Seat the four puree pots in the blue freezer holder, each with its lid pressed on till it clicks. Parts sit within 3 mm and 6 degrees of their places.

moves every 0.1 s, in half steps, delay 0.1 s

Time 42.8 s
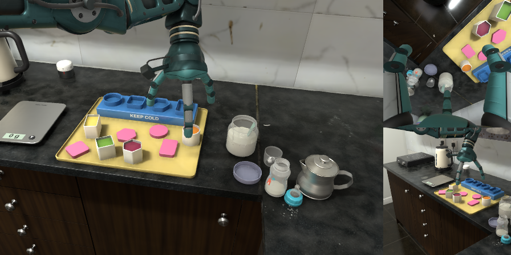C536 R498595402500600500487500599148t500416653i573542653m427542653e455527369

hold
R504502507505504497500t500506500i495497500m505497500
R509506521512508491500t500512500i490494500m510494500
R512510538521518485500t500511500i490494500m510494500
R512510555532526479500t500509500i491495500m509495500
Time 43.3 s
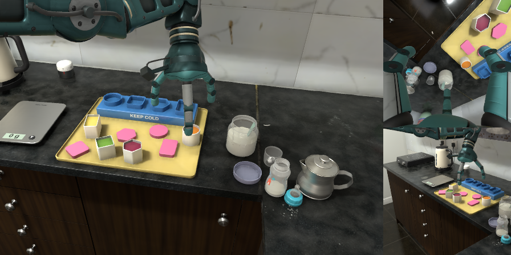C536 R500596405504600506491495599134t500425653i565538653m435538653e455530368

R509506568540536479500t500506500i491495500m509495500
R500504574547544481500t500505500i491495500m509495500
R490498576550552487500t500505500i491495500m509495500
R479498572550554495500t500507500i491495500m509495500
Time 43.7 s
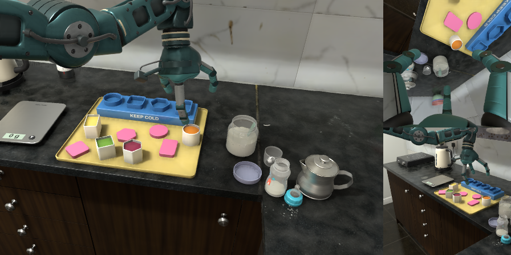C536 R501597420523592531515466593112t500433653i554531653m446531653e452539366

R464498561546556506500t500508500i491495500m509495500
R445502547539558520500t500508500i490494500m510494500
R432508533533560530500t500508500i490494500m510494500
R426512527528560535500t500508500i496498500m504498500
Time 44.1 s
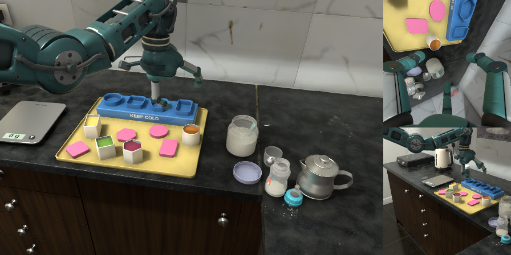C536 R492597432533583546552444564089t500443653i543525653m457525653e446549364

R419518514523560538500t500508500i496498500m504498500
R414524498515560542500t500509500
R409534475506560544500t500503500i493496499m507496499
R402542454496560546500t500511498i483490496m517490496
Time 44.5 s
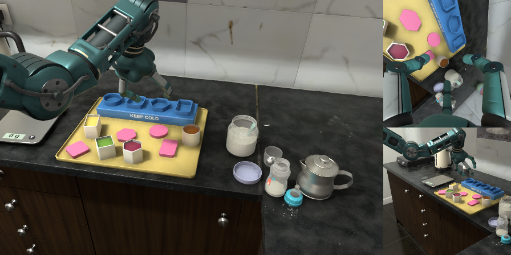C536 R475601434529585543586457526074t500453653i539522653m461522653e440559360

R400546436489556543500t500503499i498499499m502499499
R403548423486554540500t500501500i505503501m495503501
R407550412483550534500
R412550407480546529500
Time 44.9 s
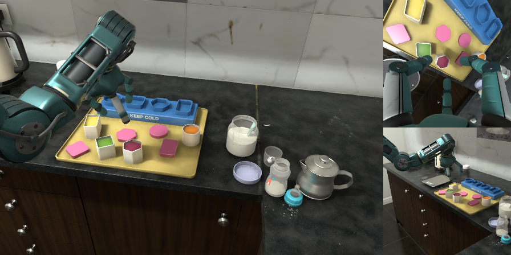C536 R455611419517595527598485490066t500457652i535520652m465520652e431572350

R417548402479542525500
R420548399480540521500
R429544401482534518500
R437540409485528514500
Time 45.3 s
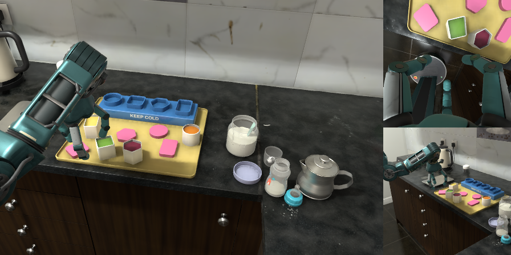C536 R437621398506599510593498463071t500456653i538522653m462522653e421584334

R451532425488522509500
R465522444489516506500
R478514466493510504500
R488508482497506503500
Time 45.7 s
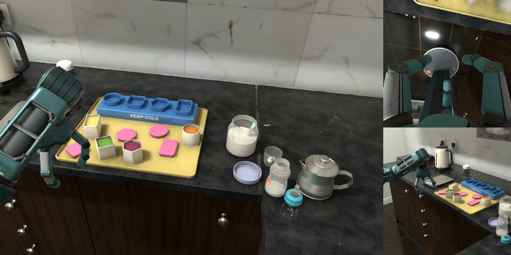C536 R428627384501600501586500450071t500456653i538522653m462522653e413589320

R496504493
hold
R500500500
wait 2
B504500496
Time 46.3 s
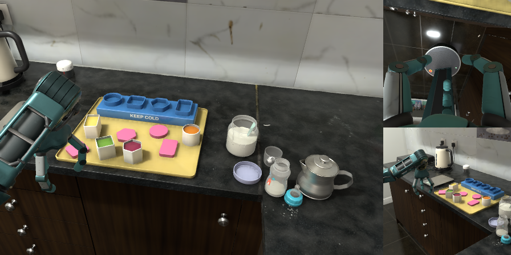C536 R427627382500600500585500448071t500456653i538522653m462522653e412590318

B515500485
B529499470
R501504506 B543498455
B554497445
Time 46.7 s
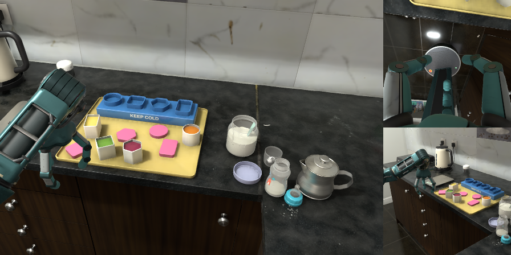C536 R430627386500600501583500445071t500456653i538522653m462522653e412590323

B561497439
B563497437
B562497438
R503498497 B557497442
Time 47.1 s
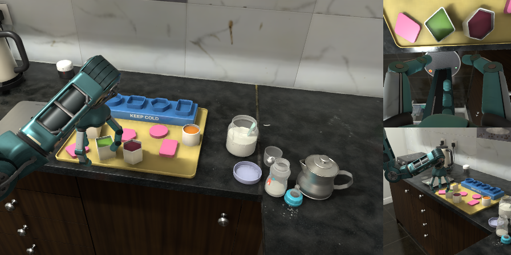C536 R446628405500600500573500432071t500456653i538522653m462522653e418590345

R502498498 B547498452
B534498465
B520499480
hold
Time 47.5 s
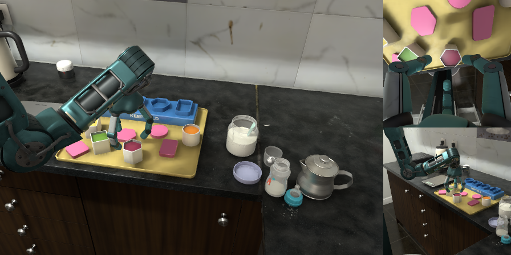C536 R462628419500600500562500422071t500456653i538522653m462522653e425590364

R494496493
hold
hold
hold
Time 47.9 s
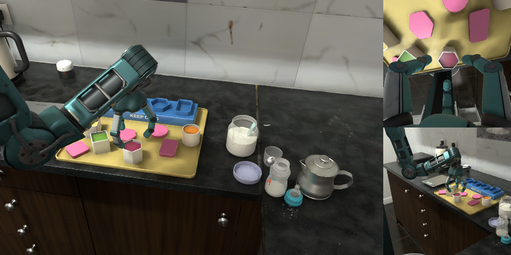C536 R463627419500600500562500421071t500456653i538522653m462522653e426590365

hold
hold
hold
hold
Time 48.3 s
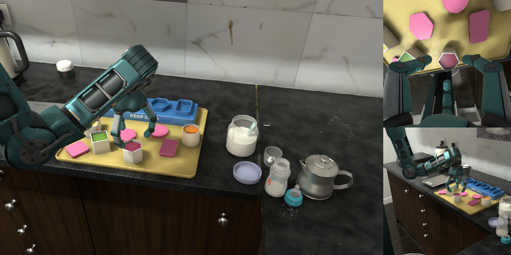C536 R463628420500600500562500421071t500456653i538522653m462522653e426590365

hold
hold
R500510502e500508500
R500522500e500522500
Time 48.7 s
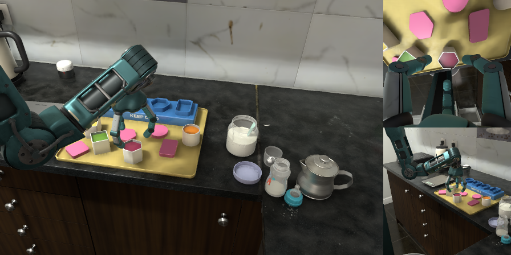C536 R463627419500600500562500421071t500456653i538522653m462522653e426590365

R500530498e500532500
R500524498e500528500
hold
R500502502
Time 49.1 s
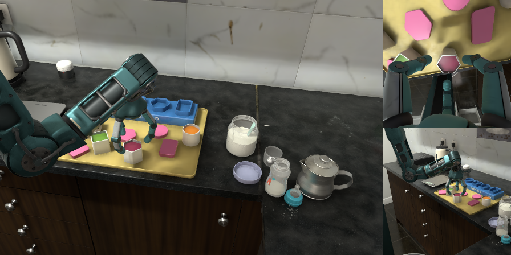C536 R463632419500600500562500421071t500456653i538522653m462522653e426595365

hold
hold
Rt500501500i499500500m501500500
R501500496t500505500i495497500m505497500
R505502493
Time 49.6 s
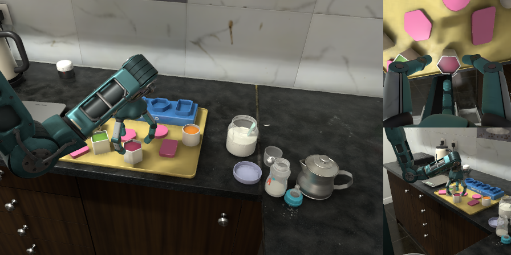C536 R463633420500600500562500421070t500456653i538522653m462522653e426595365

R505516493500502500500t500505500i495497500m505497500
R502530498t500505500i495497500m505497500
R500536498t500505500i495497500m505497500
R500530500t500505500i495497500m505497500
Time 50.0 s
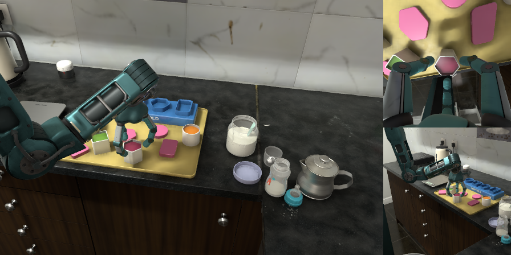C536 R464636418500600500561500421058t500462653i532518653m468518653e425595364

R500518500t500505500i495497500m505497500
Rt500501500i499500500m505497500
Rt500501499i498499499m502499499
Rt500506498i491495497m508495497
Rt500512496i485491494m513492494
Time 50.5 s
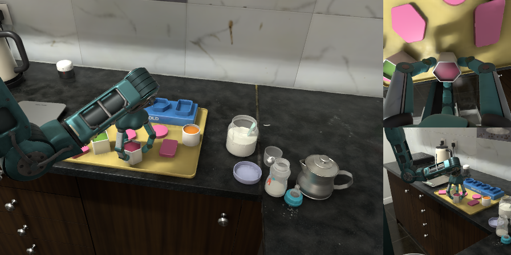C536 R464640418500600500561500421048t500467652i528516653m473515653e425596363

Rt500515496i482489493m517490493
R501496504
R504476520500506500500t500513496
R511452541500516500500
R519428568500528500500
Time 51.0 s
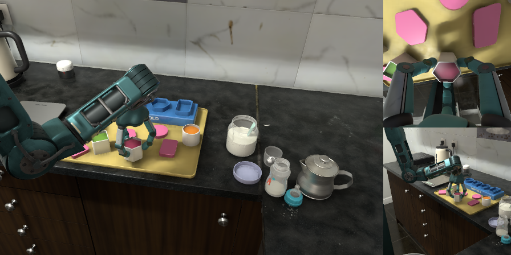C536 R464637421500600500558500419045t500468652i527515652m474515652e425595364

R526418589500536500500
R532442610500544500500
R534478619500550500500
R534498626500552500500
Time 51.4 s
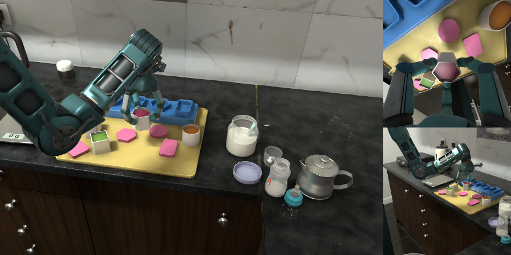C536 R470624440499600499534500406045t500468652i527515652m474515652e434591376

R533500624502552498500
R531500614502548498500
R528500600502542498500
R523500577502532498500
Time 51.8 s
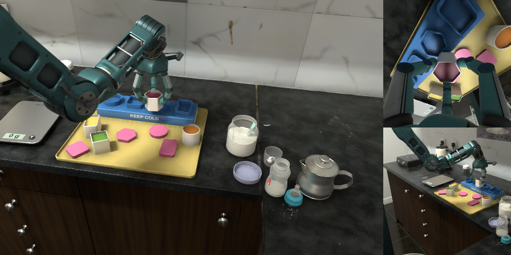C536 R476624465499600499499499400045t500468652i527515652m474515652e440583393

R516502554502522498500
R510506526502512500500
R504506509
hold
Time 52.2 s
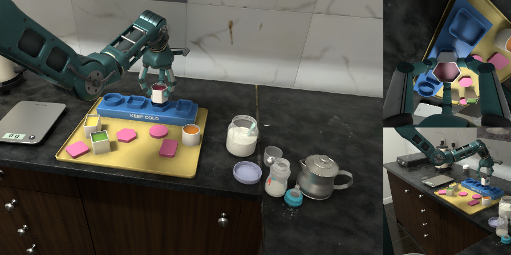C536 R479625475499600499485499401045t500468652i527515652m474515652e443576402

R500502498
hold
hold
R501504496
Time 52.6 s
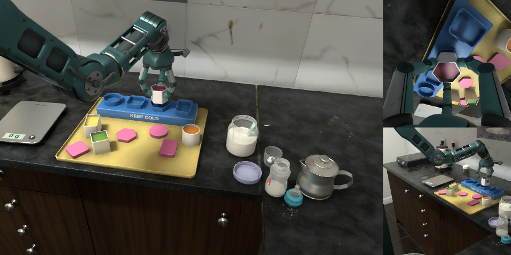C536 R479625475500600500485500401045t500468652i527515652m474515652e442576402

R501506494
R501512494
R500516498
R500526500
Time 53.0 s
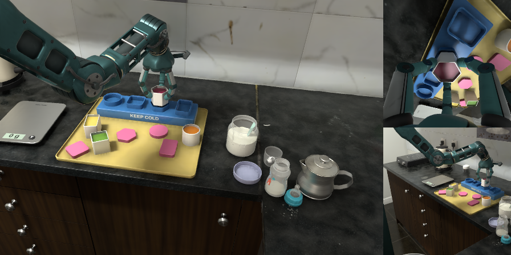C536 R479627474500600500485500401045t500468652i527515652m474515652e442577401

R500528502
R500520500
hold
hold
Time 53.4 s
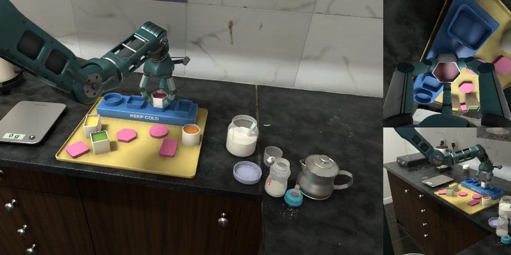C536 R479631474500600500485500401045t500468652i527515652m474515652e442577401

hold
Rt500510496i487492495m512493495
Rt500503499i496497499m504497499
Rt500499500i501500500m499500500
R500496500t500499500
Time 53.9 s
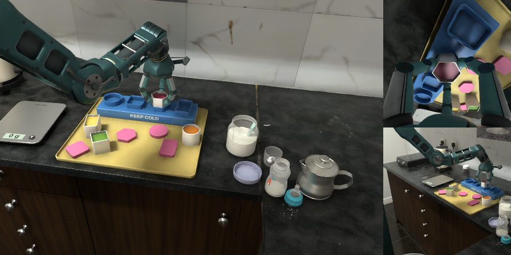C536 R479631474500600500485500401047t500467652i527516653m473515652e442577400

R500476500t500498500i501501500m499501500
R500458500t500498500i502501500m498501500
R500462502t500495500i505503500m494503500
R498480498i506503500m493504500
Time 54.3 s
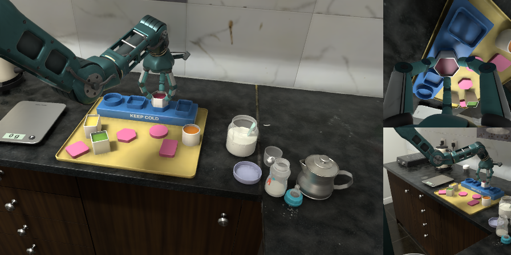C536 R479626474500600500485500401052t500464652i530517653m471517653e442577401

R482492492500498500500m495503500
R464498483500496500500
R441500472500492498500
R422500462500490500500
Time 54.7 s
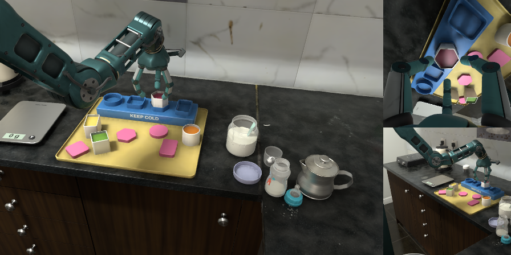C536 R474624472500600500487500401063t500461652i535520653m465520653e440579399

R402500454500488500500
R392500448498486500500
R386502445498486500500
R388502449498486502500
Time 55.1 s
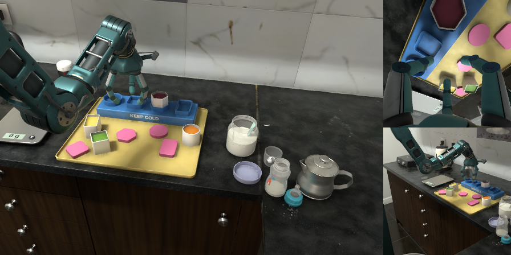C536 R454624462501600500497500400063t500461652i535520653m465520653e429588389

R397510451498486502500
R411518458498488500500
R432532468498492500500
R452540478500494500500
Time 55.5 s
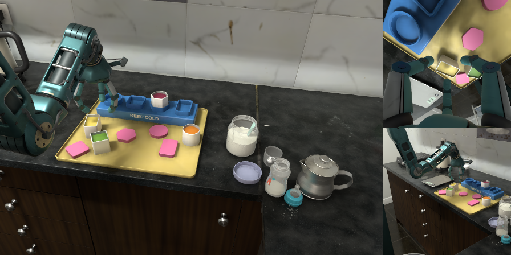C536 R434627452501600500505500400063t500461652i535520653m465520653e420594376

R471532488500496502500
R487518495
hold
hold
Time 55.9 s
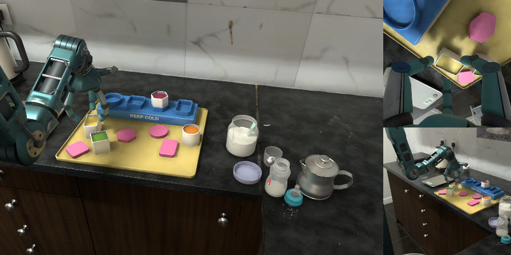C536 R428632450500600500508500400063t500461652i535520653m465520653e417595371

R500500500
hold
R500504500t500503500i497498500m503498500
R500516500t500505500i495497500m505497500
R500530500t500505500
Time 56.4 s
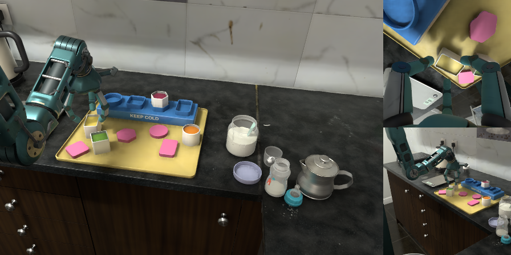C536 R428633450500600500508500400060t500462652i534519653m467519653e417595370

R500536500t500505500i495497500m505497500
R500530500t500505500i495497500m505497500
R500518500t500505500i495497500m505497500
Rt500499500i500500499m505497500
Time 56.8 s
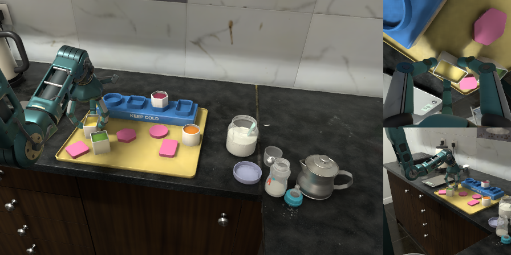C536 R428639450500600500508500400047t500468653i528516653m473516653e417595369

Rt500501500i498499500m501499500
Rt500506498i492495497m507496497
Rt500512496i485491494m513493494
Rt500514495i481489492m517490492
R504496501
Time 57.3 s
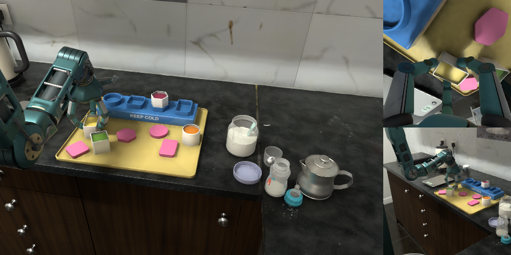C536 R428640450500600500508500400044t500470652i527516652m475514652e417595369

R520476506
R540452514500504500500
R569426524500506500500i482490493
R593412531500508500500
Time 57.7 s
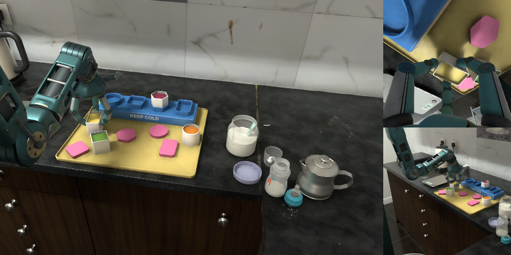C536 R432635451500600500507500400042t500471652i527515652m475514652e418595371

R612414537500510500500
R626426540500512500500
R629456539500512500500
R630482541500512498500
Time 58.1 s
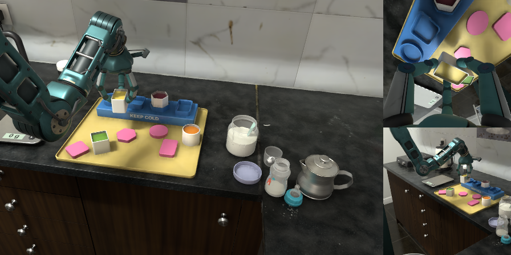C536 R454619458500600500500500400042t500471652i527515652m475514652e429589386

R630498541500512498500
R628498542500510500500
R617500538502510500500
R603502533502510498500
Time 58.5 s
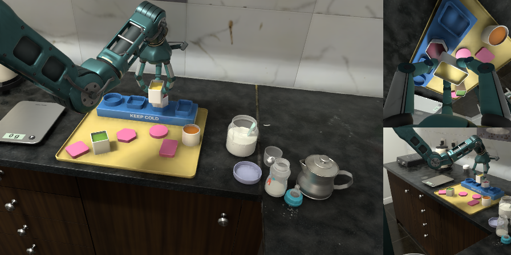C536 R481616467499600499492499400042t500471652i527515652m475514652e444578398

R579512524i482491493
R555520519502504498500i482491493m517491493
R527534510i481491493m517491493
R508542507i481491493m517491493
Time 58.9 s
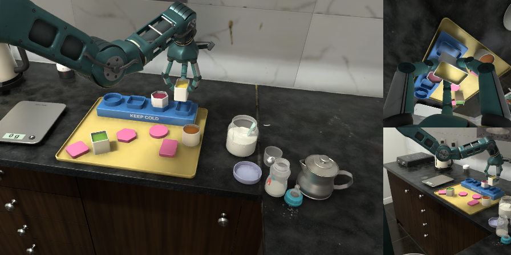C536 R498618472499600499487499401042t500471652i527515652m475514652e455567404

R498534500i481491493m517491493
R498518500i481491492m517491493
Ri481491492m517492493
Ri481491492m517492493
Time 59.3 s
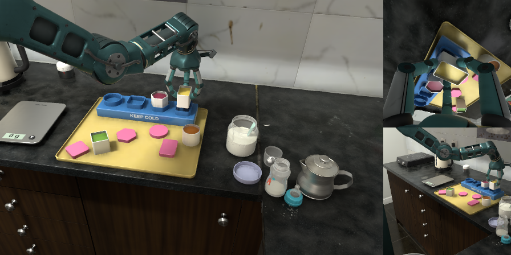C536 R500625473500600500486500401042t500471652i526515652m475514652e455567404

Ri481492492m517492493
Ri481492492m517492493
R500502500i481492492m517492493
R500512500i481492492m517492493
R500522498i481492492m517492493
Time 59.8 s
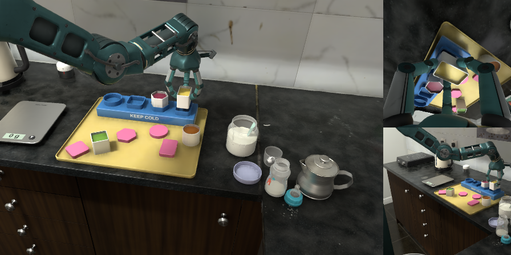C536 R500625473500600500486500401042t500471652i526515652m475514652e455567404

R500528498i481492492m517492493
R500530500i481492492m517492493
R500520500i481492492m517492493
Ri481492492m517492493
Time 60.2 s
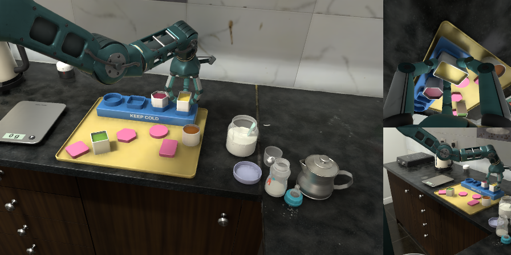C536 R500631473500600500486500401042t500471652i526515652m475514652e455567405

Ri481492492m517492493
Ri481492492m517492493
Rt500509497i485494495m513494495
R500502500498500500500t500503499i495498499m504498499
R500500500t500499500i501500500m499500500
Rt500499500
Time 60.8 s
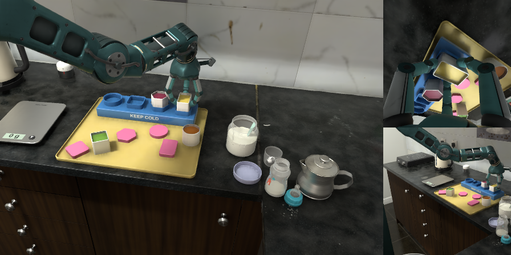C536 R500631473500600500486500401043t500470652i527515652m475515652e455566405

R500496500t500498500i501501500m499501500
R500478500t500498500i502501500m498501500
R500458498t500494500i505503500m494503500
R503460485502496500500t500491500i509505500m490506500
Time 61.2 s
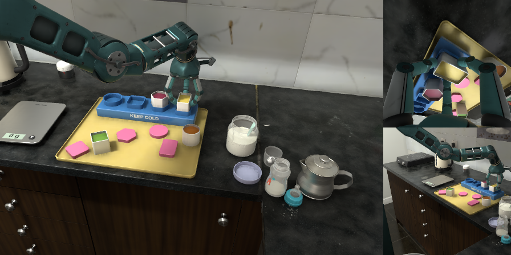C536 R500630473500600499486499401048t500468652i529517653m473516652e455566405

R503476469500492500500t500492500i507504500m492505500
R507492449500486500500
R510496434500482500500
R515502417500478502500
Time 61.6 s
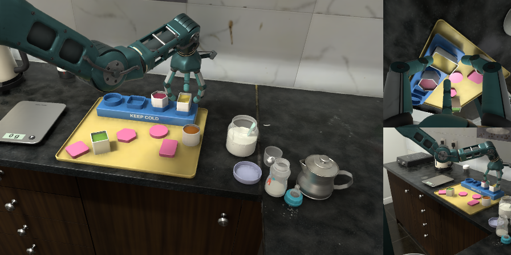C536 R500624467500600500492500400067t500459652i536521653m464521653e455570400

R515502409500476502500
R514508413498476500500
R510518424498478500500t500499500
R508532443498484500500
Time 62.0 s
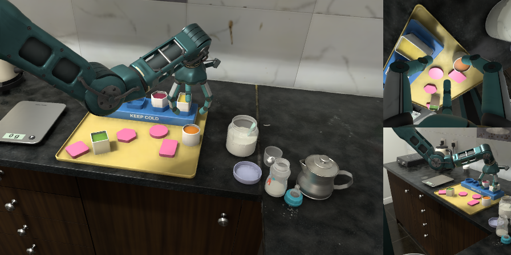C536 R503625449500600500508500400068t500458652i537521653m463521652e455577390

R507540459500490500500
R505532476500494500500
R501518487
hold
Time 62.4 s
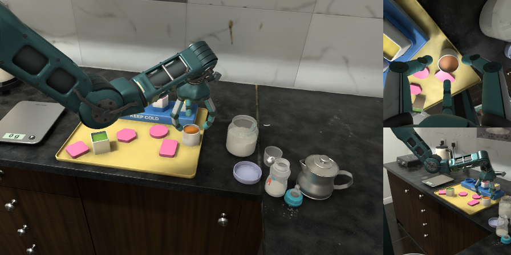C536 R505631440500600500517500401068t500458652i537521653m463521652e455580384

R500502500
hold
hold
R500516500t500502500i497498500m502499500
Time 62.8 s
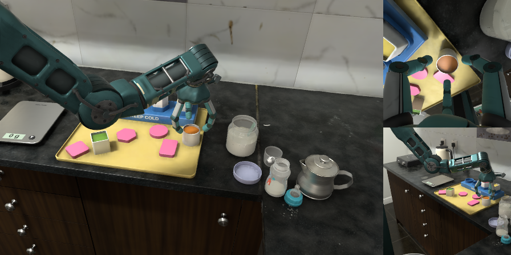C536 R505632440500600500517500402068t500458652i537521653m463521652e455580384

R500532500t500504500i495497500m504497500
R500538500t500504500
R500530500t500504500i495497500m504497500
R500518500500498500500t500504500i495497500m504497500
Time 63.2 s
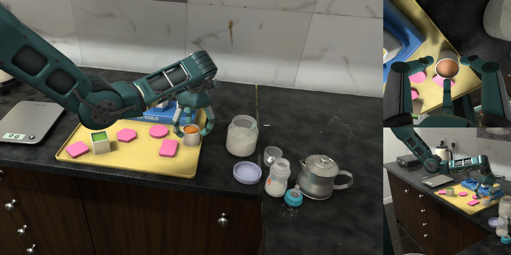C536 R505637440500600500517500401061t500461652i533519653m467519653e454580384

Rt500504500i495497500m504497500
Rt500504500i495497500m504497500
Rt500504501i499500500m501499500
Rt500504501
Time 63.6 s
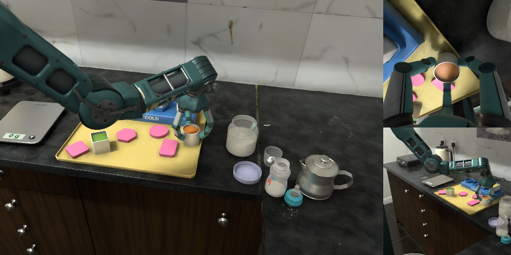C536 R505640440500600500518500402051t500465652i528516653m470517653e455580384

Rt500503499i493496498m507496498
R496496501t500508497i485492495m514492495
R486478509t500512495i480489492m519489493
R470452521500498500500i482490492m518490493
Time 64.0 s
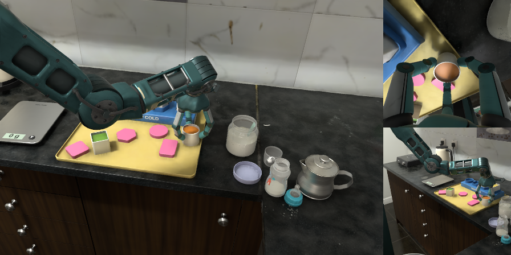C536 R505639440500600500518500402049t500467653i527516653m471517653e454580384

R448426534500496500500
R428412545500494500500
R414418554500492500500
R403432562500492500500
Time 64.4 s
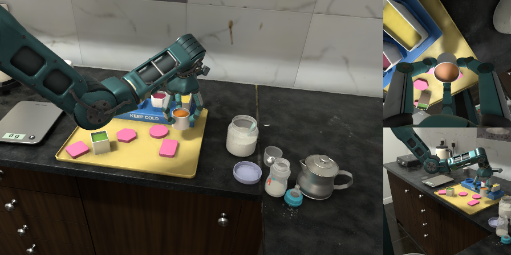C536 R495626446500600500520500402047t500468652i527515652m472516652e450582386

R399462563498492500500
R399486563498492502500
R399498563500492502500
R402500565502492500500
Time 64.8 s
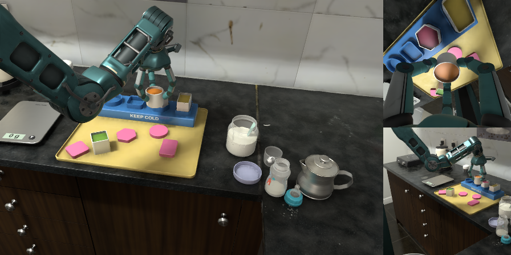C536 R475617459500600499526499404047t500468652i527515652m472516652e442582392

R400500565502492500500
R401500563500492502500
R408506557500492502500
R421514550500494500500
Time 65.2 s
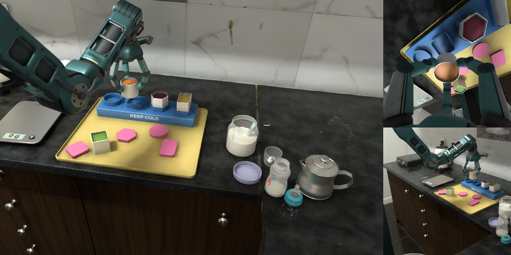C536 R454617472500600500532500405047t500468652i527515652m472516652e434582398

R439528538500496500500
R459538527502496500500
R477532515
R489518506
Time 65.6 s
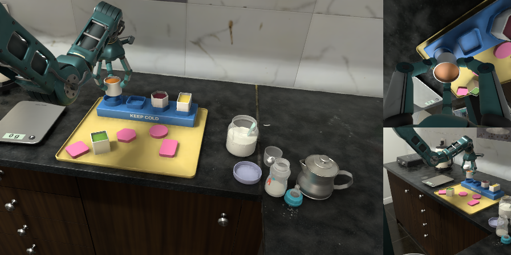C536 R440622480500600499535499406047t500468652i527515652m472516652e428581402

hold
hold
hold
hold
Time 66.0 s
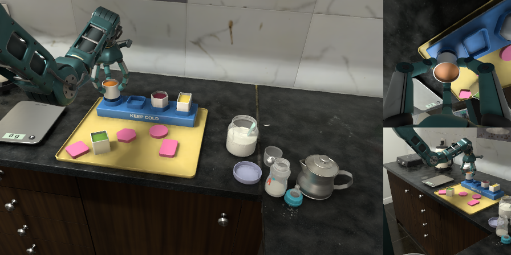C536 R439625481500600500536500407047t500468652i527515652m472516652e427581402

R500510500
R500522500
R500530500i483491493
R500530500
R500520500
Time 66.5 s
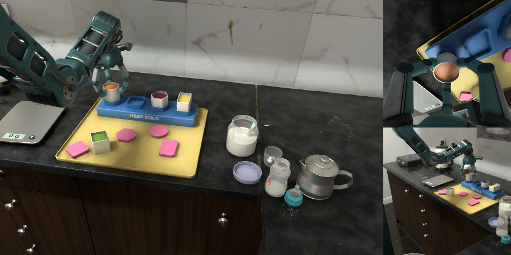C536 R439629481500600500536500407047t500468652i527515652m472516652e427581402

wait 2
Rt500509497i487493495m513493495
Rt500503499i495498499m505497499
R500498500t500499500i501500500m499500500
R500494500t500499500m499501500
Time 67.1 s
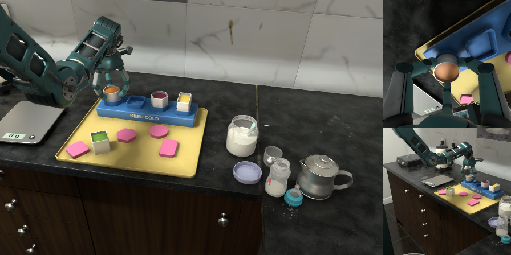C536 R439631481500600500536500407048t500467652i527516653m471516652e427581401

R500476500t500498500i501501500m499501500
R500458498t500498500i502501500m498501500
R499462486t500495500i506504500m496503500
R499480469t500492500i509505500m493504500
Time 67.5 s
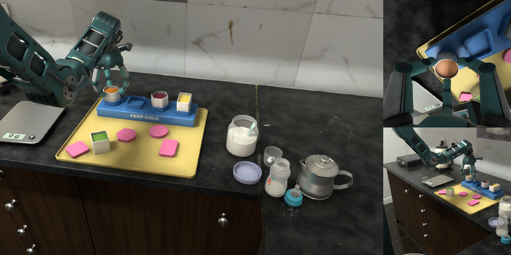C536 R439627481500600501536500407053t500465652i529517653m469518653e427581402

R501494447
R501498430
R500500416
R498500408
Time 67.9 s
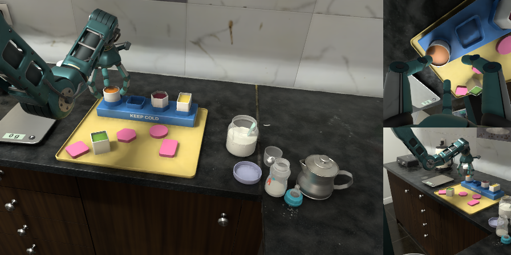C536 R439624471500600501536500407069t500457652i537521653m463521653e426586394

R499500404498500500500
R501500402
R501500402
R499502404
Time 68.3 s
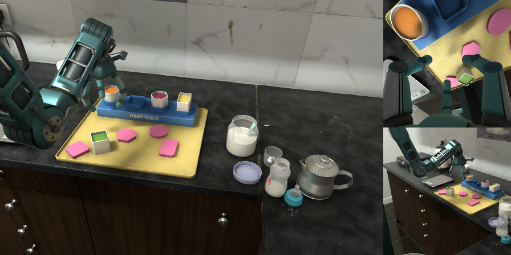C536 R439624452500600501536501407070t500457652i538522653m463522653e423593378

R499510412
R500518424
R500532443
R499540459
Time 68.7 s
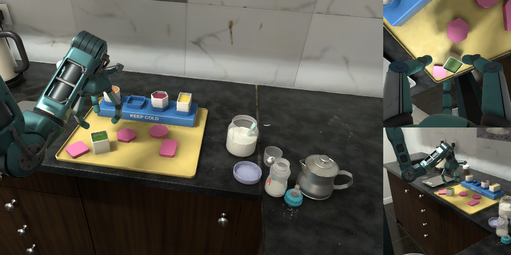C536 R439626433500600501536501407070t500457652i538522653m463522653e418596363

R499534476
R502518489
R502508498
hold
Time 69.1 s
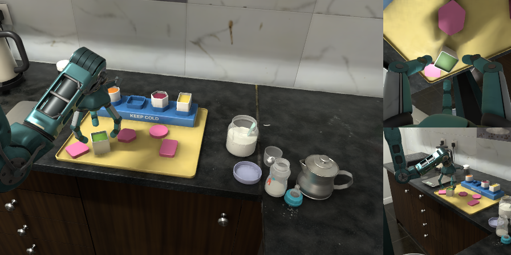C536 R439632427500600500536500407070t500457652i538522653m463522653e415597357

hold
hold
R500516500t500505501i495497500m505497500
R500532500t500505501
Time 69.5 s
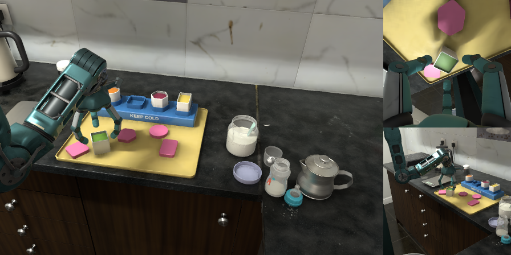C536 R439632427500600500536500407070t500457652i538522653m463522653e415597357

R500536500t500505500i495497500m505497500
R500530500t500506500i495497500m505497500
R500518500t500506500i495497500m505497500
Rt500506500i495497500m505497500
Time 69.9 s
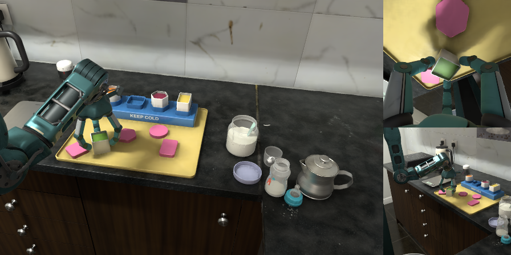C536 R439639427500600500536500407055t500464653i531518653m469518653e414597355

Rt500500499i499499500m505497500
Rt500505498i494497498m505497498
Rt500510497i488493496m511494496
Rt500515496i482489493m516491493
R501496504i481489493m517490493
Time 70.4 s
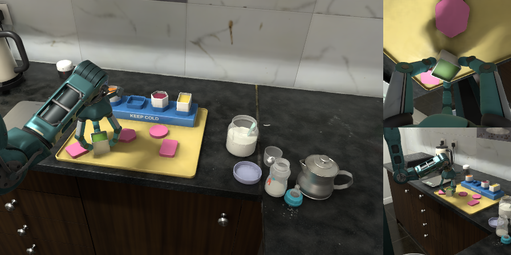C536 R439639427500600500536500407051t500466652i530517653m471517653e414597355

R506476517500504500500t500514495
R514452534500510500500
R525428558500518500500
R532420579500524500500
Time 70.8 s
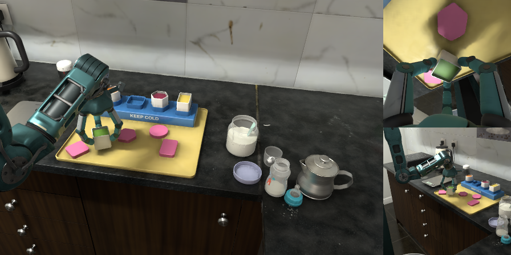C536 R440635431500600500533500405049t500468652i529517653m472516652e416597359

R538444598500528500500
R542478606500532502500
R544496609500534500500
R544498609500534500500
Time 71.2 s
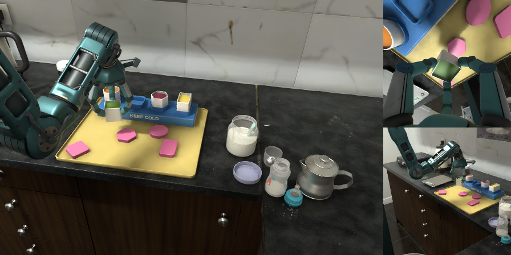C536 R448624449499600499514500401049t500468652i529517653m472516652e424593377

R541500602502530500500
R536500588502526500500
R528500570502522498500
R519500547502514498500
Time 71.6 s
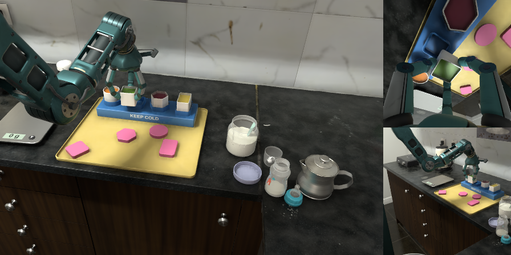C536 R456624470499600499492499400049t500468652i529517653m472516652e431585395

R509506523502508500500
R504508507
hold
hold
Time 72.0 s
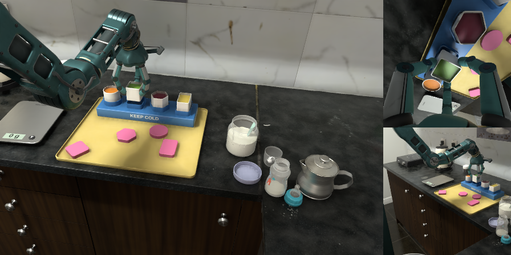C536 R458625477499600499484499401049t500468652i529517653m472516652e432581400

hold
R500512500
R500522500
R500530498
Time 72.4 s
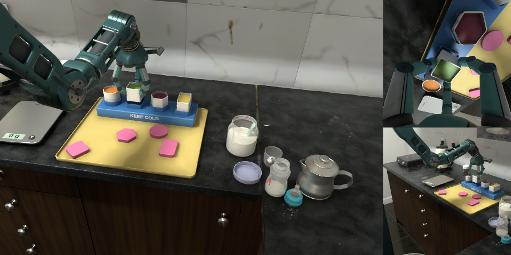C536 R459626477499600500484500401049t500468652i529517653m472516652e432582400

R500530500
R500520500
R500508500
hold
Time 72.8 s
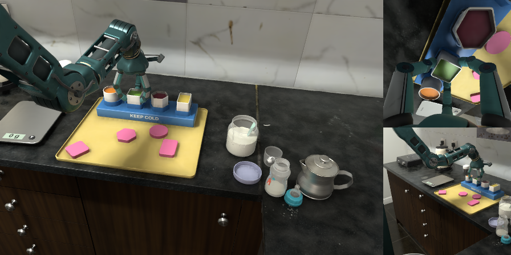C536 R459631477499600500484500401049t500468652i529517653m472516652e432582399

hold
Rt500507498i490495497m509495497
Rt500501500i499500500m501500500
R500500500t500499500i501500500m499500500
R500496500t500499500i501501500m499501500
R500478500t500498500i502501500m499501500
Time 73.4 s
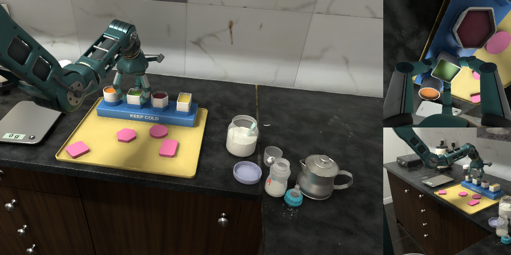C536 R459631477499600500485500401052t500466653i531518653m470517653e432582399

R500460498t500498500i502501500m498501500
R500460490t500491500i506504500m493504500
R497476476500502500500m493504500
R495492460
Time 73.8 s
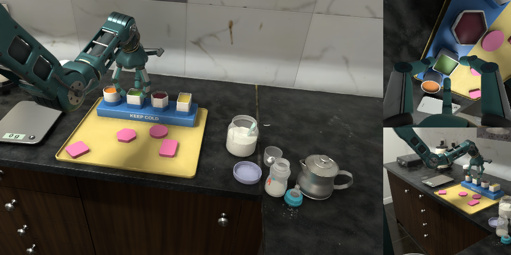C536 R459625476500600500485500401059t500462653i534519653m468519653e432582399

R495498448500502500500
R493500438500502500500
R491502430498504500500
R492510426498504500500
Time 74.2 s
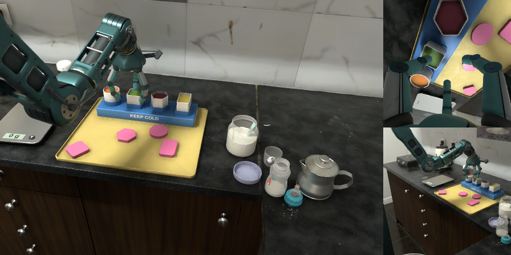C536 R457624466500600501483501401070t500456653i538522653m463522653e429587391

R492524426498504500500
R491548432
R493568442500504500500
R494568456
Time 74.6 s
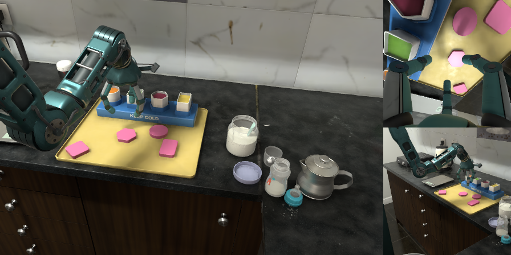C536 R456629451499600500480500402070t500456653i538522653m462522653e425593378

R495554468
R498534482
R500520492
R500508498
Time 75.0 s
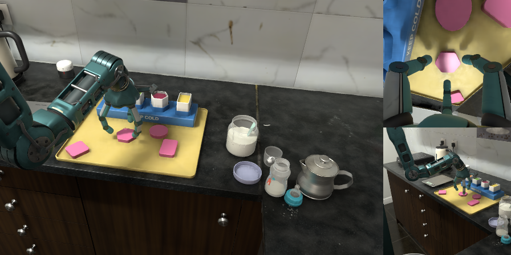C536 R455640444499600500479500402070t500456653i538522653m462522653e421595369

hold
hold
hold
R500510500t500505500i495497500m505497500
R500520500
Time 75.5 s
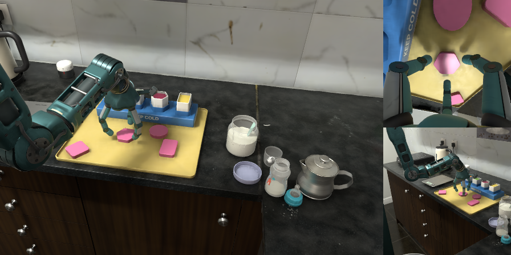C536 R455641443499600500479500402070t500456653i538522653m462522653e421595369

R500524500t500505500i495497500m505497500
R500520500t500505500i495497500m505497500
Rt500505500i495497500m505497500
Rt500505500i495497500m505497500
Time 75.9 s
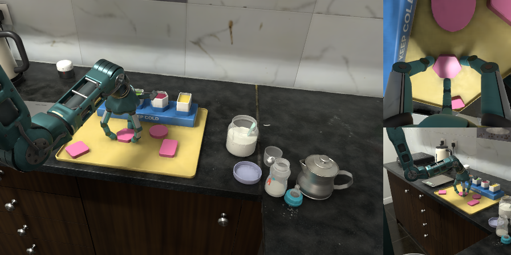C536 R455645443500600500479500402058t500462653i532519653m468518653e421595368

Rt500501500i495497500m501499500
R498506502t500503499i495497498m505497498
Rt500506498i490494497m509495497
Rt500510497i487492495m513493495
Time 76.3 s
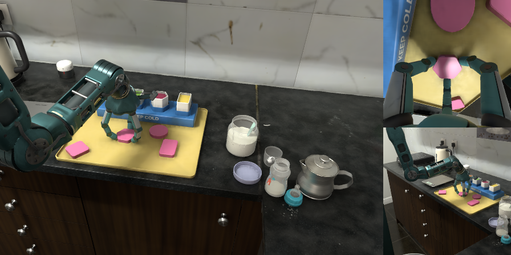C536 R455645443500600500479500402054t500465653i531518653m470517653e421595368

R498502500m512493496
R500488500500500500500
R502468502
R511438514
R522414528500498500500
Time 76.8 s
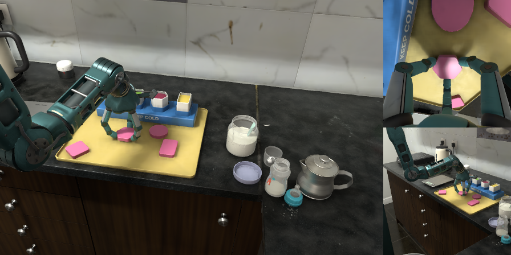C536 R455643444500600500479500402052t500466652i530518652m471517652e421595369

R539404547
R551410563500496500500
R562442578
R568478585498496500500
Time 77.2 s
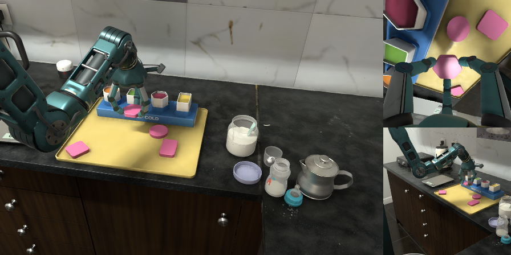C536 R462625452500600500481500402052t500466652i530518652m471517652e429591381

R565498582500496502500
R557500572502496500500
R545500554502496500500
R531500538
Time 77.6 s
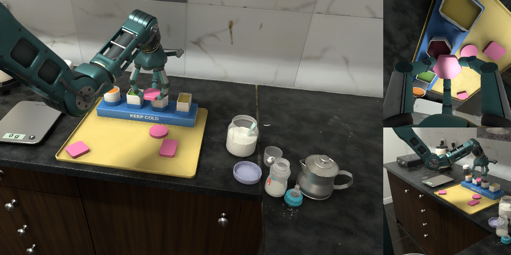C536 R475622469499600499483499401052t500466652i530518652m471517652e439581397

R517504521
R506508507
hold
hold
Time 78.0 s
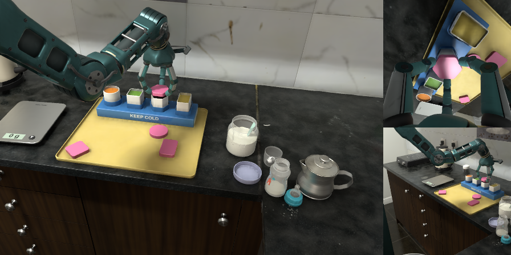C536 R479622474499600500485500401052t500466652i530518652m471517652e443576402

hold
R500514500t500512496i485491495m515492495
R500524500t500520492i475485489m525486489
R498526498500498500500t500527488i467481482m533481482
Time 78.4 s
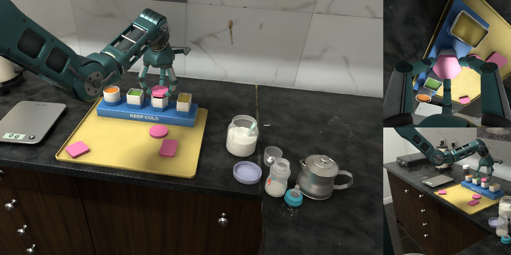C536 R479624474500600500485500401052t500466652i530517652m471517652e443577401

R498518500i467481482
R500520500
R500524500t500526489m533481482
R500532498i467481483
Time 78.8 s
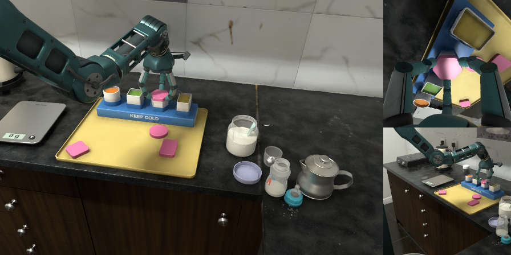C536 R479627474500600500485500401050t500467651i530517652m471517652e442577401

R500538498
hold
R500536498
hold
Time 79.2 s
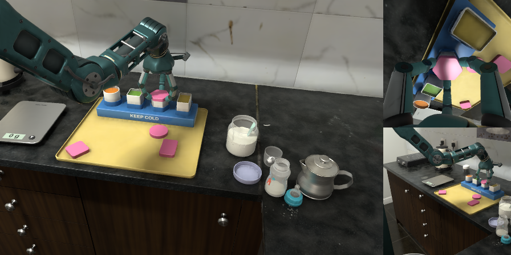C536 R479628474500600502485502401050t500467651i530517651m471517651e442577401

hold
R500518498t500520493i474485489m526485489
R500502498t500507498i491495498m509495498
R500498500t500500499i500500501m500500501
R500494500t500499500i501500500m499500500
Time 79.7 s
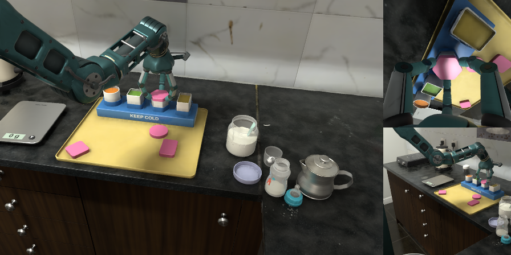C536 R479627474500600501485501401051t500467652i530517652m471517652e442577401

R500482498t500498500i501500500m499500500
R501470496t500498500i501501499m499501499
R503476487t500495500i504502499m495503499
R506490472t500494501i505503500m494503500
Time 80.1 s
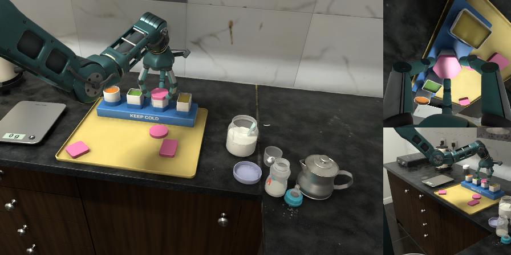C536 R479624474500600500485500401056t500464651i532518652m469518652e443577401

R510500451t500495501
R514500433
R516502417t500498500
R520502405
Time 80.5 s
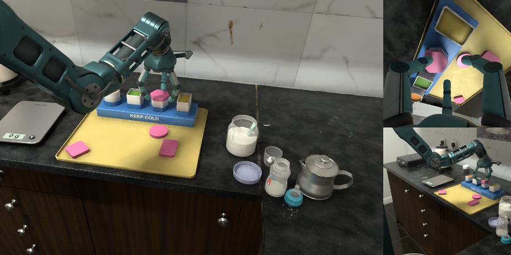C536 R481623465500600500485500401067t500458652i536521652m464521652e442581395

R522514403
R520530405498502500500
R518556414
R514572425
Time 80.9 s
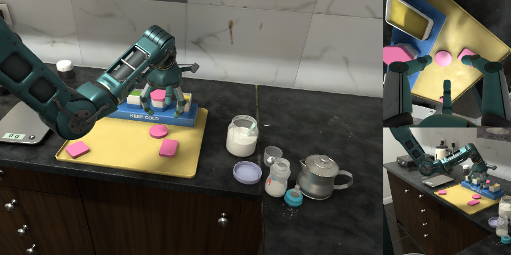C536 R486626445500600500485500401068t500457652i537521652m463521652e440588382

R511570440
R509554457
R505534476
R502518489
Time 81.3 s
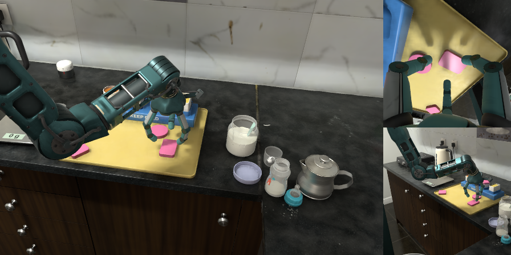C536 R488639433500600500485500401068t500457652i537521652m463521652e436592373

R502506498
hold
hold
hold
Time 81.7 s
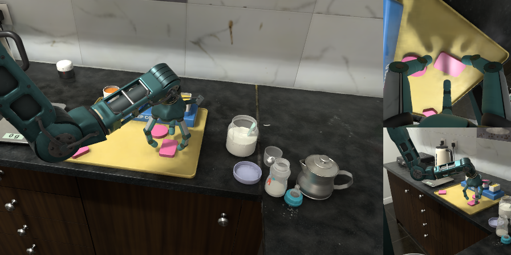C536 R489641431500600500485500401068t500457652i537521652m463521652e435592372

R500510500t500505500i496498500m504498500
R500520500
R500524500t500505500
R500520500t500505500i496498500m504498500
R500512500t500505500m504498500
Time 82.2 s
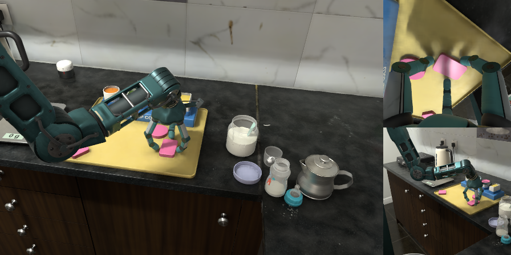C536 R489645431500600500485500401061t500461652i533519652m467519652e435592372

Rt500505500i496498500m504498500
Rt500505500m504498500
Rt500505500i496498500
R500506500t500505500m504498500
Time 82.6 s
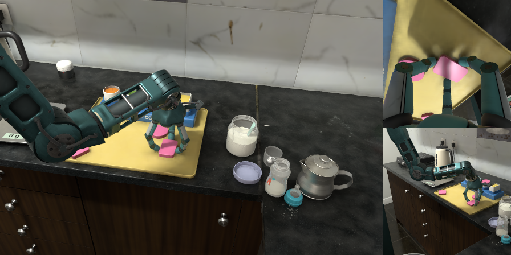C536 R489646431500600500485500401054t500466653i530517652m469518652e435592372

Rt500502500i499499500m502499500
R500504498t500505498i495497498m506497498
R500490498t500508497i490494497m510494497
R501468504500500500500t500509497i489494496m512493496
R506436519
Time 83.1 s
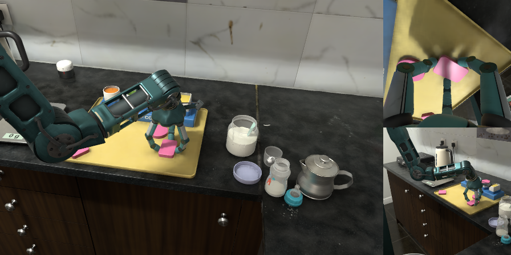C536 R489645431500600500485500401050t500469652i529517652m470517652e435592372

R511414539
R518402564
R523406587498498500500
R529438606
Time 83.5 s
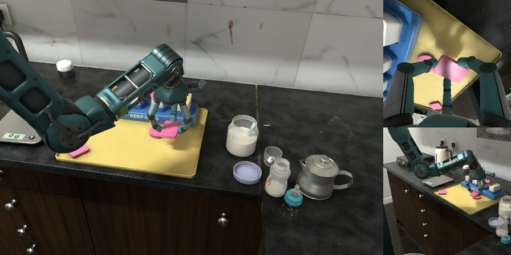C536 R491629439500600501485501401048t500469652i529516652m471517652e441589379

R534476615
R530498610500498500500
R527500596
R521500575
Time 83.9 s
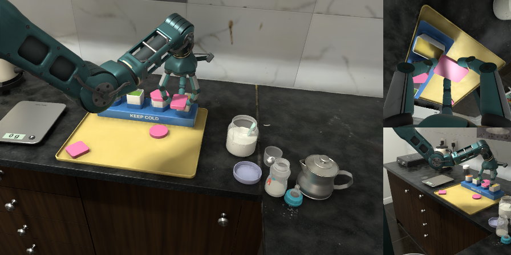C536 R497621461499600499486499401048t500469652i529516652m471517652e451576396

R515502552
R508506527
R502508510
R500508500
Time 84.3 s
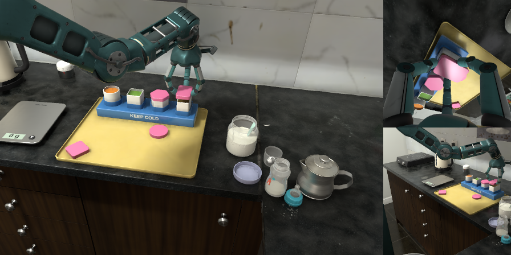C536 R500621473500600499486499401048t500469652i529516652m471517652e456566405

hold
Ri489495497m511495497
Ri489495497m511495497
R500502500i489495497m511495497
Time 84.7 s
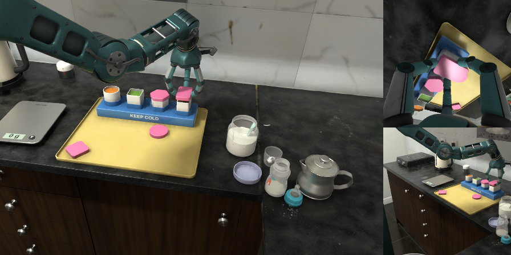C536 R500622473500600500486500401048t500469652i529516652m471517652e456566405

R500514500i489495497m511495497
R498528500i489495497m511495497
R498528502i489495497m512495497
R500520502i489495496m512495496
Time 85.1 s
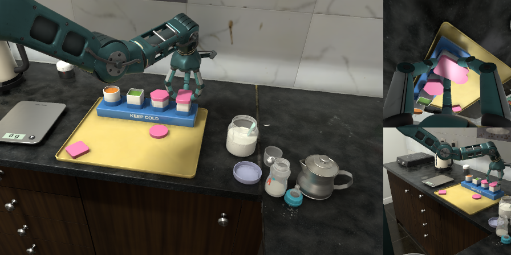C536 R500626473500600500486500401048t500469652i529516652m471517652e456566405

R500510500i489495496m511496496
Rt500506498i489495496m512496496
R500508498500500500500i489495497m512496497
Ri489495497m511496497
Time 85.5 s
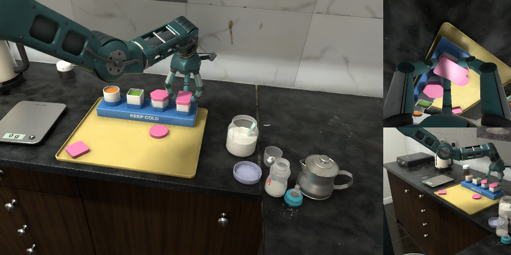C536 R500627473500600500486500401048t500470652i528516651m471517652e456566405

Rt500509497i486494495m515494495
R500516498t500517494i476488490m525488490
R500526498t500523490i469484484m532484484
R499532496i469484484m532484484
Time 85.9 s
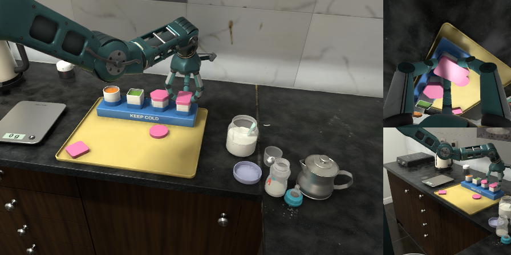C536 R500628474500600500486501401046t500471651i528516651m471517651e456566405

R499538496i469484484m532484484
R499536494i469484484m532484484
Rt500518492i471483485m530483485
hold
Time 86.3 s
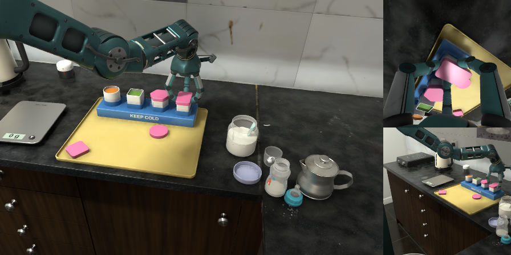C536 R500629474501600501486501401043t500476649i527516650m471516651e456564406

hold
R498514492t500509497i484491495m516491495
R499500494t500499500i499500500m501500500
R499494496i501500500m499500500
R497488495498498500500t500499500m499500500
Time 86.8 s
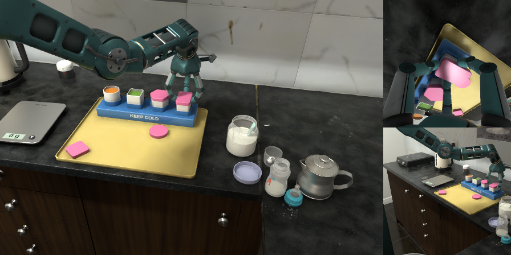C536 R500629474500600500486500401045t500474650i528516651m471517651e456565406

R491474488500490500500t500499500i501500500m499500500
R484464481500480500500t500498500i501501500m499501500
R475474471500468500500t500486501i508505500m492504500
R469490462500458500500t500481502i510506501m491505501
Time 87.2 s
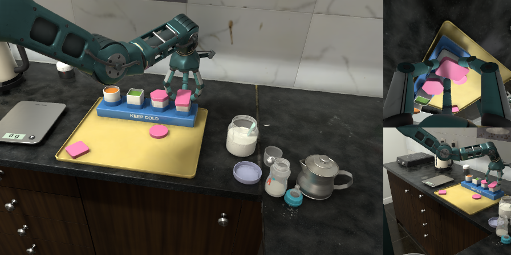C536 R499624472500600500493500400049t500472650i530517651m469518652e455567404

R461500453500448502500t500482502i507504501m494504501
R455502446498442502500t500488501
R453502443498438500500
R453502445500438500500t500502500
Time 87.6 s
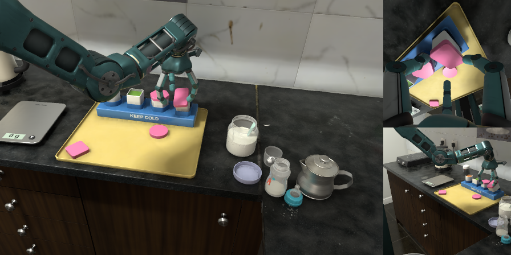C536 R491623463500600500527500404076t500451652i539522652m461522653e452575397

R456514450500444502500t500505500
R462530457498450502500t500506500
R472554467498462500500
R481572478498472500500
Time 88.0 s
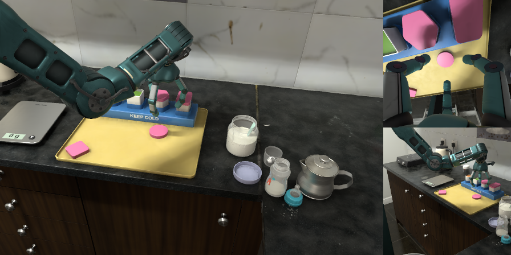C536 R482626453500600501563500422074t500453652i539522652m461523653e449580391

R489570486
R495554495
R500534500500500500500
R500516502
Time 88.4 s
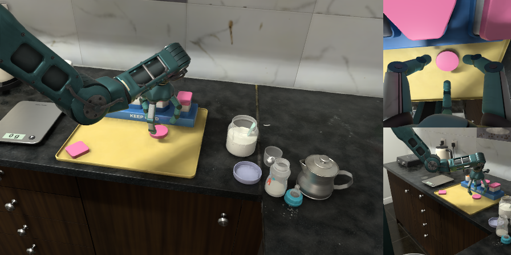C536 R480639449500600500572500431073t500455652i539522652m461523653e447582389

R500504502
hold
hold
hold
R500510498t500505500i496498500m504497500
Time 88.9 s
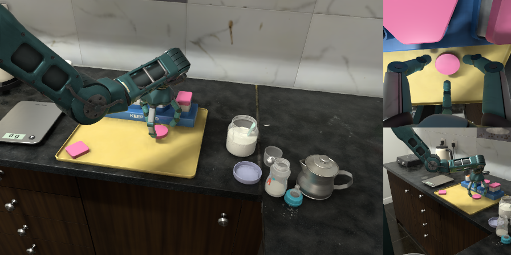C536 R480641450500600500572500431073t500455652i539522652m461523653e447582389

R500522498
R500526498t500505500i496498500m504497500
R502520500t500505500i496498500m505497500
R500510502t500505500i496498500
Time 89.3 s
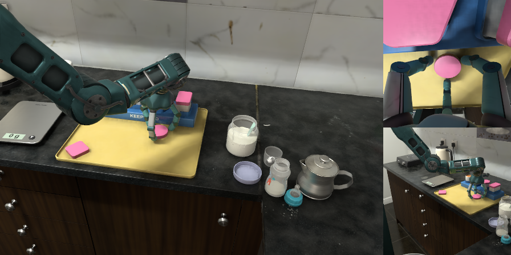C536 R479645449500600500572500431064t500460652i535520652m465520653e447582389

Rt500505500i496498500m505497500
Rt500505500i496498500
R500504502t500505500i496498500
Rt500499500i499500500m505497500
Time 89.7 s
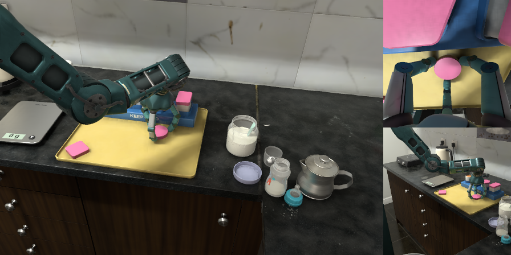C536 R480645449500600500572500431057t500466653i532519652m466520653e447582390

Rt500499500
R500502502t500504499i496498499m504497499
R500490502t500508498i492495498m509495497
R498470502t500511497i487493496m513492496
R490438508500500500500
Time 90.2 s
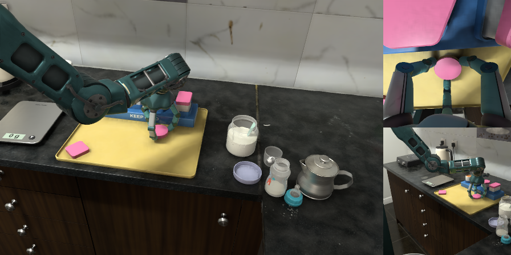C536 R480644449500600500572500431054t500467652i531518652m468519652e447582390

R475414518
R460402531
R447412540500502500500
R437444551
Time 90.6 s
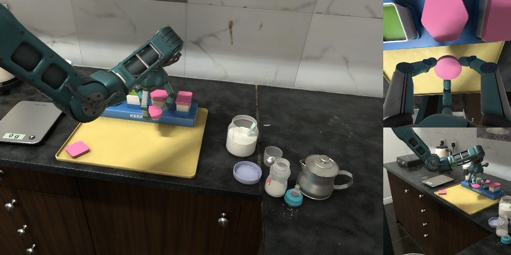C536 R474627454500600500572500431054t500467652i531518652m468519652e445582391

R428480557
R427498559
R425500559500502500500
R425500559
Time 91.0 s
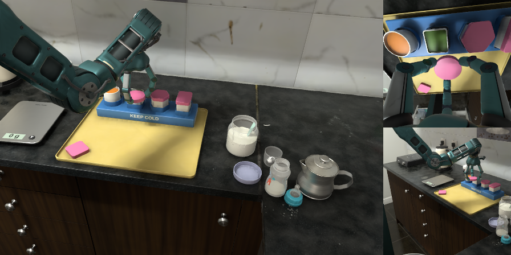C536 R459622465500600500572499430054t500467652i531518652m468519652e440581397

R427500557
R433500551502502502500
R443500547
R455500537
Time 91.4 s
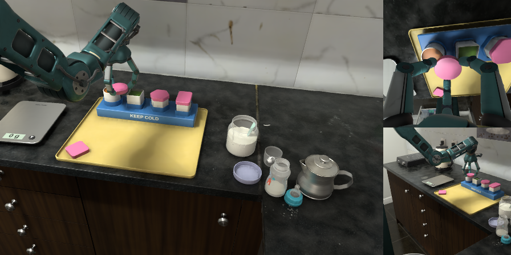C536 R444622477500600500571500429054t500467652i531518652m468519652e434578403

R469500525500500500500
R483504514m512495497
R491508506m512495497
Rm512495497
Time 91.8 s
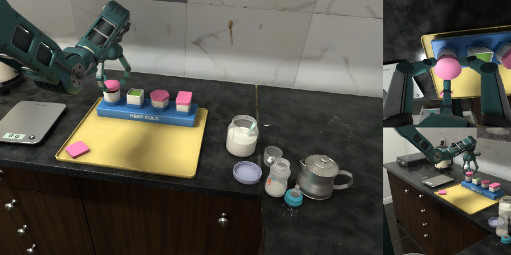C536 R438623481500600500571500429054t500467652i531518652m468519652e431576407

Rm512495497
Ri487494496m512495497
Ri487494496m512495497
R500502500t500512496i484492494m516493495
R500512500t500520492i474486488m526487489
R500522500t500527488i466482482m534482483
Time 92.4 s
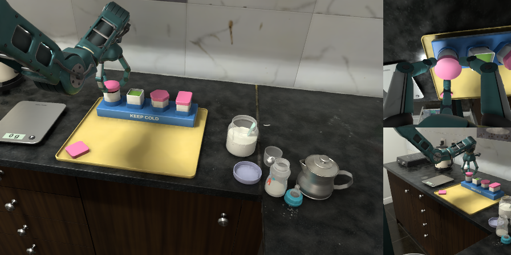C536 R438623481500600500571500429053t500468652i531518652m468519652e431576407

R500522500i466482482m534482483
R500518500i466482482m534482483
R500520500i466482482m534482483
R500524500i466482482m535482483
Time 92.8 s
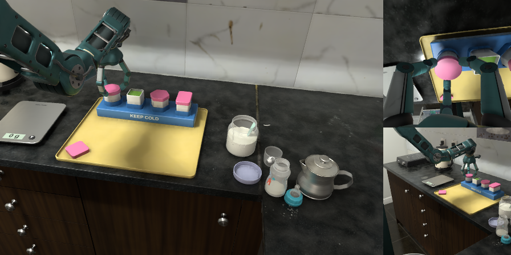C536 R438627482500600500571500429052t500469651i530517652m468518652e430577407

R500530500i466482482m535482483
R500536500i467482483m534483484
R500536500
hold
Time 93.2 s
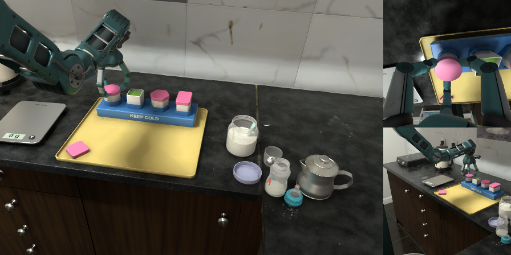C536 R438628482500600501570501429051t500470651i530517651m468518651e431576407

hold
hold
R500514498t500513496i482490494m518489494
R500500498t500499500i499500500m501500500
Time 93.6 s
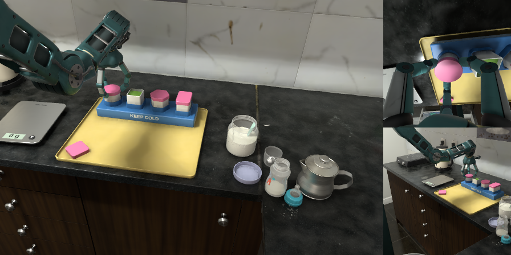C536 R438628482500600501570501429051t500470651i530517651m468519652e431576407

R500496500i501500500m499500500
R500490498500502500500t500499500m499500500
R496482482500506500500t500499500i501500500m499500500
R490474465500508500500t500498500i501501500m499501500
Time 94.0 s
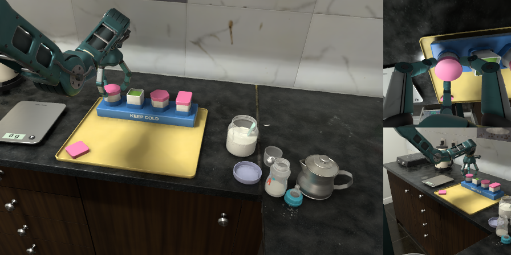C536 R438627482500600500570500428056t500467651i532519652m466520652e430577407

R484480446500514500500t500488500i507504500m493504500
R481494431500520500500t500488501i508505501
R475502415498524500500i507504501m496502501
R473500406500526500500t500496501i503502501
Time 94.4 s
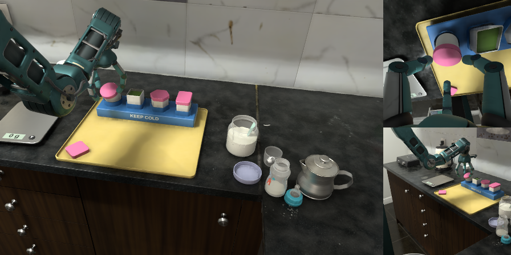C536 R435624470500600500561500421073t500456652i539522652m460523652e427584397

R472500400500528500500
R471502398498528500500i499500500
R472510400498528500500
R472524402498528500500
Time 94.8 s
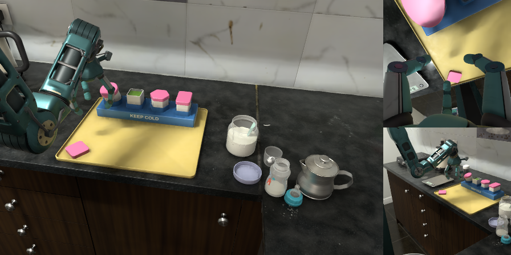C536 R429624449500600500544500410076t500454653i541523653m460523653e421593378

R474548409500526500500
R477568421500522500500
R483568440498518500500
R489556457498512500500
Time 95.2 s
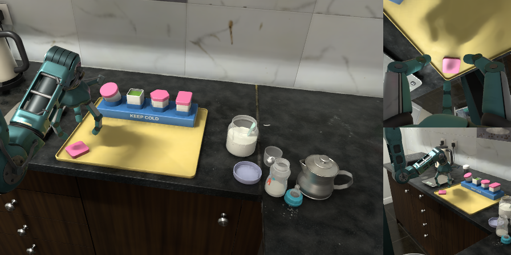C536 R424635431500600500528500404076t500454653i540523653m460523653e414597355

R494536475500506500500
R497518488
R500506498500502500500
hold
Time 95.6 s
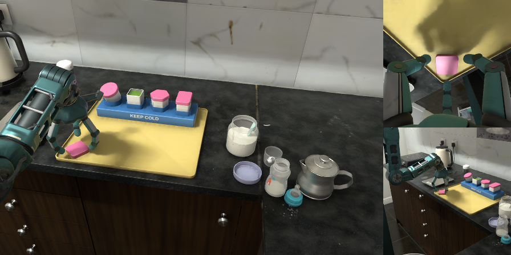C536 R423641426500600500524500403076t500454653i540523653m460523653e411596346

hold
hold
R500512500t500505500i495497500m505497500
R500522500
R498524500t500505500
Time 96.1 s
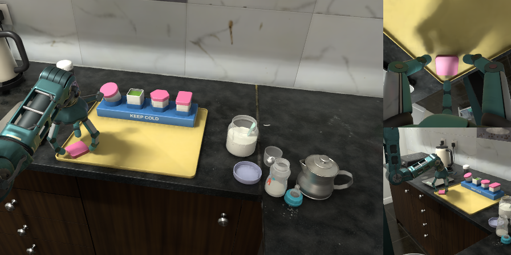C536 R423643426500600500523500403071t500456653i538522653m462522653e411596346

R498520500t500505500i495497500m505497500
R500512500t500505500i495497500m505497500
Rt500506500m505497500
Rt500506500i495497500
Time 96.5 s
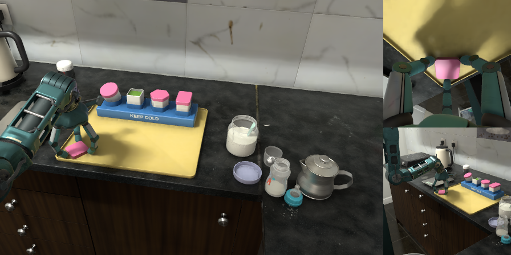C536 R423645426500600500523500403062t500463653i534520653m465520653e411596346

Rt500502500m506497500
Rt500499499i499499499m506497499
hold
R503504503m506496499
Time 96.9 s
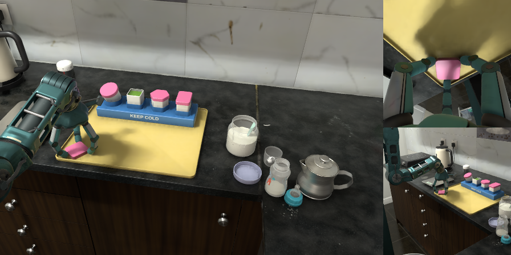C536 R423645426500600500523500403060t500464652i534520653m466520653e411596346

R512488516500494500500
R521468532502490498500t500499500i500500501
R536438551502484500500t500502500i496498500m502499499
R545416566500476500500t500506499i492495498m507496497
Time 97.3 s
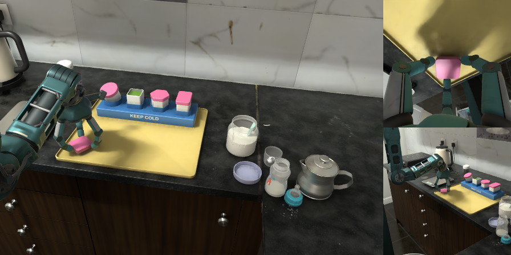C536 R426641430500600500528500404059t500463652i535520653m469518653e412597350

R557404582500470500500t500509498i487492496m511494496
R563410591500468500500
R568440596500468500500
R566476596500466500500m509495497
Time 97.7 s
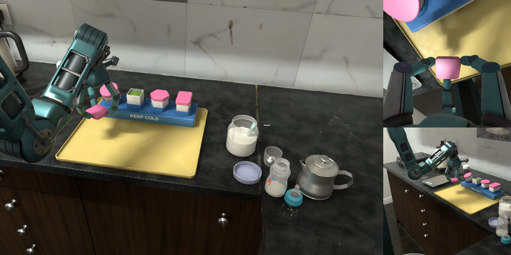C536 R437623448500600500547500412055t500465652i534519652m471517652e421594373

R564498595500466500500
R564500595500468500500
R560500585500470500500
R553500574502474500500
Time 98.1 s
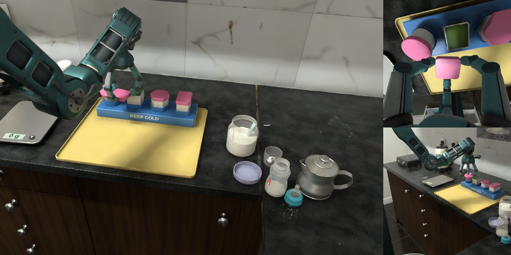C536 R451622467500600499567500425055t500465652i534519652m471517652e433584395

R541500556502480500500
R527502539502486500500
R513506520
R504508507
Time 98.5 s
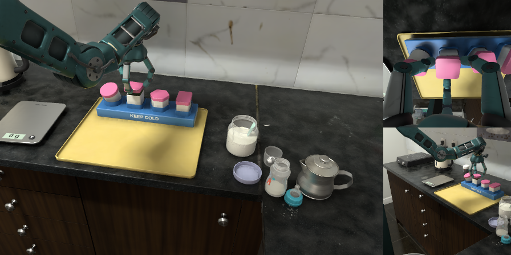C536 R458622478500600500576500435055t500465652i534519652m471517652e441572408

R500506500
hold
hold
R499504496500496500500
R501506494502494500500
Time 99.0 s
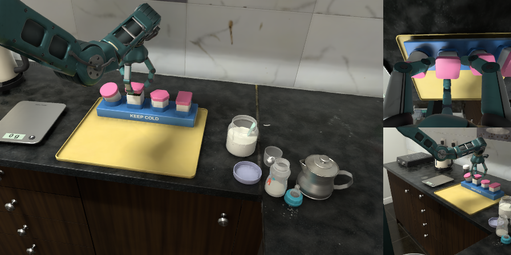C536 R459623479500600500576500435055t500465652i534519652m471517652e442571409

R501514496502494500500
R500518498
R500520500
R500516500
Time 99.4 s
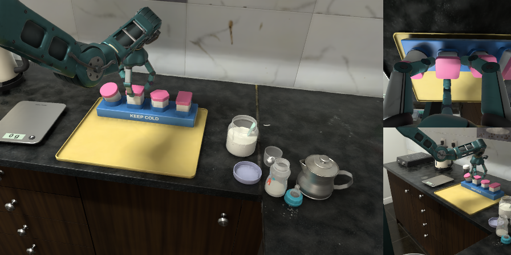C536 R459625478500600501578501438055t500465652i534519652m471517652e442572408

R500508502
hold
hold
R500514500t500515495i480489493m517490494
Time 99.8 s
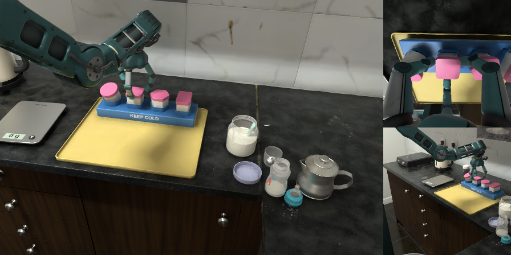C536 R459627478500600501578501438055t500465652i534519652m471517652e442572408

R500524500t500524491i469482486m528484487
R500530500t500526489i466481483m531483484
R500534500
R500534502t500525490
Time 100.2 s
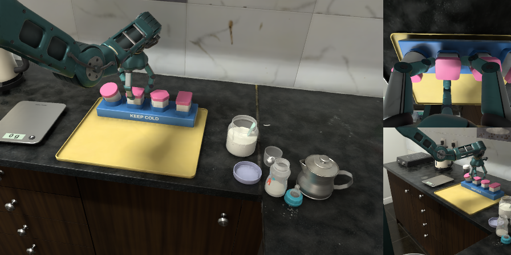C536 R459628478500600502578501438053t500466651i533519652m472516651e442571408

R500532502
Ri466481484
hold
R500528502t500519493i474485490m523487490
R500516502t500506498i490495498m508495498
R500502502t500499500i500500501m500500501
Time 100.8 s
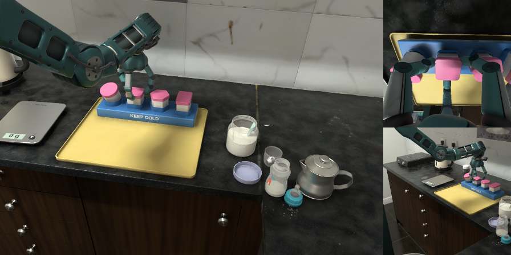C536 R458628478500600503579501438053t500467651i533519651m472516650e442571408

R500496502t500499500i501500500m499500500
R500488498t500499500i501501500m499501500
R496470480t500499500i501501500m499501500
R493448461t500494500i504502500m494503500
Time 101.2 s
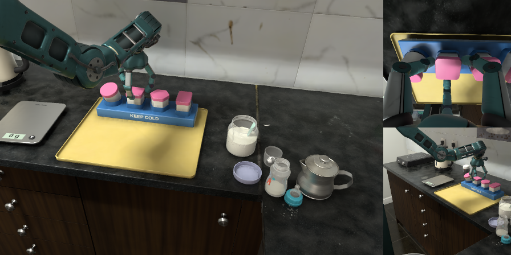C536 R459627478500600501579501438058t500464651i536521652m470517651e442572408

R488426435498500500500t500487501i509505500m488507501
R486416419t500483501i514508500m484509501
R488430425t500482501i515508500m483510501
R492456444i509505500
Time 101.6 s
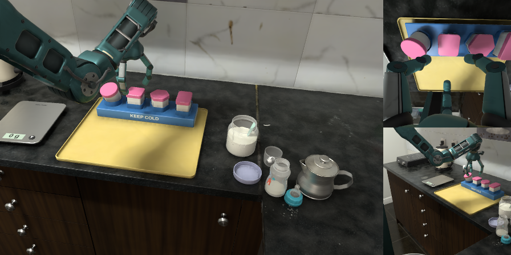C536 R456613466500600501579501438080t500452652i544525652m460523652e440578401

R495482468
R497500486
R499506496
hold
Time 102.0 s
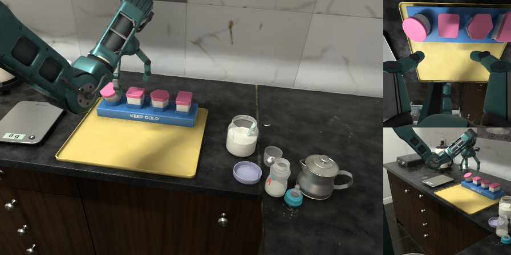C536 R455608458500600501578500438103t500440652i552530652m449530652e439581397

hold
hold
R484500510502498498500t500504500i497498500m503498500
R466504522507496496500t500510500i492496500m508496500
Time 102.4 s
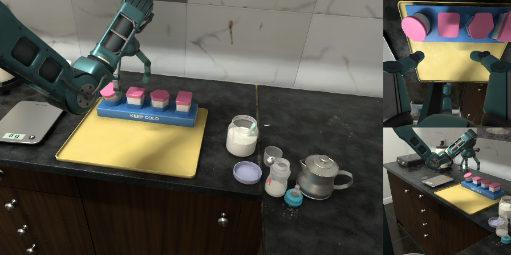C536 R455608458500600500578500438103t500440652i552530652m448530652e439581397

R447508536513492493500t500513500i489494500m511494500
R436514543518488488500t500509500i490494500m509495500
R437518547521482485500t500504500i495497500m504497500
R444524543521478483500i499499500
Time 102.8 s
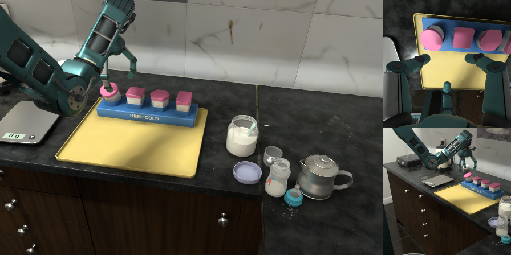C536 R444610466506599510583501444079t500453653i542524652m459524652e433583396

R459530538521476483500t500505499i494497499m506496499
R472534529519476484500t500501500i498499500m502499500
R482534522515480484500t500504500i494497500m505497500
R492532518512484487500t500499501i501501501m498501501
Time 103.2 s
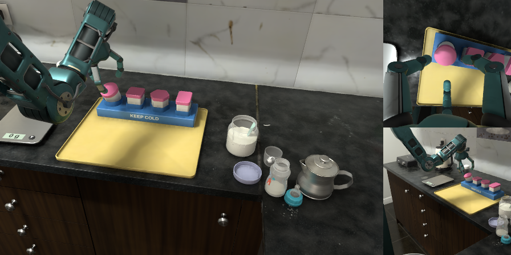C536 R436617474515595526591497458072t500455652i538522652m462522652e426586394

R499524513507490492500t500499500
R501516506503494497500
R500508502
hold
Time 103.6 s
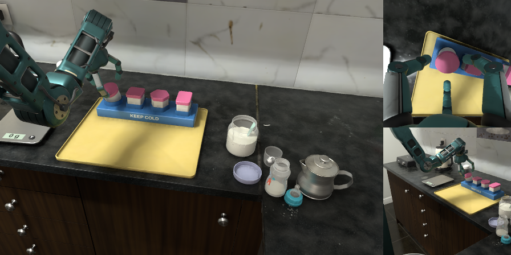C536 R436621476518593531593494464074t500455652i539522653m461523653e425587392

hold
hold
R503514503t500505500i495497500m505497500
R506528509502500500500
R506532511t500505500
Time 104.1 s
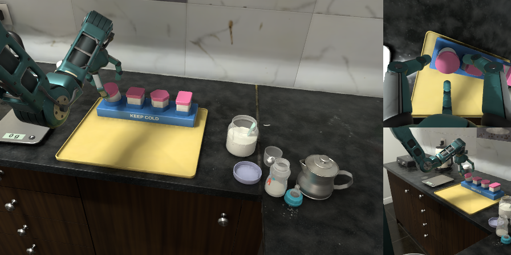C536 R436622476518593531593494464072t500455652i538522653m461522653e425587392

R506524507t500505500i495497500m505497500
R503512503t500505500i495497500m505497500
Rt500505500i495497500m505497500
Rt500501500i499500500m505497500
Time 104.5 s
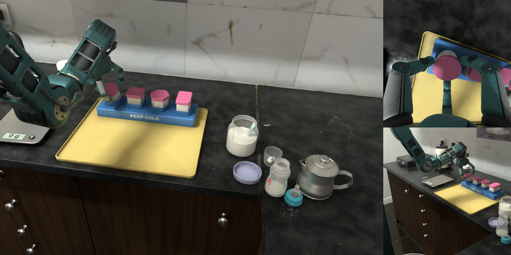C536 R437627478518593532593495464058t500462652i532519653m468519653e425587392

Ri498499499m502499499
Rt500506498i491495497m507496497
Rt500512497i484491495m513492495
Rt500515495i481489493m517490493
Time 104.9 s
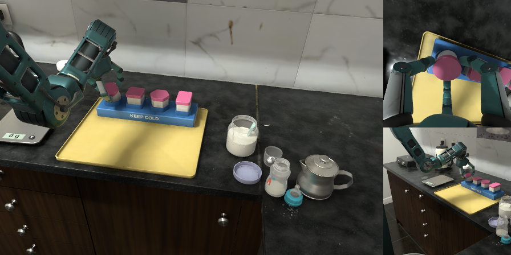C536 R437627478518593532593495464056t500463652i532518653m470517652e425587392

Rt500514496m517490494
R500496500498500500500i483490494
R502490502497500503500
R503486503491500506500
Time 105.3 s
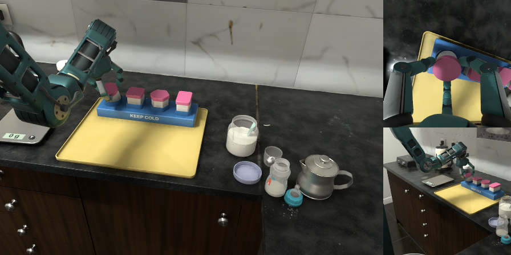C536 R437627478517593531593494464053t500464652i530518652m470517652e425587392

R504484507482500510500
R507482513474500514500
R509484514469500517500
R507490513469500517500
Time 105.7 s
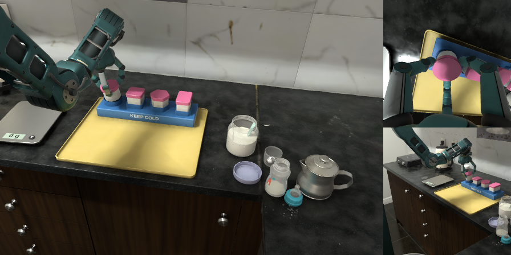C536 R438624479510598518594497465053t500464652i530518652m470517652e428582400

R506494511473500516500
R504498507482500510500
R502498502491500506500
hold
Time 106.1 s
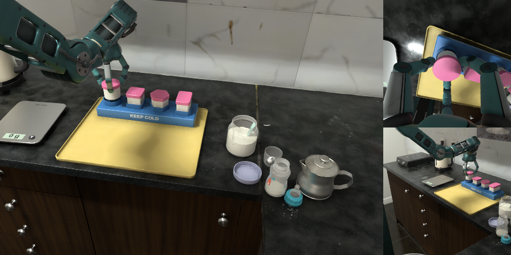C536 R439623481501600500594500465053t500464652i530518652m470517652e433572412

hold
hold
hold
R500508502
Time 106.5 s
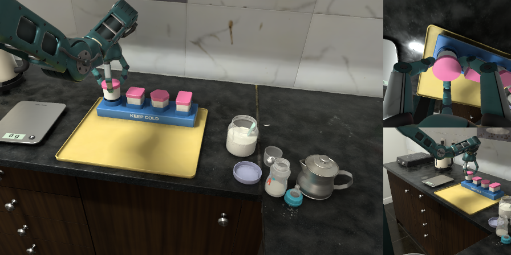C536 R439623481500600500594500465053t500464652i530518652m470517652e434571412

R500516500
R500520500
R500522500
R500520500
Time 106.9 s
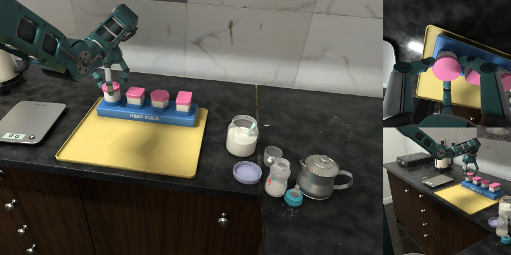C536 R439626481500600500594500465053t500464652i530518652m470517652e434571412

R500514498
R500508500i483489494m516490495
Ri483489494m516490494
R500502500i483489494m516490494
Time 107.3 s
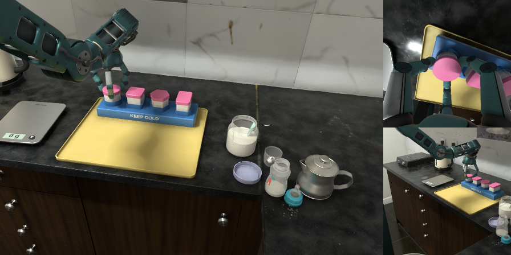C536 R439629481500600500594500465053t500464652i530517652m470517652e434571412

Ri484489494m516490494
Ri484489494m516490494
Rt500510497i488492496m512492496
Rt500504499i496497499m504497499
Rt500499500i501500500m499500500
R500500500t500499500m499501500
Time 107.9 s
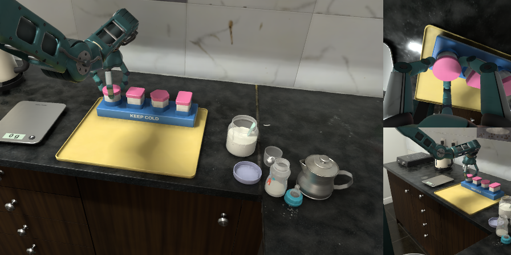C536 R439629481500600500594500465055t500464652i531518652m470517652e434571412

R500498500t500498500i501501500m498501500
R500490500t500498500i502501500m498501500
R500476500t500494500i506503500m495503500
R500454500500504500500t500489500i510506500m490506500
R500440498500510500500t500485500i513508500m486508500
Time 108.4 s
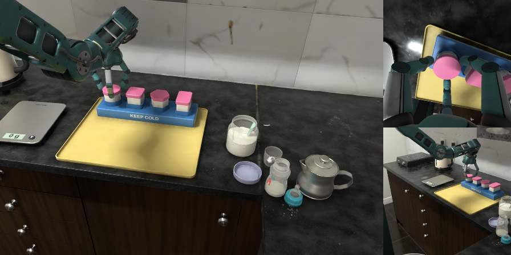C536 R439627481500600500594500465062t500460652i534520653m467519652e434571412

R497436488500518500500t500483500i515509500m484509500
R495442477498524500500t500489500
R494452462498528500500t500494500
R494464452500528500500
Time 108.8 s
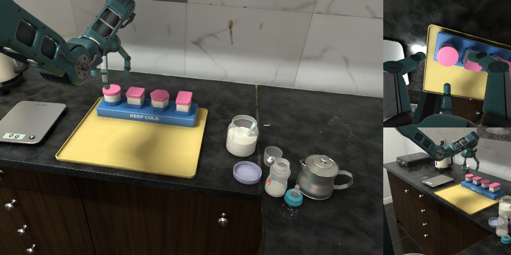C536 R438614478500600500589500455099t500441652i550529653m450529653e433573410

R492476453500524500500
R493486461498518500500
R497494478498510500500
hold
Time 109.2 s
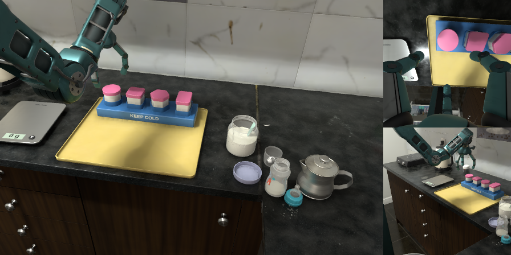C536 R437608469500600500580500440103t500440652i552530653m448530653e431580403

hold
hold
hold
hold
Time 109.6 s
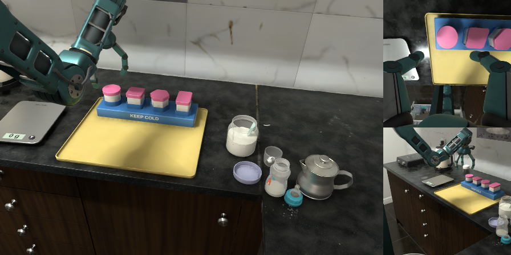C536 R437608468500600500579500439103t500440652i552530653m448530653e431580402

hold
hold
hold
hold
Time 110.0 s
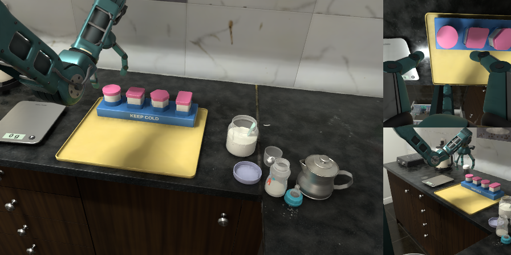C536 R437608468500600500579500439103t500440652i552530653m448530653e431580402

hold
hold
hold
hold
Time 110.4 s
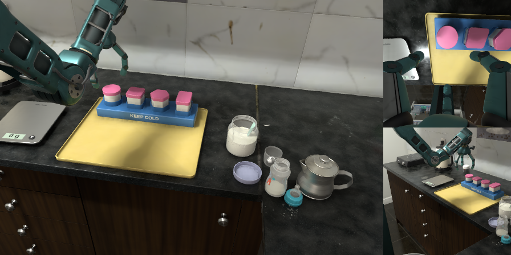C536 R437608468500600500579500439103t500440652i552530653m448530653e431580402

done
